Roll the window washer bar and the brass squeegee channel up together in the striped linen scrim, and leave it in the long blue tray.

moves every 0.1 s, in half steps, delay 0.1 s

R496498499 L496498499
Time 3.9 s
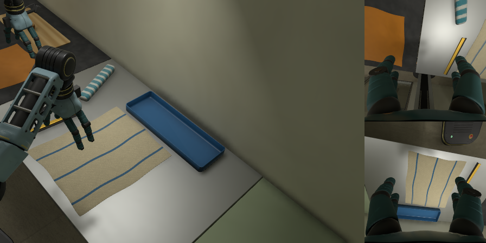C544 R444674410500600500418500557112t519434631i519566631m481566631r481434631e415649346 L380680514500600500582500442112t519566631i519434631m481434631r481566631e307637494

B501498499
B504491497
B507482494
L503502497 B511474490
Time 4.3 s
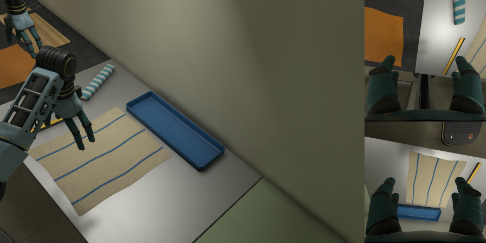C544 R447673408500600499419500558112t519434631i519566631m481566631r481434631e419649344 L384680513500600500581500442112t519566631i519434631m481434631r481566631e312637492

B515466487
B517458485
B519452483
B521448481
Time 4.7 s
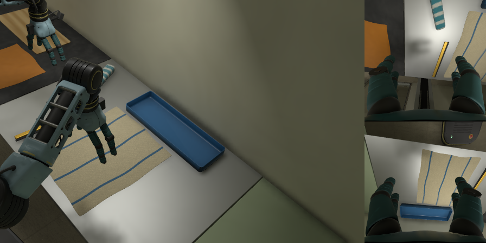C544 R467673397500600500421500562112t519434631i519566631m481566631r481434631e435649334 L409681504500600500578500438112t519566631i519434631m481434631r481566631e335637487

B523445480
B524443479
B524442479
B523443479
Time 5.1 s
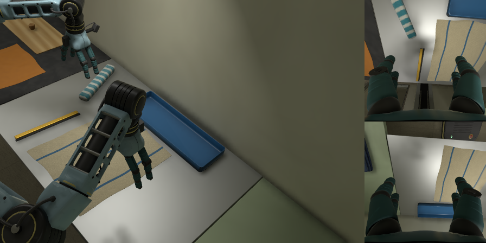C544 R493674380500600500425500567112t519434631i519566631m481566631r481434631e457649319 L442681490500600500574500433112t519566631i519434631m481434631r481566631e366637478

B522445480
B521448481
B519453483
B517460485
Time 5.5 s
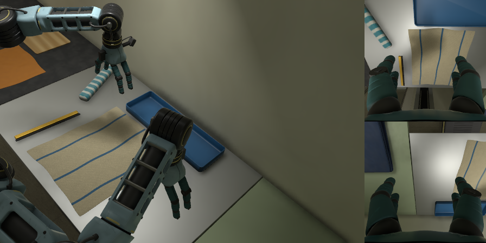C544 R516674362500600500429500571112t519434631i519566631m481566631r481434631e476649304 L471681476500600500570500429112t519566631i519434631m481434631r481566631e394637469

B514467488
B511475491
B507483494
B503492497
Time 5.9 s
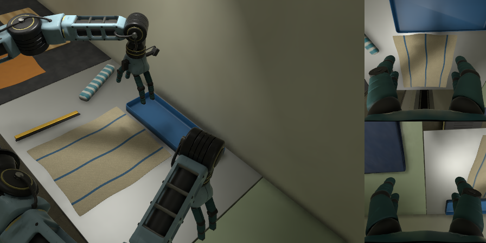C544 R527674353499600500432500573112t519434631i519566631m481566631r481434631e485649296 L486681468500600500568500427112t519566631i519434631m481434631r481566631e409637464

hold
hold
hold
hold
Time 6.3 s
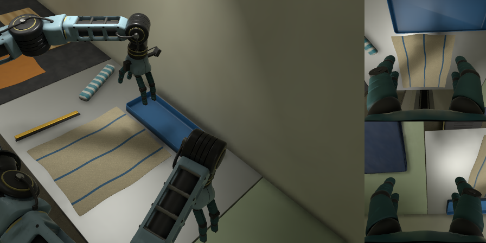C544 R526673353500600500432500573112t519434631i519566631m481566631r481434631e485649296 L485680468500600500568500427112t519566631i519434631m481434631r481566631e409637463

hold
hold
hold
hold
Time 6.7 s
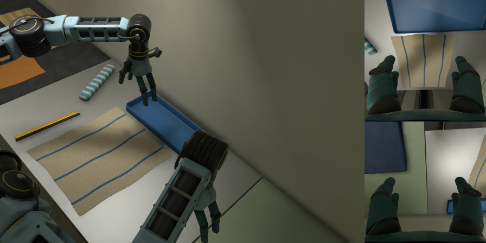C544 R527674353500600500432500573112t519434631i519566631m481566631r481434631e485649296 L486681467500600500568500427112t519566631i519434631m481434631r481566631e409637463

hold
hold
hold
E512501
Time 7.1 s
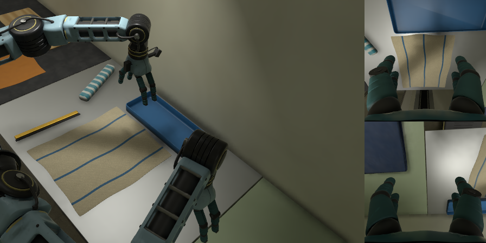C544 R527673353500600500432500573112t519434631i519566631m481566631r481434631e485649296 L486681468500600500568500427112t519566631i519434631m481434631r481566631e409637463

E539504
E572508
E599511
E609512
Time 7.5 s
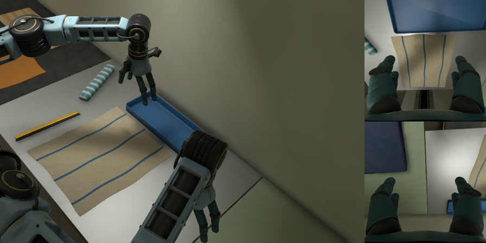C544 R527673353500600500432500573112t519434631i519566631m481566631r481434631e485649296 L486681468500600500568500427112t519566631i519434631m481434631r481566631e409637463

E599511
E570508
hold
hold
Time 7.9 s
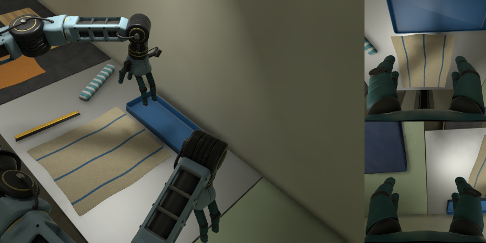C544 R527673353500600500432500573112t519434631i519566631m481566631r481434631e485649296 L486681468500600500568500427112t519566631i519434631m481434631r481566631e409637463

hold
hold
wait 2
R496500502500498500500t500501500i500499500m500499500r500501500 L493500502t500499500i500501500m500501500r500499500
R495510517500486500500t500512500i500488500m500488500r500512500 L483508515500496500500t500488500i500512500m500512500r500488500
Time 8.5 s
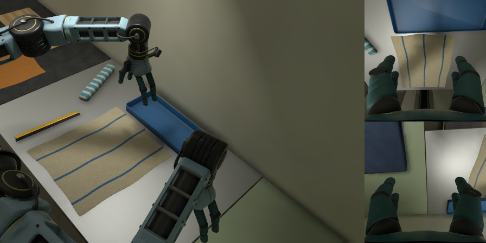C544 R527673353500600500432500573112t519434631i519566631m481566631r481434631e485649296 L485681468500600500568500427112t519566631i519434631m481434631r481566631e409637463

R492520534500474500500 L471516530500492500500
R491530550500462500500t500511500i500489500m500489500r500511500 L457528551500488500500t500489500i500511500m500511500r500489500
R490534557500456500500t500511499i500490499m500490499r500510499 L446534565500486500500t500489500i500511500m500511500r500489500
R489536558501454499500t500511500i500489500m500489500r500511500 L440540575500484500500t500489500i500511500m500511500r500489500
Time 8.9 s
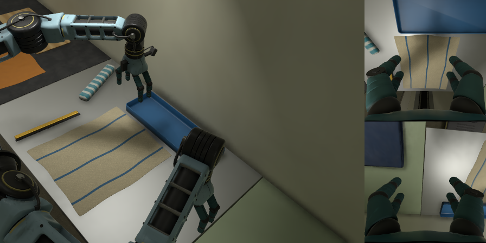C544 R526678359499600500420500560087t519449631i519552631m481552631r481448631e489653300 L480684474500600500572500431088t519551631i519448631m481448631r481553631e404638471

R490536557501454499500t500511500i500489500m500489500r500511500 L435542577500484500500t500489500i500511500m500511500r500489500
R490536557501454499500t500512500i500489500m500489500r500511500 L435542577500482500500t500499500i500502500m500502500r500498500
R492536558500452500500t500512500i500489500m500489500r500511500e521526539 L434542578500482500500t500490499i500516499m500516499r500484499
R490536560500452500500t500512500i500489500m500489500r500511500e521520542 L435544579499482501500t500499500i500502500m500502500r500498500
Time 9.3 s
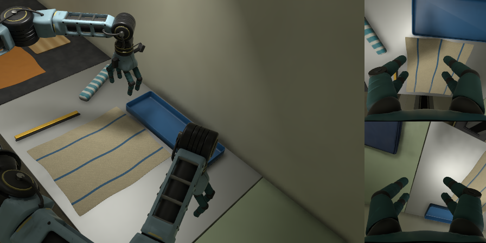C544 R525684369500600500407500537059t519464631i519539631m481539631r481461631e492658306 L471691487500600501579500438069t519542631i519457632m481457632r481543632e394641481

R490536560501452499500t500512500i500488500m500488500r500512500e518518539 L435544579499482501500t500488499i500517499m500517499r500483499
R490536560501454499500t500505500i500488500m500488500r500512500e516516538 L435542579500482500500t500502500i500498500m500498500r500502500
R490538557501454499500t500505500i500495500m500495500r500505500e515518539 L434542578500482500500t500502500
R490536557501454499500t500501500i500498500m500498500r500502500e515518542 L433544579500482500500
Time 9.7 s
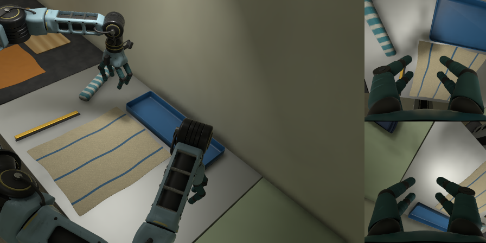C544 R524690378500600500401500510037t519474631i519527632m481527632r481473632e495661312 L461699500500600500584500446058t519538631i519464631m481464631r481536631e385644487

R491536558501454499500t500506498i500494498m500494498r500506498 L433544579500484500500
R490536560501454499500t500501499i500498499m500498499r500502499 L435544579500484500500
R490538560500452500500t500504499i500494498m500494498r500506498 L435544579500482500500
R491538558501452499500t500498501i500500501m500500501r500500501 L435542579500482500500
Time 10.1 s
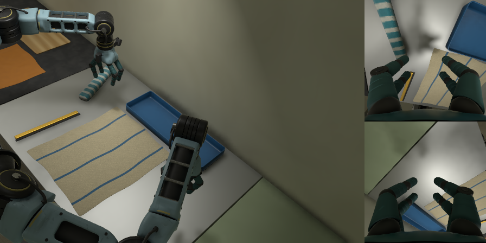C544 R523697388500600500401500484030t519477630i519524630m481524630r481476630e497664320 L451706514500600500589500455063t519540631i519461631m481461631r481539631e377648491

R490536557501452499500i500500501m500500501r500500501 L435544579500482500500
R490536557501454499500t500498501 L437544578501482501500
R490536557501454499500 L438548574503484500500
R491538558501454499500 L450558558503486500500
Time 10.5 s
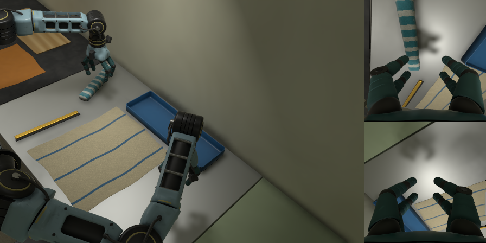C544 R522703398500600500409499458032t519476631i519524631m481524631r481476631e499668327 L441713527500600500593500464063t519540631i519461631m481461631r481539631e372651493

R491536558501454499500 L466566539
R491536555501456499500 L481564520
R494532550501460499500 L490554507500498500500
R495522534501470499500 L496532502
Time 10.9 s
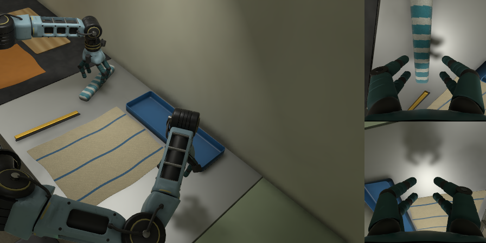C544 R521709407500600500422500437032t519476631i519524631m481524631r481476631e499670335 L437724532500600500595500468063t519540631i519461631m481461631r481539631e372656493

R495510517
L500504497
R497500500 L498500496
R499500499500500500500
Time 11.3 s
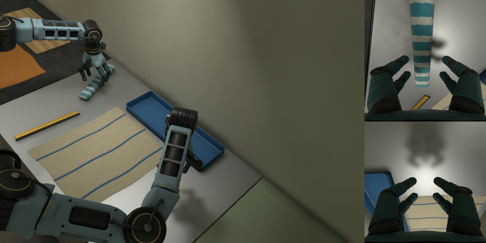C544 R521710409500600500427500431032t519476631i519524631m481524631r481476631e499671337 L437726532500600500595500468063t519540631i519461631m481461631r481539631e372657493

hold
hold
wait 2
R497496497 L496496496
hold
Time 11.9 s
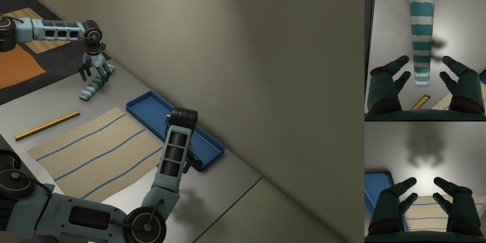C544 R521711409500600500427500431032t519476631i519524631m481524631r481476631e499671337 L437726532500600500595500468063t519540631i519461631m481461631r481539631e372657493

hold
hold
hold
L493510504
L488524510500502500500
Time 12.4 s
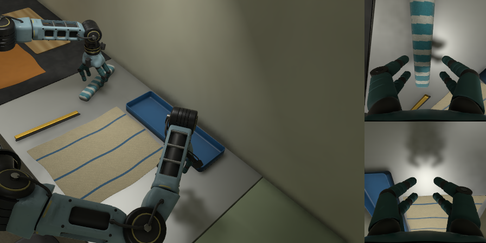C544 R521710409500600500427500431032t519476631i519524631m481524631r481476631e499671337 L437726532500600500595500468063t519540631i519461631m481461631r481539631e372657493

L488534510
L490540507t500495500i500505500m500505500r500495500
L494540503501502499500
L496538499t500495500
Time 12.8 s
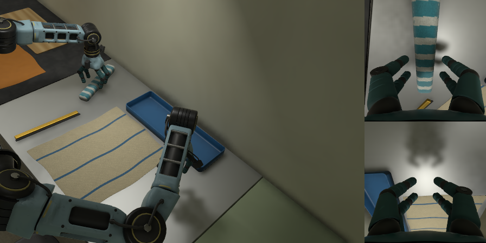C544 R521710409500600500427500431032t519476631i519524631m481524631r481476631e499671337 L435731534500600500594500467059t519538631i519462631m481462631r481538631e373660492

L497526497t500495500i500505500m500505500r500495500
Lt500495500i500505500m500505500r500495500
Lt500495500i500505500m500505500r500495500
Lt500495500i500505500m500505500r500495500
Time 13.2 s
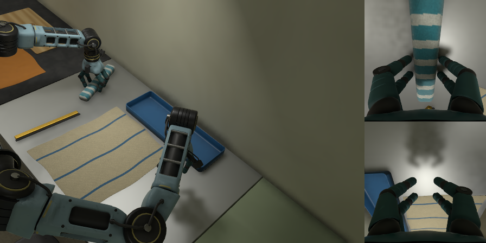C544 R521710409500600500427500431032t519476631i519524631m481524631r481476631e499671337 L435736533500600500594500466047t519531631i519468631m481468631r481532631e373661492

Lt500495500i500506500m500506500r500494500
Lt500499500i500506500m500506500r500494500
Lt500497499i500505499m500505499r500495499
Lt500490497i500515496m500515496r500485496
Lt500483495i500525492m500525492r500475492
Lt500481494i500527490m500527490r500472490
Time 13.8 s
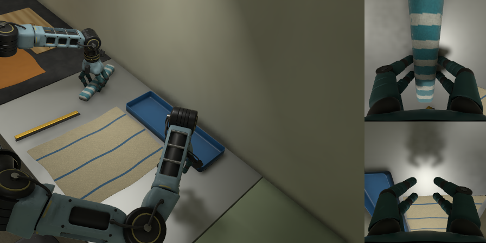C544 R521710409500600500427500431032t519476631i519524631m481524631r481476631e499671337 L435736533500600500594500466040t519528631i519472631m481472631r481528631e373661492

Lt500482495r500473490
Lt500483495i500527490
L499490499
L499480499
L499460499500494500500
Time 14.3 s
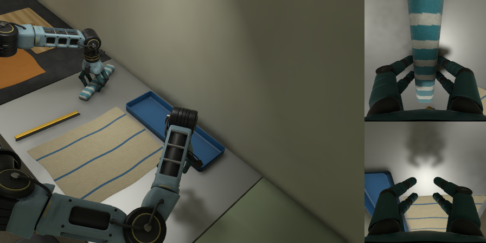C544 R521710409500600500427500431032t519476631i519524631m481524631r481476631e499671337 L435735534500600500594500466039t519527630i519472631m481472631r481527631e373661492

L497440497500482500500
L504432479500470500500
L516442449500462500500
L529462417500458500500
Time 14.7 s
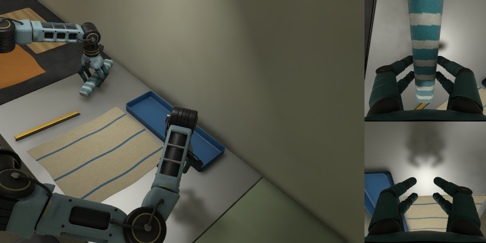C544 R521710409500600500427500431032t519476631i519524631m481524631r481476631e499671337 L436727532501600500597500477039t519527630i519472631m481472631r481527631e370656493

L538480390500460500500e500478503
L545492374499460501500e513486498
L548500363499460501500
L549502359497460500500
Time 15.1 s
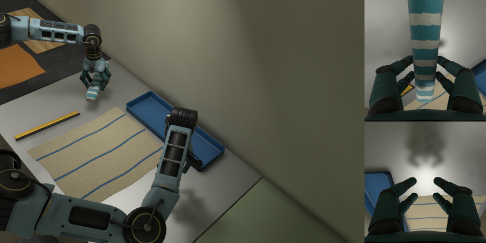C544 R521710409500600500427500431032t519476631i519524631m481524631r481476631e499671337 L442723515500600501600500499039t519527630i519472631m481472631r481527631e370654493

L549504359499462499500
L549502359499462499500
L549502362500462500500
L549502362499462501500
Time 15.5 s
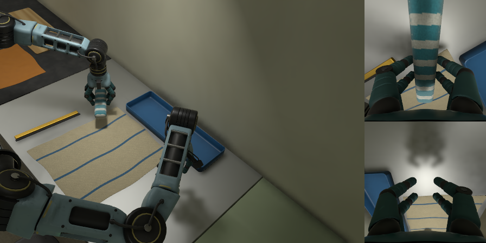C544 R521710409500600500427500431032t519476631i519524631m481524631r481476631e499671337 L450724493500600501598499521039t519527630i519472631m481472631r481527631e376654492

L549504362497462500500
L549504362499462499500
L549502362499462499500
L548502363499462499500
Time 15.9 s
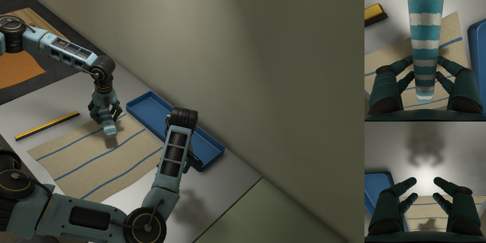C544 R521710409500600500427500431032t519476631i519524631m481524631r481476631e499671337 L458725470500600501591500542039t519527630i519472631m481472631r481527631e387655487

L548502363499460499500e579504446
L541514379500462500500e572510445
L529536412500466500500e557518452
L516552446499472499500
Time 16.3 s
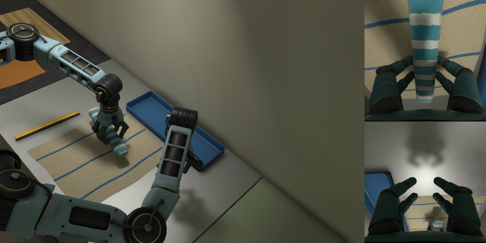C544 R521710409500600500427500431032t519476631i519524631m481524631r481476631e499670337 L465726451500600501581500559039t519527630i519472631m481472631r481527631e396655480

L506554476
L500542492t500491498i500514496m500514496r500486496
L497524497t500499500i500499500m500499500r500499500
R496498499 Lt500502500i500498500m500498500r500502500
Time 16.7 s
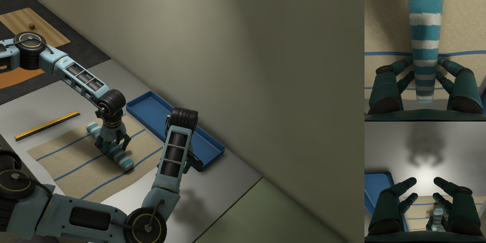C544 R521710409500600500427500431032t519476631i519524631m481524631r481476631e499670337 L468734445500600500573500568040t519527630i519472631m481472631r481528631e400660476

Lt500504500i500497500m500496500r500504500
Lt500510500i500491500m500491500r500510500
Lt500510501r500510500
Lt500506501i500494500m500494500r500507500
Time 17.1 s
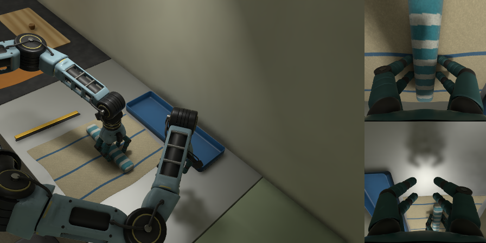C544 R521710409500600500427500431032t519476631i519524631m481524631r481476631e499670337 L468735444500600500573500568053t519534631i519466631m481465631r481534631e400660476

Lt500502500m500498500r500503500
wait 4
L497500503
hold
hold
hold
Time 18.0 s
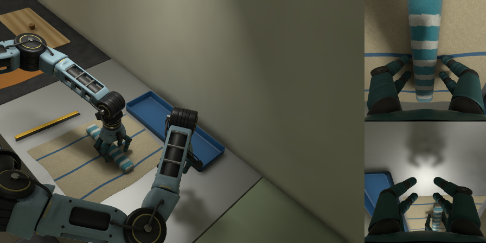C544 R521710409500600500427500431032t519476631i519524631m481524631r481476631e499670337 L468735445500600500573500568060t519538631i519462631m481462631r481538631e400660476

L497474500
L493448502500498500500t500495500i500505500m500505500r500495500
L479430508500488500500
L459430514500476500500t500495500m500505500r500495500
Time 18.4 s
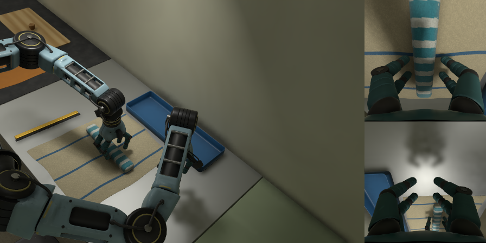C544 R521710409500600500427500431032t519476631i519524631m481524631r481476631e499670337 L467729445500600500572500569054t519535631i519465631m481465631r481535631e399657477

L441448524500462500500t500495500i500505500m500505500r500495500
L429468529500456500500t500495500i500505500m500505500r500495500
L423484532499452501500t500495500i500508499m500508499r500493499
L422492533500450503500t500498500i500503500m500502500r500497500
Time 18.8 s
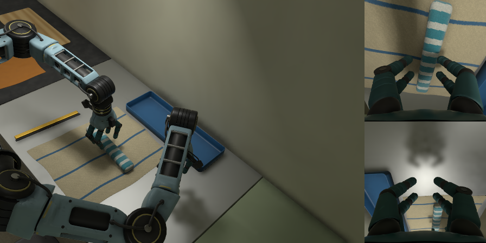C544 R521710409500600500427500431032t519476631i519524631m481524631r481476631e499671337 L457722449501600500555499584043t519529631i519470631m481470631r481530631e390653485

L422496533500448503500r500499500
L420496534500448503500i500499500m500499500
L419496533499448501500
L419496533499450501500
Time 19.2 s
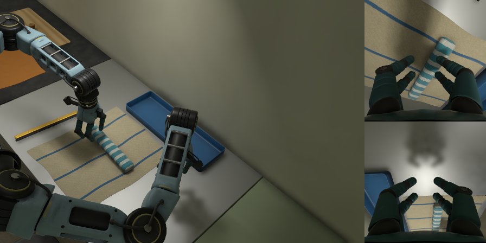C544 R521710409500600500427500431032t519476631i519524631m481524631r481476631e499671337 L445722455501600500529499596041t519529631i519471631m481471631r481529631e378652491

L419496533499450501500
L420496532500450503500
L420496532500448503500
L420498532500448503500
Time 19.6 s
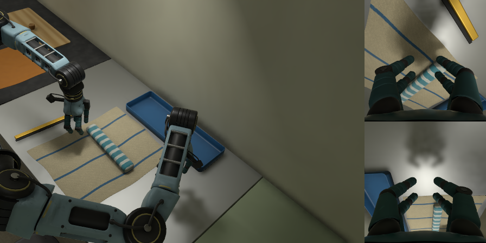C544 R521710409500600500427500431032t519476631i519524631m481524631r481476631e499671337 L434721460501600500505500600041t519529631i519471631m481471631r481529631e368652494

L420498532500448500500e415494511
L422496533500450500500
L422496533500450500500
L422496533499450501500
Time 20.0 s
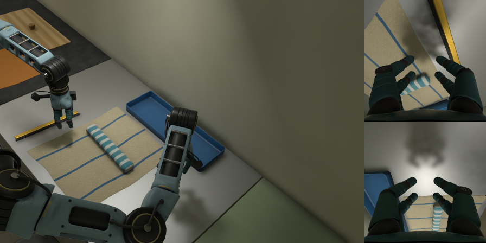C544 R521710409500600500427500431032t519476631i519524631m481524631r481476631e499670337 L420720466501600500472500596041t519529631i519471631m481471631r481529631e350651496

L420496532499450501500
L422498530500450503500
L426512529500452503500
L434530526501458501500
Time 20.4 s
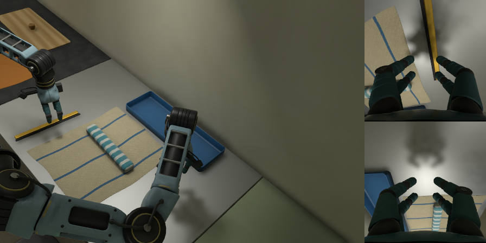C544 R521710409500600500427500431032t519476631i519524631m481524631r481476631e499670337 L407721472501600500447500585041t519529631i519471631m481471631r481529631e335652493

L455548518500470500500
L475556509
L489544503
hold
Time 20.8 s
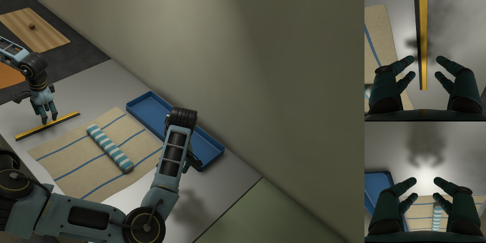C544 R521710409500600500427500431032t519476631i519524631m481524631r481476631e499670337 L402729474500600500436500577041t519529631i519471631m481471631r481529631e329654492

L499508499
hold
hold
hold
hold
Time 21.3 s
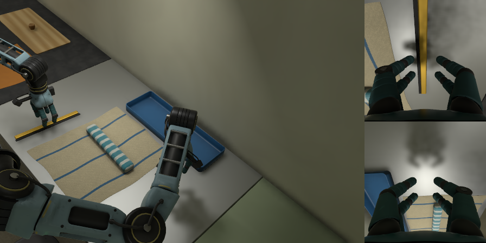C544 R521710409500600500427500431032t519476631i519524631m481524631r481476631e499670337 L402730474500600500436500577041t519529631i519471631m481471631r481529631e330655492

L501498499
hold
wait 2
L503516491
L504534487
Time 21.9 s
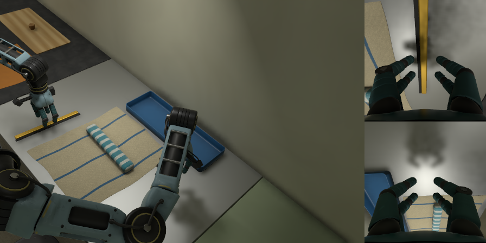C544 R521710409500600500427500431032t519476631i519524631m481524631r481476631e499670337 L402730474500600500436500577041t519529631i519471631m481471631r481529631e330655492

L504546487
L503546491e526512505
L501534496e517502505
L499518499500500500500e511502503
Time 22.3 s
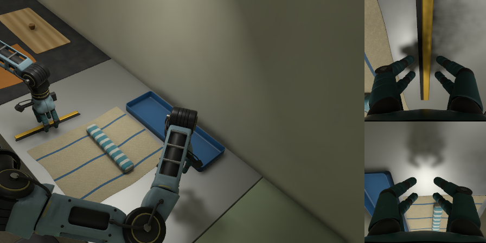C544 R521710409500600500427500431032t519476631i519524631m481524631r481476631e499670337 L403737472500600500436500577041t519529631i519471631m481471631r481529631e333656493

hold
hold
hold
Li500499501m500499501
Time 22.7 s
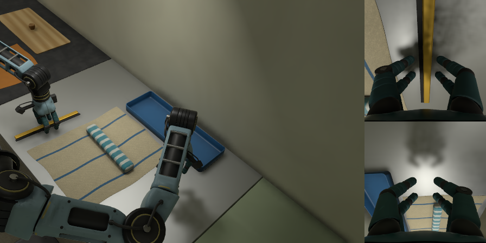C544 R521710409500600500427500431032t519476631i519524631m481524631r481476631e499671337 L403737472500600500436500577041t519529631i519472631m481472631r481529631e334656493

L497508500t500495500i500504500m500504500r500495500
L497504500
L497502500
Lt500495500i500504500m500504500r500495500
Lt500495500i500504500m500504500r500495500
Li500504500m500504500
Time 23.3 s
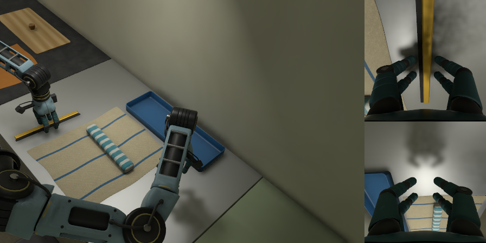C544 R521710409500600500427500431032t519476631i519524631m481524631r481476631e499671337 L403737473500600500436500577032t519524631i519475631m481475631r481526631e333656493

Lt500495500i500504500m500504500r500495500
Li500504500m500504500r500495500
Lt500496500i500504500m500504500
Lt500496500i500501500m500499500r500495500
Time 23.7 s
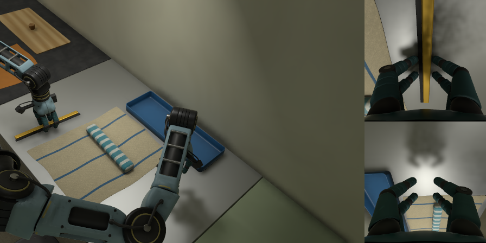C544 R521710409500600500427500431032t519476631i519524631m481524631r481476631e499671337 L403737473500600500436500577024t519519631i519479631m481479631r481521631e333656493

Lt500498500i500499500
Lt500501500r500495500
Lt500501500r500495500
hold
L500500497t500492498i500511497m500511497r500489496
L500490497t500484494i500523491m500523491r500478490
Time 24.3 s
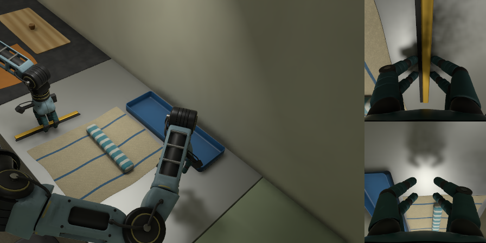C544 R521710409500600500427500431032t519476631i519524631m481524631r481476631e499671337 L403737473500600500436500577024t519519631i519478631m481478631r481517631e333656493

L500474497500502500500t500479490i500531485m500531485r500470483
L500448497500512500500t500483492i500527487m500525488r500473485
L500424497500524500500t500486493r500476486
L508412494500536500500m500526487r500477488
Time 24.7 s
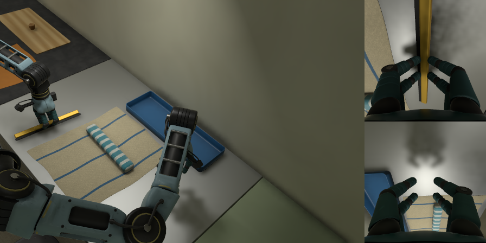C544 R521710409500600500427500431032t519476631i519524631m481524631r481476631e499671337 L403732473500600500439500579011t519511628i519484630m481483629r481511628e332654492

L520416491500544500500t500487494i500526486
L541436483500548500500i500527486
L559460476499550501500e573482517
L574480471499550501500e592484519
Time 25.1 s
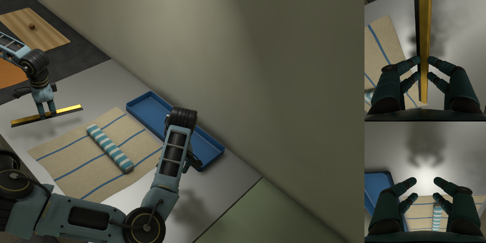C544 R521710409500600500427500432032t519476631i519524631m481524631r481476631e499671337 L407719471500600500459500591011t519511628i519484630m481483630r481511628e337651494

L583490468500550500500
L585496465501550499500
L585498465501550499500
L585500465501550499500
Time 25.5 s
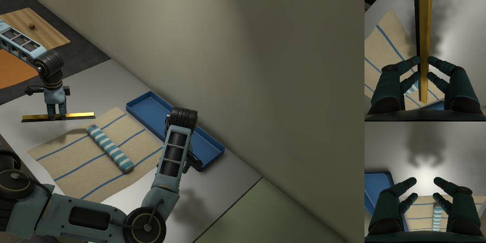C544 R521710409500600500427500431032t519476631i519524631m481524631r481476631e499671337 L420718466499600500486500599011t519511628i519484630m481483630r481511628e353650496

L585500465499550499500
L585500465499552499500
L585500465499552499500
L585500465500550497500
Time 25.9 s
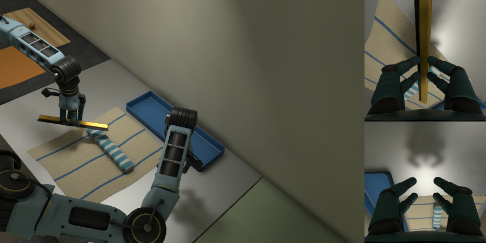C544 R521710409500600500427500431032t519476631i519524631m481524631r481476631e499671337 L433718461499600500511500599011t519511628i519484630m481483630r481511628e365650494

L585500465500550497500
L585500465500550497500i500527485m500527486r500478489
L587500467500550497500
L586502468500550497500
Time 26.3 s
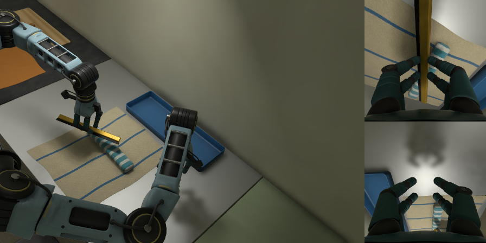C544 R521710409500600500427500431032t519476631i519524631m481524631r481476631e499671337 L447718456499600500539501592011t519511628i519484630m481484630r481511629e380651490

L581506470500550497500
L562524476501546499500
L541544483501542499500e539518471
L518554492500528497500
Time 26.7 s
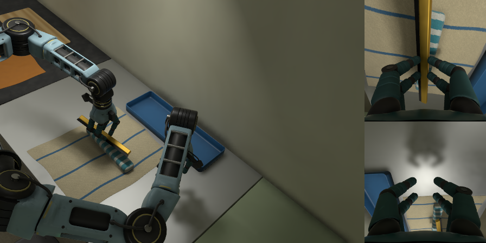C544 R521710409500600500427500431032t519476631i519524631m481524631r481476631e499671337 L461720450499600500566501576011t519511628i519484630m481484630r481511629e394653482

L507550498500516497500t500491496i500521489m500521490r500483492
L499536501t500497499i500508497m500507497r500494498
Lt500501500i500499500m500499500r500501500
L497506500t500503500i500497500m500497500r500503500
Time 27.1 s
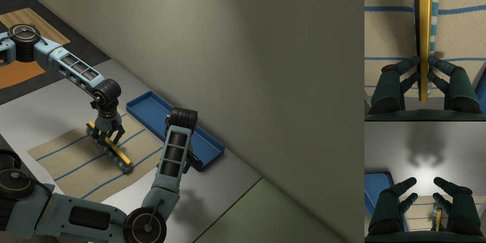C544 R521710409500600500427500431032t519476631i519524631m481524631r481476631e499670337 L463728449499600500573501569012t519512629i519484630m481483630r481512629e395656480

Lt500505500i500494500m500495500r500505500
Lt500514502i500487501m500487501r500515501
Lt500514502i500487501m500487501r500516501
Li500492501m500488501r500511501
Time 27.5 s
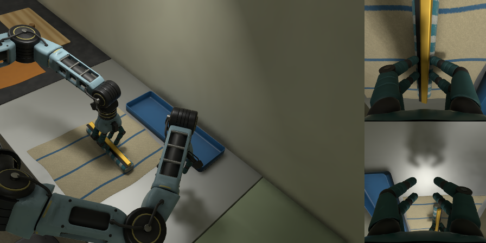C544 R521710409500600500427500431032t519476631i519524631m481524631r481476631e499670337 L463728449500600500573500569024t519518629i519478630m481478630r481518629e395656480

Li500498501m500497501r500505501
Lm500501501
hold
Lm500502500
hold
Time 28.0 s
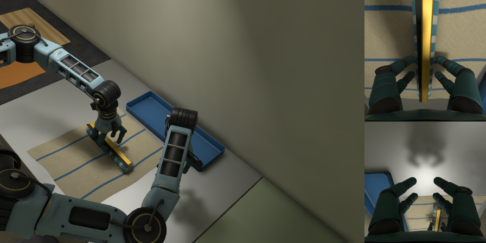C544 R521710409500600500427500431032t519476631i519524631m481524631r481476631e499670337 L463728449500600500573500569041t519529631i519471631m481471631r481529631e395656480

hold
hold
hold
L496498502
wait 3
R491506519 L496480499
R483512539 L496460504t500496501i500505500m500505500r500495500
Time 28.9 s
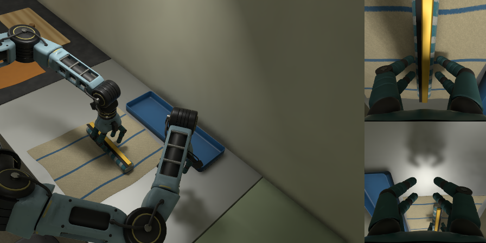C544 R521710409500600500427500432032t519476631i519524631m481524631r481476631e499670338 L463728450500600500573500569041t519529631i519471631m481471631r481529631e395656481

R472520564 L499450530
R465526583 L503456558t500500501i500502500m500501500r500499500
R461532596 L506476589t500495499i500509498m500508498r500492499
R459534601 L508496607t500498500i500501500m500501500r500499500
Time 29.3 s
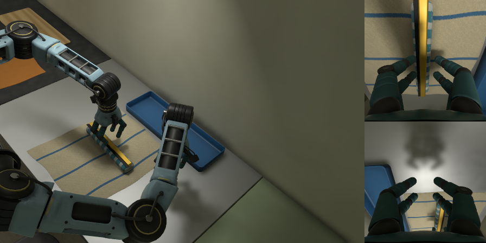C544 R517714420500600500427500431032t519476631i519524631m481524631r481476631e498672349 L464721455500600500573500569035t519526632i519475631m481474631r481525631e393653483

R457534603 L509510619
R459534604 L507514620t500501500
R459534601 L507516620
R460532597 L507516614i500499500
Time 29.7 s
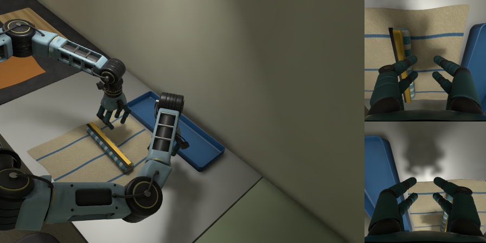C544 R511720437499600499427499431032t519476631i519524631m481524631r481476631e493673364 L466723474499600499573501569031t519524631i519477631m481476631r481523631e391654484

R464526582 L505514599
R472522564 L505510579
R481512540 L503506549
hold
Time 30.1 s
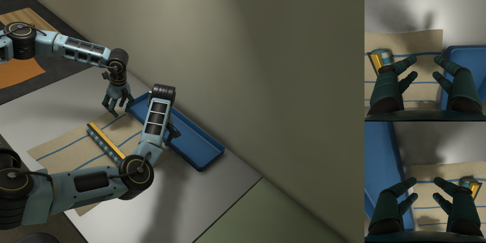C544 R506724449499600499427499431032t519476631i519524631m481524631r481476631e489673374 L467725489499600499573501569032t519524631i519476631m481476631r481524631e392656483

hold
hold
hold
hold
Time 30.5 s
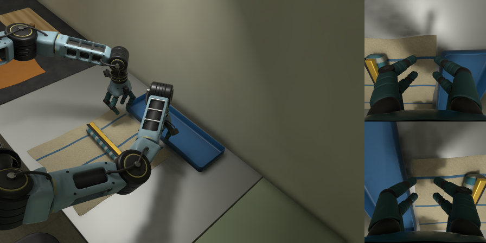C544 R505725452500600500427500431032t519476631i519524631m481524631r481476631e487673377 L467725492500600500573500569032t519524631i519476631m481476631r481524631e392656483

hold
hold
L500498497
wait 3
R499518499 L493516493
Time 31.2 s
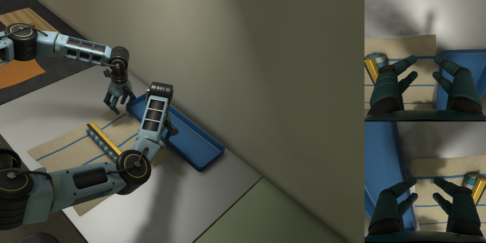C544 R505725452500600500427500431032t519476631i519524631m481524631r481476631e487673377 L468725492500600500573500569032t519524631i519476631m481476631r481524631e392656483

R499536499 L490532490
R499548499 L488546489
R499550499 L491550492500502500500
R499548499 L493548493
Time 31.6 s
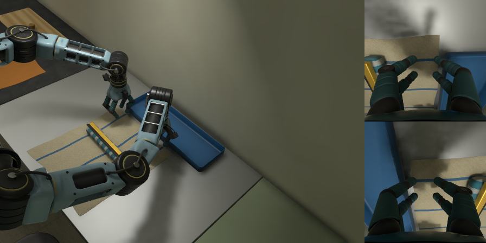C544 R505732452500600500427500431032t519476631i519524631m481524631r481476631e486675377 L467731490500600500573500569032t519524631i519476631m481476631r481524631e392659483

R497542497t500505500i500494500m500494500r500506500 L496542496t500495500i500505500m500505500r500496500
R496528496 L494530494
R494514494t500505500 L494514494t500495500i500505500m500505500r500496500
R493508493t500505500i500494500m500494500r500506500 L493506493t500495500i500505500m500505500r500496500
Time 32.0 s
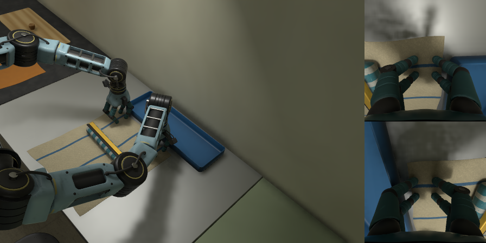C544 R505736451500600500427500431022t519481631i519519631m481519631r481481631e485676377 L466736490500600500573500568023t519520631i519480631m481480631r481520631e392661482

R493506493t500505500i500495500m500495500r500505500 L491506495t500495500i500505500m500505500r500496500
R496506493t500505500i500495500m500495500r500505500 L493506496t500495500i500505500m500505500r500496500
R496506493t500505500i500495500m500495500r500505500 L494506494t500496500i500505500m500505500r500496500
R496506493t500505500i500495500m500495500r500505500 L494506494t500496500i500505500m500504500r500496500
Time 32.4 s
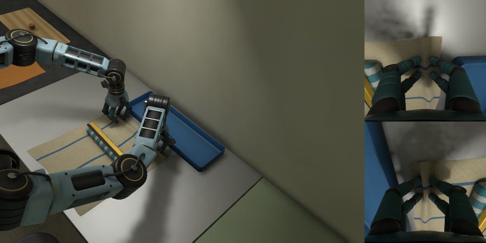C544 R504737451500600500427500431010t519487631i519513631m481513631r481487631e486677376 L465736489500600500573500568011t519514631i519486631m481486631r481516631e391661483

R494506492t500505500i500495500m500495500r500505500 L493506493t500496500i500504500m500504500r500496500
R494506492t500504500i500495500m500495500r500505500 L493506493t500496500i500504500m500504500r500496500
R493506493t500504500i500495500m500495500r500505500 L493506493t500496501i500504501m500504501r500497501
R493506493t500504500i500495500m500495500r500504500 L491506495t500496501i500504501m500503501r500497501
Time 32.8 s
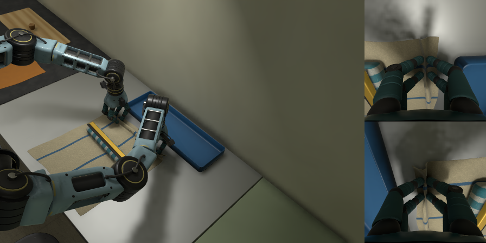C544 R503737450500600500427501431001t519492631i519508631m481508631r481492631e486678375 L464736488500600500573500568001t519508631i519491631m481491631r481511630e390661483

Rt500505500i500495500m500495500r500505500 Lt500496501i500504501m500504501r500502501
Rt500501500i500494500m500494500r500501500 Lt500499500i500506500m500505500
R497506494t500500499i500498499m500493499 L496506496t500500499i500504499m500506500
R497498494t500507497i500491496m500491496r500509496 L496500496i500502499m500506500
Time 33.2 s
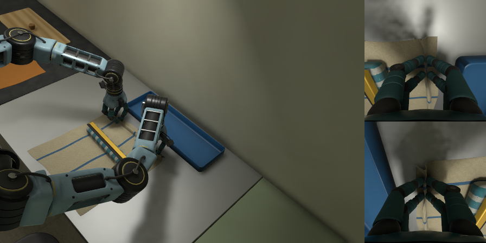C544 R503736449500600500427501431000t519491632i519507632m481506633r481490632e486678374 L463736488500600501573500568000t519509632i519493632m481495631r481513631e390661484

R496488493t500516493i500480489m500480489r500522489 L496490496t500489496i500513494m500511494r500487495
R494476492t500523488i500470481m500471480r500532480 L493478496t500481491i500524486m500521486r500475488
R491466492t500524487i500468478m500468477r500534478 L493470493t500476486i500532478m500528478r500467480
R493470493 L493472493t500476486m500528479
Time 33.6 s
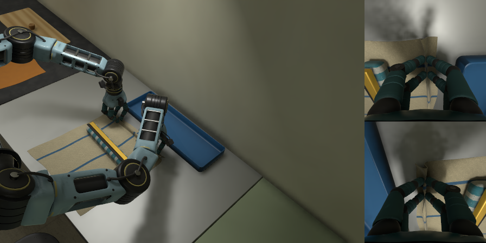C544 R502734449500600500427500431000t519492632i519507632m481506632r481491632e488677373 L463734487500600500573500568000t519509632i519493632m481497631r481511631e388660485

Lr500469481
hold
hold
hold
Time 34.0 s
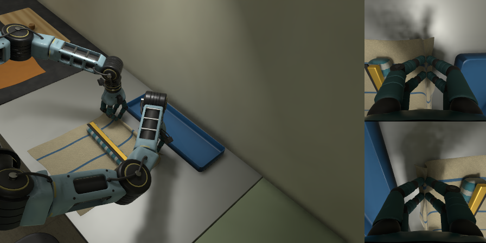C544 R502732448500600500427500431000t519492632i519507632m481506632r481491632e488677373 L463732487500600500573500568000t518509632i519493632m481496631r481510631e388659485

R498498496
hold
hold
hold
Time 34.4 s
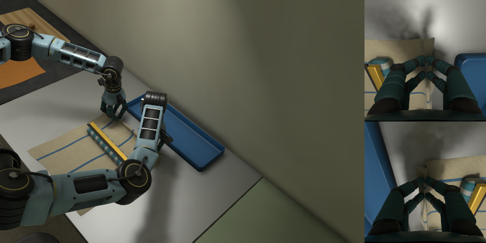C544 R502732448500600500427500431000t519492632i519507632m481506632r481491632e488677372 L463732487500600500573500568000t518509632i519493632m481495631r481510631e388659485

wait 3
R490482490 L488484492
R480462481 L481468485
R468444470501500499500e518500470 L472450474501500499500
R459436459504500496500e520504461 L464442466503500497500e462466522
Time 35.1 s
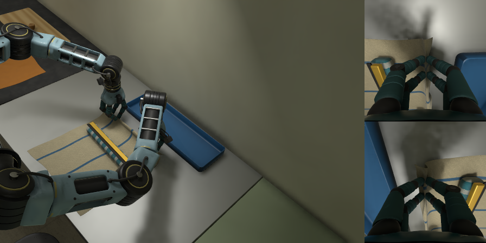C544 R500729447500600500427500431000t519492632i519507632m481506632r481491632e489677371 L462730486500600500573500568000t518509632i519493632m481495631r481510631e387658486

R449438449507500493500 L455444457507500493500
R442446442510500490500 L448450450510500490500
R435462438512500487500 L441464443512500487500
R431476434514500486500 L436476442514500486500
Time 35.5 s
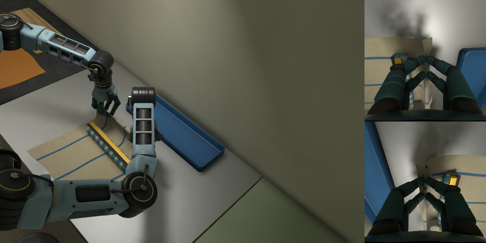C544 R492719439505600505427507432000t519492632i519507632m481506632r481491632e493678360 L454721479505600505573493568000t518509632i519494631m481495631r481510631e376651491

R428492431517500483500i500468478 L433490439517500483500
R429506432518500481500 L435502441518500481500
R435530438519500480500 L441522443519500480500
R446552446518500481500 L449540452519500480500
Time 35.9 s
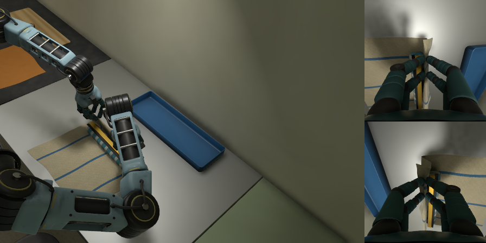C544 R481717429516598515429522433000t519492632i519507632m481506632r481491632e495681348 L444719470515598515572479567000t518509632i519494631m481495631r481510631e367650494

R459560461515500484500 L464550463515500484500i500531479
R472556474510500490500t500523487i500469479m500469478 L475548477510500487500t500477487m500529480r500471482
R481538482506500494500t500515491i500479486m500479486r500524486 L484532485t500485492i500521487m500519488r500480489
R487520488t500498497i500500496m500500496r500503496 L488514489503500497500t500502497i500500496m500498496r500499497
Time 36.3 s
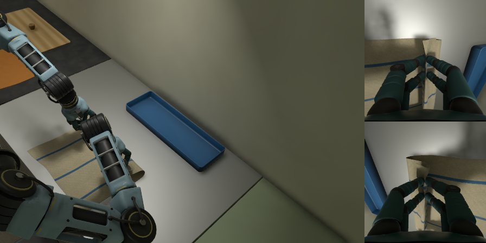C544 R475726423525594523431533436000t519491632i519507632m481506632r481491632e493685342 L439726465524594523569467564000t518509632i519494631m481495631r481510631e365654494

R488504489t500486499i500515499m500516499r500487499 L490502490t500514499i500484499m500483499r500512500
R490498490t500483500i500518500m500518499r500483499 L490498490t500516500i500481500m500480500r500515501
R491496492t500485501i500518501m500517500r500483500 L491496492t500514501m500482501r500515502e499494501
R490494490t500495501i500508501m500508501r500492501 L490494490t500505501i500492501m500491501r500508501e499490501
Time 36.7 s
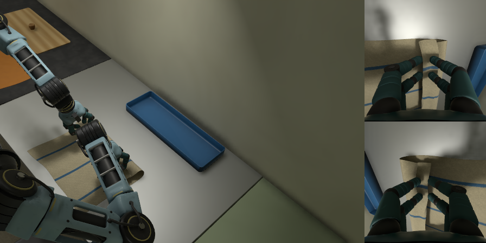C544 R473728422525594524431534436025t519478631i519519630m481520631r481480631e493685341 L437727463525594523569466564025t518522631i519480631m481480630r481520630e365654494

R486486486497500503500m500502500 L486484486497500503500t500501500m500498500r500503500
R480476481494500506500t500501500 L478474479494500506500
R468466470490500510500r500501500 L467464468490500510500m500501500
R458460460488500513500 L454462456488500513500
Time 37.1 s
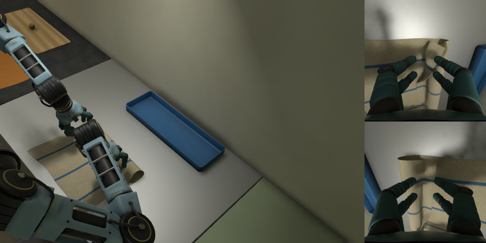C544 R471725420523595522431532435033t519476631i519525631m481524631r481475631e493685341 L435725461523595522569468565033t518524631i519475631m481475631r481525631e364652495

R446472449485500516500 L442474445483500517500
R436488439482500519500e507488498 L432492435482500519500r500499500
R431504434479500519500e506492494 L428506431481500520500
R429512432479500519500e506488497 L425514428481500520500
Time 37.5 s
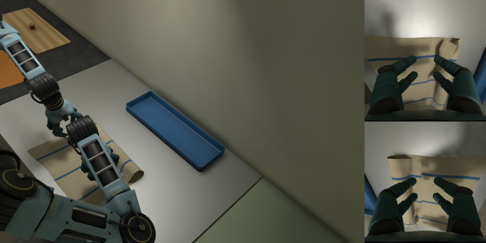C544 R462721411515598514428521433033t519476631i519524631m481524631r481476631e494684340 L425721452515598514572480567033t518524631i519475631m481476631r481524631e362651495

R431516434481500520500e504490493 L428516431482500519500
R436516439482500519500e503496491 L432516435485500519500
R446514449485500516500 L442514445486500517500
R457510459488500513500 L454512456488500513500
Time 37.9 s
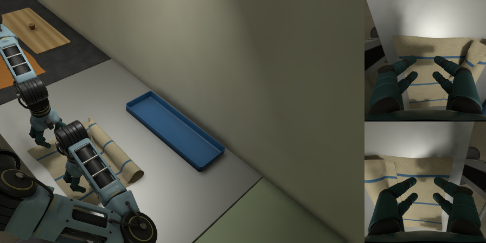C544 R451724401505600505427507432033t519476631i519524631m481524631r481476631e494683339 L414724441505600505573493568033t518524631i519475631m481476631r481524631e362653495

R472506474 L471508472
hold
hold
hold
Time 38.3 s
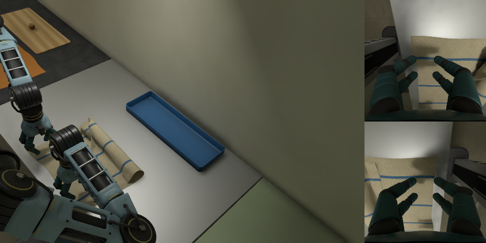C544 R447725397501600501427501432033t519476631i519524631m481524631r481476631e494684338 L409725437501600500573499568033t518524631i519475631m481476631r481524631e362655495

hold
R503518500 L499516499
R506536503 L500534500
R506548503 L500548500e510520496
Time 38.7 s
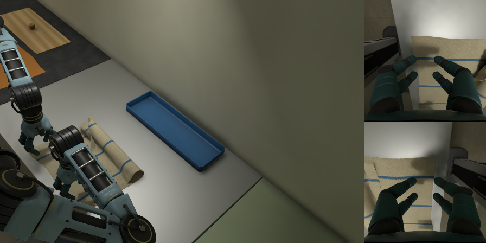C544 R447727397500600500427500432033t519476631i519524631m481524631r481476631e493684338 L409727437500600500573500568033t518524631i519475631m481476631r481524631e362656495

R506550503500500500500 L500550500e513516495
R501548501 L500548500e510518496
R500542500t500505500i500495500m500496500r500505500 L499542499t500495500i500505500m500504500r500496500
R501528501 L500530500500500500500
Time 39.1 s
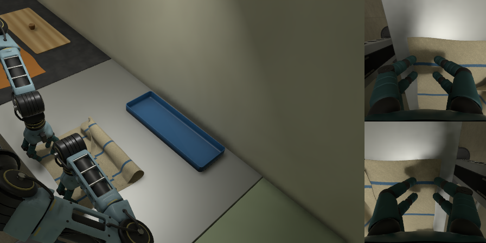C544 R448735398500600500427500432031t519477631i519524631m481523631r481477631e492686336 L409735437500600500573500568031t518523631i519476631m481477631r481523631e364659494

R503516503t500505500i500495500m500496500r500505500 L501516501i500505500m500504500r500496500
R503506503t500505500i500495500m500496500r500505500 L503506506t500496500i500505500m500504500r500496500
R504506504i500495500m500496500r500505500 L504506507t500496500r500496500
R506506506t500504500i500495500r500505500 L506506508t500496500i500504500m500504500r500496500
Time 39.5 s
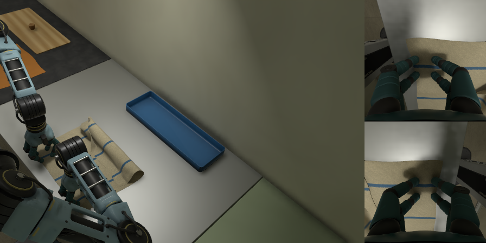C544 R448737398500600500427500432018t519483631i519517631m481518630r481483631e492686336 L410736437500600500573500568019t518518631i519482631m481482630r481518631e364659494

R506506506t500504500i500496500m500497500r500504500 L506506506t500496501i500504501r500496501
R504506504t500504500i500496500m500497500r500504500 L506506506t500496501m500503501r500497501
R504506504t500504501i500496501m500497501r500504501 L504506507t500496501i500503501m500503501r500497501
R506506506t500504501m500497501r500504501 L504506507t500495500i500504500m500504500r500496500
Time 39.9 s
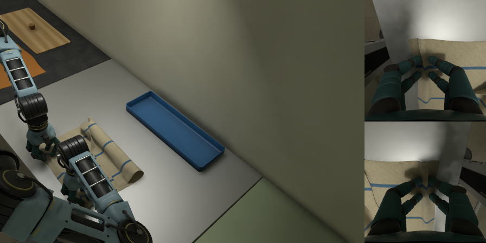C544 R449737399500600500427500432008t519488631i519512630m481515630r481488631e492686336 L411736438500600500573500568009t518512631i519486631m481485631r481513631e364659494

R507506504t500504501i500496501m500497501r500504501 L504508507t500495500i500505500m500504500r500496500
R504506504t500505500i500496500m500496500r500505500 L504508504t500495500m500504500r500496500
R504506504t500505500i500495500m500496500r500505500 L504506504t500496500i500504500m500504500r500496500
Rt500506500i500499500m500496500r500505500 Li500504501m500503501r500496501
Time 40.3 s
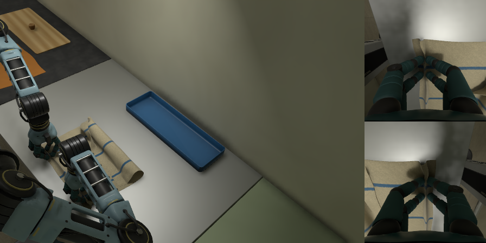C544 R450736400500600500427500432001t518493631i519510632m481510631r481493631e492686337 L412736439500600500573500568000t518507631i519490631m481490630r481508631e364659494

Rt500500499m500496501r500505500 Lt500501500i500499500m500504500r500496500
R501500499m500495500r500505500 L500500503m500504500r500496500
R501494499t500502499i500497499m500498499r500503499 L500492503m500505500r500495500
R501486501t500511496i500486494m500487494r500513493 L500484503t500495498i500507498m500507497r500493497
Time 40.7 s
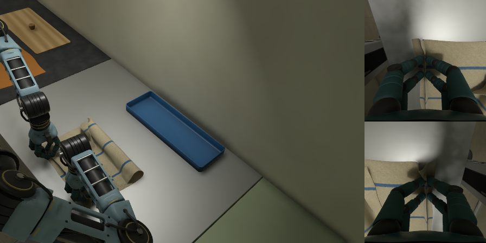C544 R451736400500600500427500432000t518494631i519510632m481510632r481494632e492686336 L412736439500600500573500568001t518508631i519490631m481491632r481507632e364659494

R501478501t500518492i500476487m500476486r500524485 L501476501t500488494i500519491m500518490r500482489
Rt500522488i500468480m500469480r500531478 L500480500t500481490i500528484m500529482r500472481
R499488499t500521487 L499488499t500480488i500530481m500531480r500470479
hold
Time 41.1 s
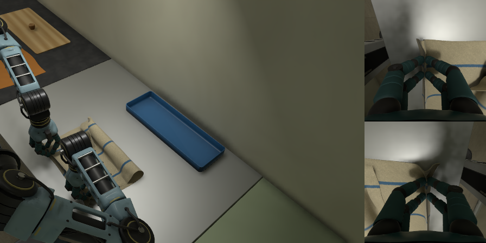C544 R451734400500600500427500432000t518495631i519510632m481509631r481495632e493685337 L412733440500600500573500568000t518507631i519492630m481491631r481506631e363658495

R499498499
hold
hold
Lt500480489
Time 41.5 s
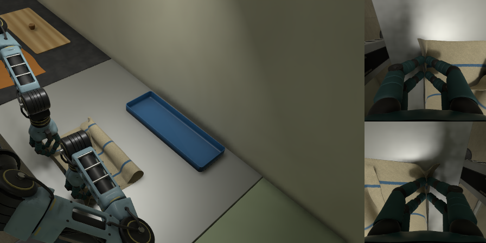C544 R451733401500600500427500432000t518496631i519510632m481509631r481495632e493685337 L412733440500600500573500568000t518507630i519493630m481491631r481506631e363658494

hold
hold
hold
hold
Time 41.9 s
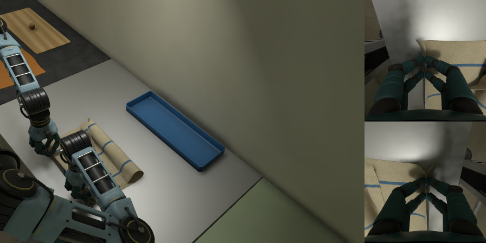C544 R451733400500600500427500432000t518496631i519510632m481509631r481495632e493685337 L412733440500600500573500568000t519505630i519492631m481491631r481506631e363658494

hold
hold
hold
hold
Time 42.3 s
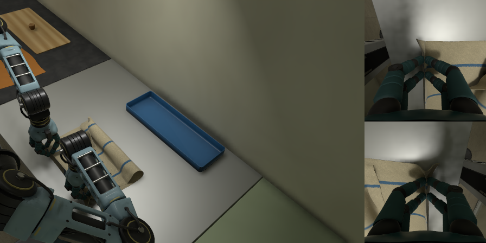C544 R451733400500600500427500432000t518496631i519510632m481509631r481495632e493685337 L412733440500600500573500568000t519505630i519492631m481491631r481506631e363658494

hold
hold
hold
hold
hold
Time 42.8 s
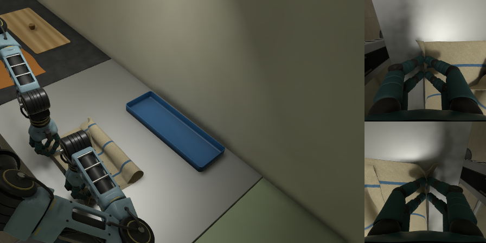C544 R451733401500600500427500432000t518496631i519510632m481509631r481495632e493685337 L412733440500600500573500568000t519505630i519492631m481491631r481506631e363658494

hold
hold
hold
hold
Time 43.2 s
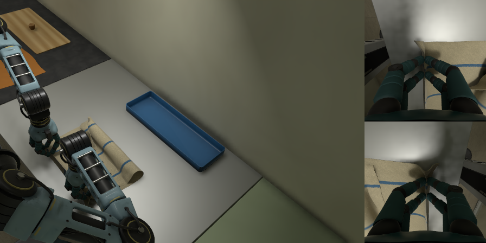C544 R451733401500600500427500432000t518496631i519510632m481509631r481495632e493685337 L412733440500600500573500568000t519506630i519492631m481491631r481506631e363658495

hold
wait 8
R506478506 L506476506
R513454512 L513450512
R525426523 L526422525
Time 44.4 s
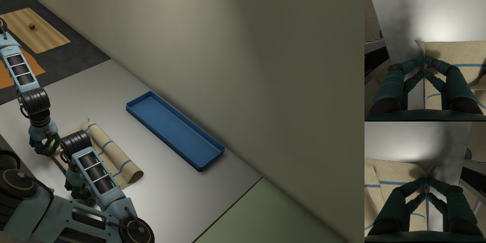C544 R451732401500600500427500432000t518496631i519510632m481509631r481495632e493684338 L413731440500600500573500568000t519505630i519491631m481491631r481506631e363656495

R535408533e526446536 L536406534
R545404543e532428539 L548400546
R555406552e531420540 L558402555
R564414561e521428542 L567412563
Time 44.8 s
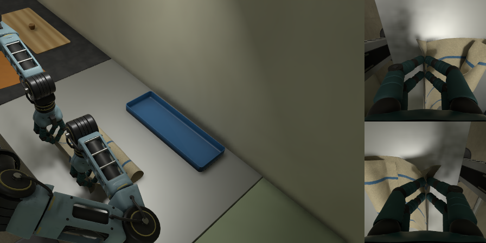C544 R457718407500600500427500432000t518496631i519510632m481509631r481495632e498674344 L419717446500600500573500568000t519505630i519491631m481491631r481506631e362649495

R571426568e515430542 L574424570
R578440575e510440542 L581440577
R583456579 L585456581
R587476583 L590476586
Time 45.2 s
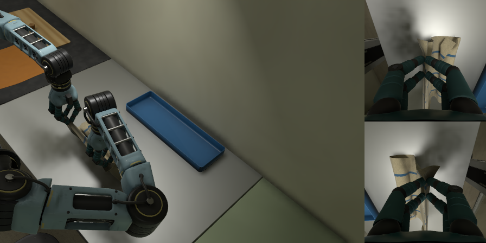C544 R469706418500600499427499432000t518496631i519510632m481509631r481495632e500664351 L432705458499600500573501568000t519505630i519491631m481491631r481506631e366645494

R588494584 L591494587
R588514581 L590518586
R584534577 L587536583e562514482
R577558570 L577560576
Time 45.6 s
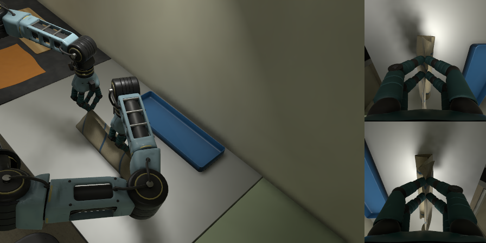C544 R484706432499600499427499432000t518496631i519510632m481509631r481495632e498663359 L447704472499600499573501568000t519505630i519491631m481491631r481505630e375646492

R568578562 L567580566
R554596548 L551600554
R539604534 L538610539
R523598519 L523604525
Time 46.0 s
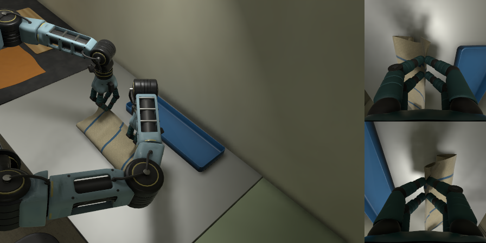C544 R495718442499600499427498432000t518496631i519510632m481509631r481495632e495667366 L458717482499600499573502568000t519505630i519491631m481491631r481505630e384652488

R513582510t500520488i500469480m500470481r500529479 L512586514t500482490i500530481m500530481r500472482
R507554504t500507495i500482490m500483490r500516489 L506554508t500495496i500516490m500517490r500486491
R504528504t500483501i500511500m500512500r500485500 L503526506t500519502i500487500m500489499r500517501
R504510504t500464501i500532500m500533500r500463500 L504508507t500533503i500467501m500468500r500536502
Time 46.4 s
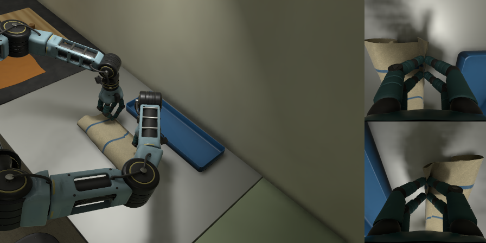C544 R497730444499600500427499432000t518494630i519510631m481509631r481494631e493670368 L461730485499600499573501568000t519506629i519491631m481490631r481504630e386657487

R507500504t500463501i500538500m500538500r500459500 L504500507t500539502i500461501m500463500r500543501
R506496506t500474499i500528499m500528499r500470499 L506496506t500525499i500472500m500472500r500530500
R506492506i500513499m500513499r500486499 L504492504m500487499
R503476503m500504500 L503478503i500496499r500504499
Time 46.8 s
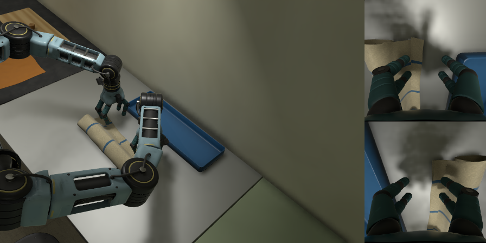C544 R499730445500600500427500432070t518457631i519543631m481543631r481457631e493670369 L462730486500600500573500568071t519544631i519457632m481457631r481543631e387657486

R497456500t500499500r500499500 L499460499m500499500r500501500
R476440491 L484440488
R451436479 L465434475
R421454467500502500500 L441448458500502500500
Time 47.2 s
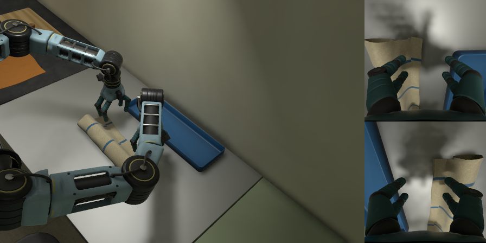C544 R497723445500600500427500432074t518455631i519545631m481545631r481455631e494667368 L461724486500600500573500568074t519545631i519455631m481455631r481545631e384654488

R400476457 L419472443500504500500
R387492453499504501500 L406490433
R381498451 L399498429499504501500
R380502449 L399500429
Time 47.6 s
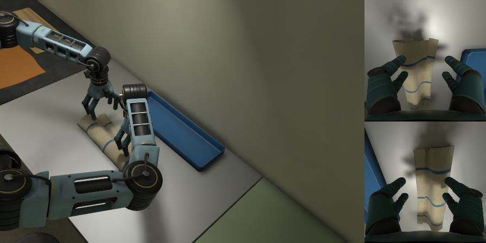C544 R482719439501600501426501433074t518455631i519545631m481545631r481455631e496669363 L449719477501600501574499567074t519546631i519455631m481455631r481545631e373651493

R380502449499502501500e497514497 L399502429497504503500e437492514
R381502448499504501500e493520502 L402502429
R387502450e489518512 L405502432499504501500
R400502457 L418502438
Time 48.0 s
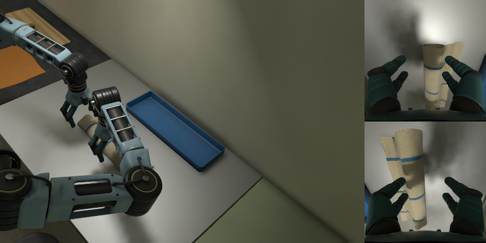C544 R465719432501600501425501434074t518455631i519545631m481545631r481455631e496670362 L435719467501600501575499566074t519546631i519455631m481455631r481545631e364650495

R420502465497502503500 L434502451
R447502477 L458500468
L477500484
hold
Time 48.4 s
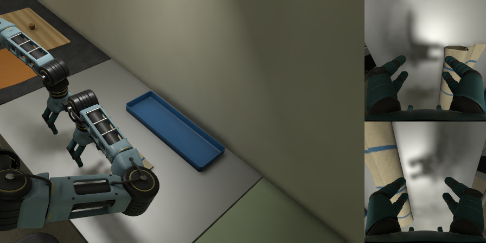C544 R451719427500600500424500435074t518455631i519545631m481545631r481455631e494673364 L423719459501600501576499565074t519546631i519455631m481455631r481545631e357650496

hold
hold
B501499500
B507495502
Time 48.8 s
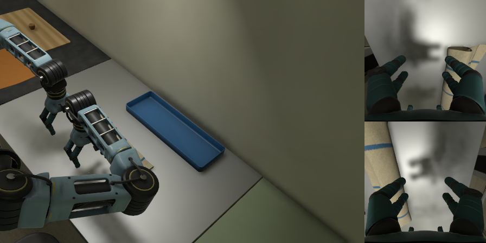C544 R450720426500600500424500435074t518455631i519545631m481545631r481455631e494673364 L422719459500600500576500565074t519546631i519455631m481455631r481545631e357650496

B519487505
B531478508
L511502500500500503500 B539472511
B542470511
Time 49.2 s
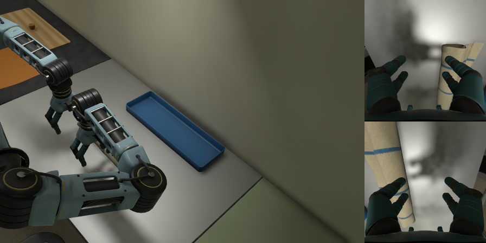C544 R460719429500600500425500434074t518455631i519545631m481545631r481455631e509673369 L432719461501600500575499566074t519546631i519455631m481455631r481545631e369650497

B539473510
B530479508
B517488505
hold
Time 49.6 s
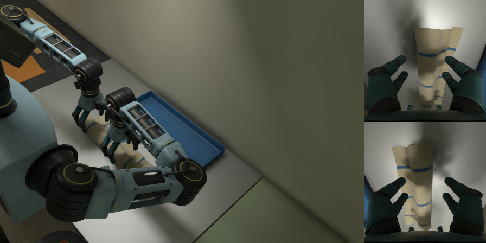C544 R479720434499600500427499432074t518455631i519545631m481545631r481455631e525673374 L449720465499600500573500568074t519546631i519455631m481455631r481545631e382650499

hold
hold
hold
hold
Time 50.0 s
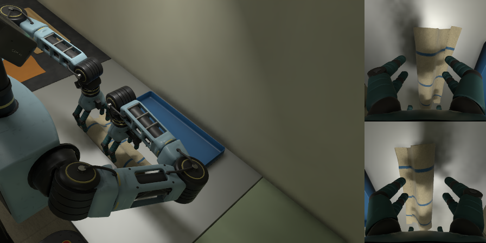C544 R477719434500600500427500432074t518455631i519545631m481545631r481455631e524673375 L448719465500600500573500569074t519546631i519455631m481455631r481545631e382650499

hold
hold
hold
hold
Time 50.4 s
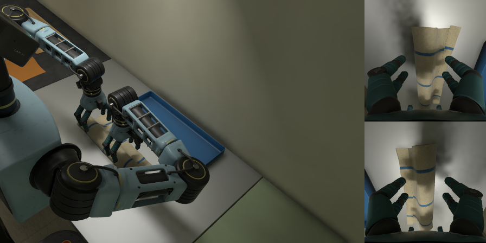C544 R478720434500600500427500432074t518455631i519545631m481545631r481455631e525673375 L449719465500600500573500568074t519546631i519455631m481455631r481545631e382650499

hold
R501520501 L499522499
R503542503 L499544499
R503562503 L497562497
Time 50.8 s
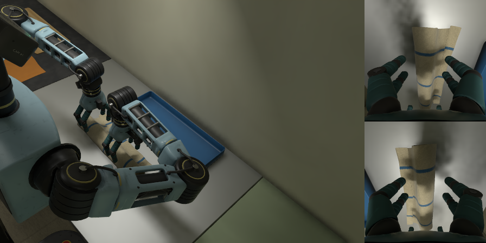C544 R478721434500600500427500432074t518455631i519545631m481545631r481455631e524674374 L449721465500600500573500569074t519546631i519455631m481455631r481545631e382651499

R501568501 L497568497
R500564500 L499564499
R500554497 L499554499
R500536497 L499536499
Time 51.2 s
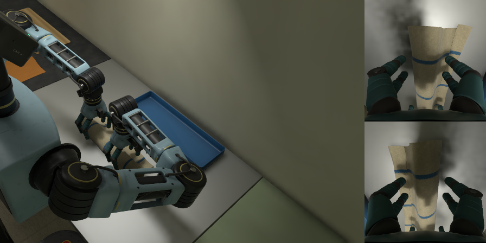C544 R478731435500600499427499432074t518455631i519545631m481545631r481455631e523677374 L448731465499600500573500569074t519546631i519455631m481455631r481545631e383655499

hold
hold
Rt500506500i500495500m500494500r500506500 Lt500493500i500506500m500506500r500494500
Rt500512500i500488500m500488500r500512500 Lt500487500i500512500m500512500r500488500
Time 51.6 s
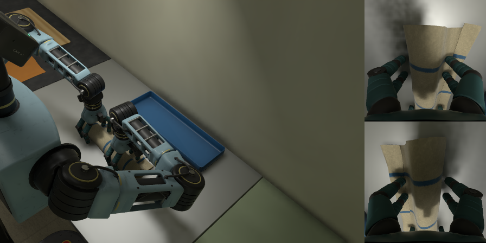C544 R478735435500600500427499432074t518455631i519545631m481545631r481455631e523679373 L448735465500600500573500569074t519545631i519455631m481455631r481545631e384657499

Rt500512500r500512500 Lt500487500i500512500r500488500
Rt500512500i500488500m500488500r500512500 Lt500488500i500512500m500512500r500488500
Rt500512500i500488500m500488500r500512500 Lt500488500i500512500m500512500r500488500
Rt500512500i500488500m500488500r500512500 Lt500488500i500512500m500512500r500488500
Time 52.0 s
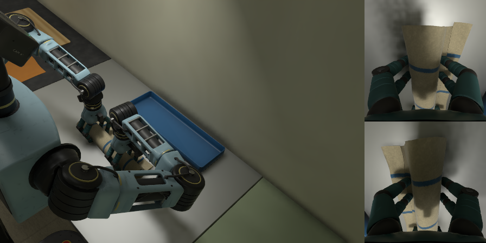C544 R478735435500600500427500432048t518469631i519533631m481533631r481468631e523679373 L448735465500600500573500569046t519531631i519468631m481467631r481532631e384657499

Rt500501500i500487500m500498500r500512500 Lt499500500i500512500m500513500r500488500
Rt500507498i500489498m500490498r500510498 Lt500496499i500506499m500507499r500494499
Rt500514496i500479494m500479495r500519494 Lt500489497i500516495m500517495r500484495
Rt500519494i500472490m500472491r500527490 Lt500482495i500524492m500525491r500474491
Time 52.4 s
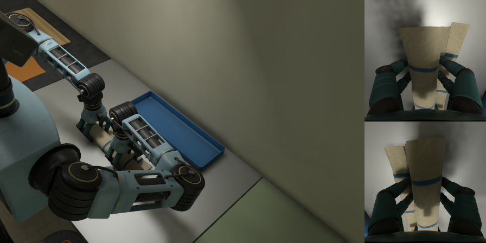C544 R478735435500600500427500432046t518470632i519532632m481533632r481471632e523679373 L448735465500600500573500569045t519530631i519469632m481469633r481531632e384657499

Ri500472491 Lt500481495i500527492m500527491r500472491
R499500499m500473492
R501500501i500472492r500525492 L499500499r500474492
R503504503500500500500
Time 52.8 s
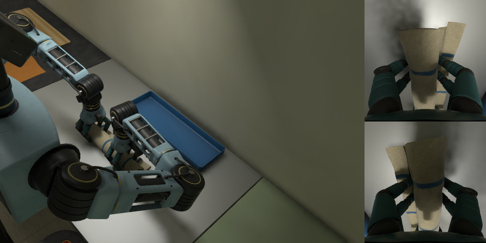C544 R478734435499600499427498432045t518471630i519532631m481534631r481472631e523679373 L448735465501600501573499569042t519527631i519469632m481468631r481528631e384657499

R503500500500500500500
hold
hold
hold
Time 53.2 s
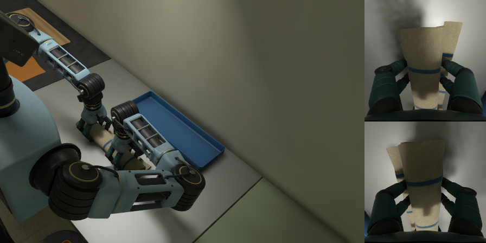C544 R478735435498600499427498431044t518471630i519531631m481533631r481472631e523679373 L448735465500600500573500569042t519527631i519470632m481469631r481529631e384657499

Li500526492
hold
hold
hold
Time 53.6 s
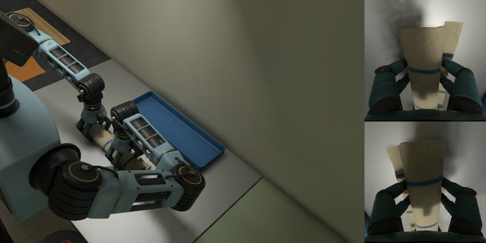C544 R478735435498600499427498431044t518471630i519531631m481533631r481472631e523679373 L448735465500600500573500569041t519528631i519470631m481469631r481529631e384657499

hold
hold
hold
hold
hold
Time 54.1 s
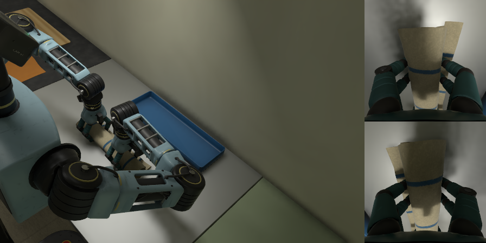C544 R478735435498600499427498431044t518471630i519531631m481533631r481472631e523679373 L448735465500600500573500569041t519528631i519470631m481469631r481529631e384657499

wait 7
R497494497500500497500 L497492497
R497488497502500496500 L497486497
R497478497 L497476497
R500468497 L499466499
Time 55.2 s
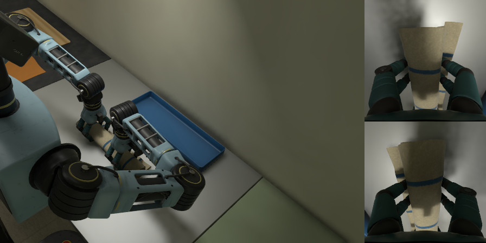C544 R478734435500600499428499431043t518471630i519531631m481533631r481472631e523678373 L448734465500600500573500569041t519528631i519470631m481469631r481529631e383657499

R501454499 L501452499
R507442502 L506440503
R518430507 L520428506
R535428511501500499500 L535426511
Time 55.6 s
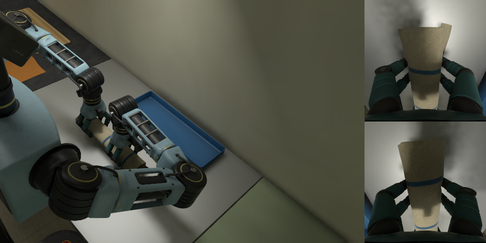C544 R479726435500600500428500431043t518471630i519531631m481533631r481472631e524675374 L449726465500600500573500569041t519528631i519470631m481469631r481529631e383653499

R563444514503500497500 L565444513501498499500
R590468516502498496500 L592468515
R611488518503496494500 L610488517503496497500
R618498520 L617498515504496496500e595500481
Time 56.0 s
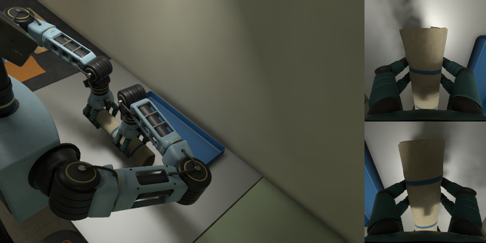C544 R489718438501600501428501431043t518471631i519531631m481532631r481471631e527670371 L459718468500600501572499569041t519528631i519470631m481469631r481529631e393651498

R618502520504496496500 L618500517503494494500e595500475
R615502522506496494500 L617502521504494493500
R607506531507496493500 L607506531507496493500
R595510542506496492500 L595510542507496493500
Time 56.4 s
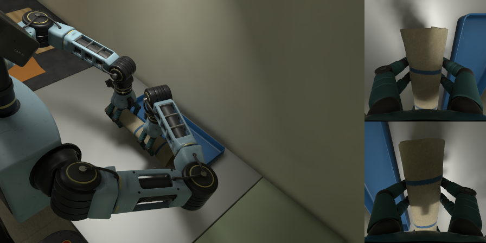C544 R509719442503600503429504429043t518471631i519530631m481532631r481471631e529668367 L479719471502600502571497571041t519528631i519470631m481469631r481529631e408651493

R584514553506498492500 L584514553509498492500
R574516563506498492500 L572518561507498490500
R565520565507498493500 L564520564
R558520564507500493500 L558522564507498493500
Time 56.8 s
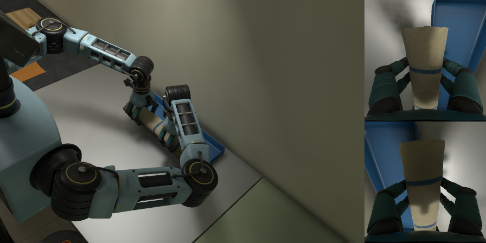C544 R524721450506600505430508429043t518471631i519530631m481532631r481471631e527668372 L493722480505600506570492571041t519528631i519470631m481469631r481528631e416654489

R552524558 L552526558
R548530551506500494500 L547530552
R540536542 L537536542
R530540535 L529540533503498497500
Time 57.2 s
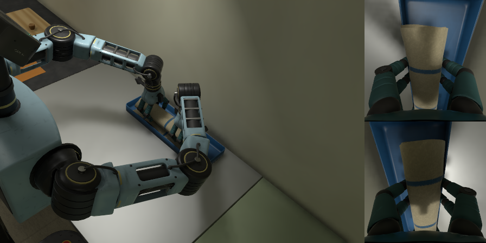C544 R533726460507599508430511429043t518471630i519530631m481532631r481471631e524668379 L502726489507599507570490571041t519528631i519471631m481470631r481528631e423658483

R521540525 L519540523
R514536517 L512536516
R508526509 L505524509
hold
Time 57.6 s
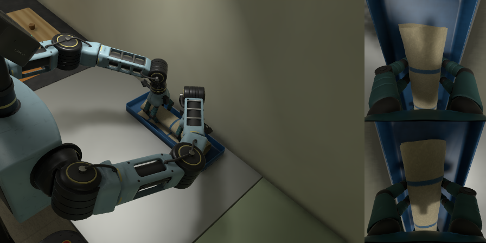C544 R537732464508599508431512429043t518471630i519530631m481532631r481471631e521670384 L506733493508599508569489571041t519528631i519471631m481470631r481528631e427661480

hold
hold
hold
hold
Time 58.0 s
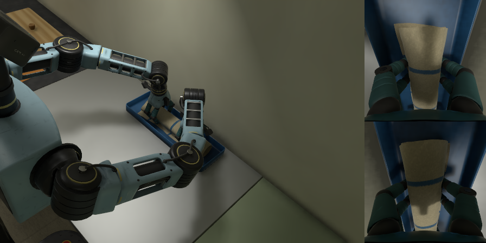C544 R537734464509599509431512429043t518471631i519530631m481532631r481471631e520670384 L506734494508599509569488571041t519528631i519471631m481470631r481528631e427662479

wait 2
Rt500515497i500477494m500476494r500523493 Lt500486496i500522494m500523494r500478493
Rt500504499i500490498m500489498r500510497 Lt500497499i500509498m500510498r500491498
Rt500492501i500505500m500504500r500494500 Lt500509500i500494500m500495500r500507500
Rt500488500i500511500m500509500r500489500 Lt500512500i500488500m500489500r500512500
Rt501488500i500512500m500511500r500488500 Lt500513500i500487500m500487500r500513500
Rt501493500i500508500m500508500r500491500 Lt500507500i500491500m500491500r500509500
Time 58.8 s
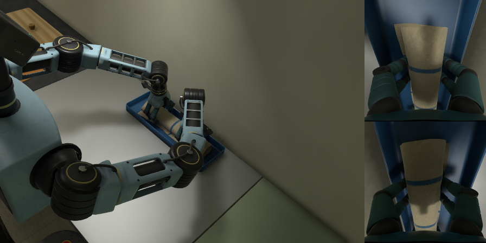C544 R537733464509599509431512429062t518460631i519538631m481538631r481462631e521670384 L506734494508599509569488571061t519539631i519462631m481462631r481538631e427662479

Rt500498500i500503500m500503500r500496500 Lt500502500i500497500m500497500r500503500
hold
Rt500501500r500501500
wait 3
L499500499
hold
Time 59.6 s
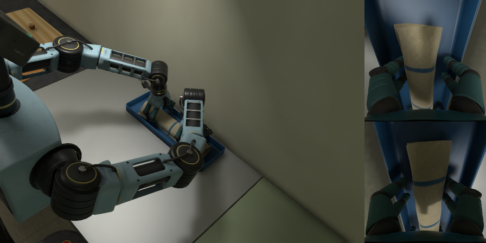C544 R537733464509599509431512429067t519459631i519541631m481542631r481459631e520670384 L506734494508599509569488571066t519542631i519459631m481459631r481541631e428662479

R496488498 L497488497
R494468497 L494468494
R493444493 L492442494
R490422490 L489422491
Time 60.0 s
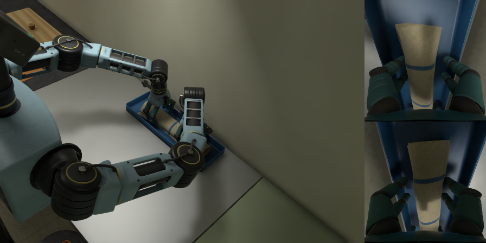C544 R537731464509599509431512429067t519459631i519541631m481542631r481459631e521670384 L506731494508599509569488571066t519542631i519459631m481459631r481541631e427661480

R486408480 L479410487
R481406463499500501500 L464406479497500503500
R476410443496500504500 L444410473496500504500
R469420424494500506500 L426418466494500506500
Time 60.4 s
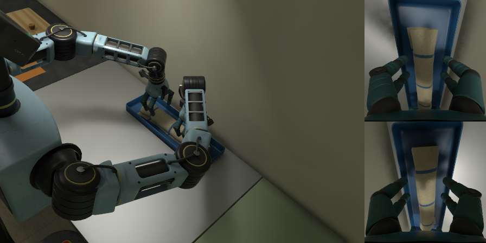C544 R534715459508599509431512429066t519459631i519541631m481541631r481459631e526664378 L502716491508599508569489571066t519541631i519459631m481459631r481541631e421652486

R465428411491500505500 L412428463494500506500
R463434406491500505500 L409434460493500507500
R465442414491500505500 L415442463493500507500
R472452427 L429452469
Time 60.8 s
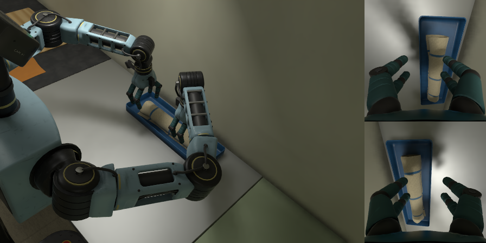C544 R528704445506600506430509429066t519459631i519541631m481541631r481459631e531661366 L488704485506600506569492572066t519541631i519459631m481459631r481541631e409646493

R481466449494500506500 L448466478494500506500
R488480470 L469480488
hold
hold
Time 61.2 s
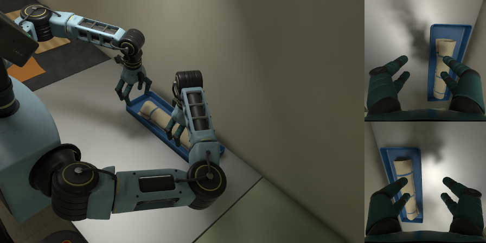C544 R526700439504600504430506429066t519459631i519541631m481541631r481459631e532660362 L482700482504600504569495572066t519541631i519459631m481459631r481541631e404645495

hold
L497498497
hold
hold
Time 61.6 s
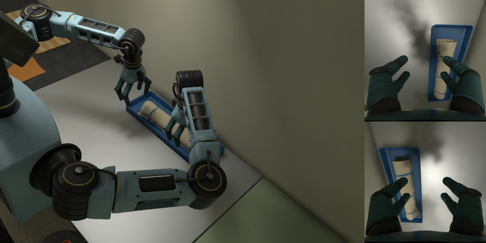C544 R526700439504600503430505429066t519459631i519541631m481541631r481459631e532660362 L481700482503600503569495572066t519541631i519459631m481459631r481541631e404645494

hold
hold
hold
hold
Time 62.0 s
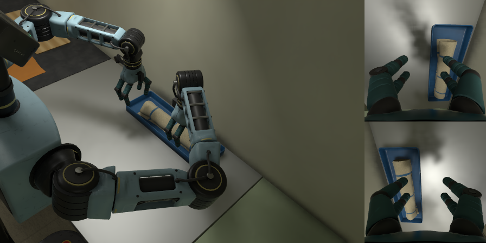C544 R526700439504600503430505429066t519459631i519541631m481541631r481459631e532660362 L481700482503600503569495572066t519541631i519459631m481459631r481541631e404645494

done
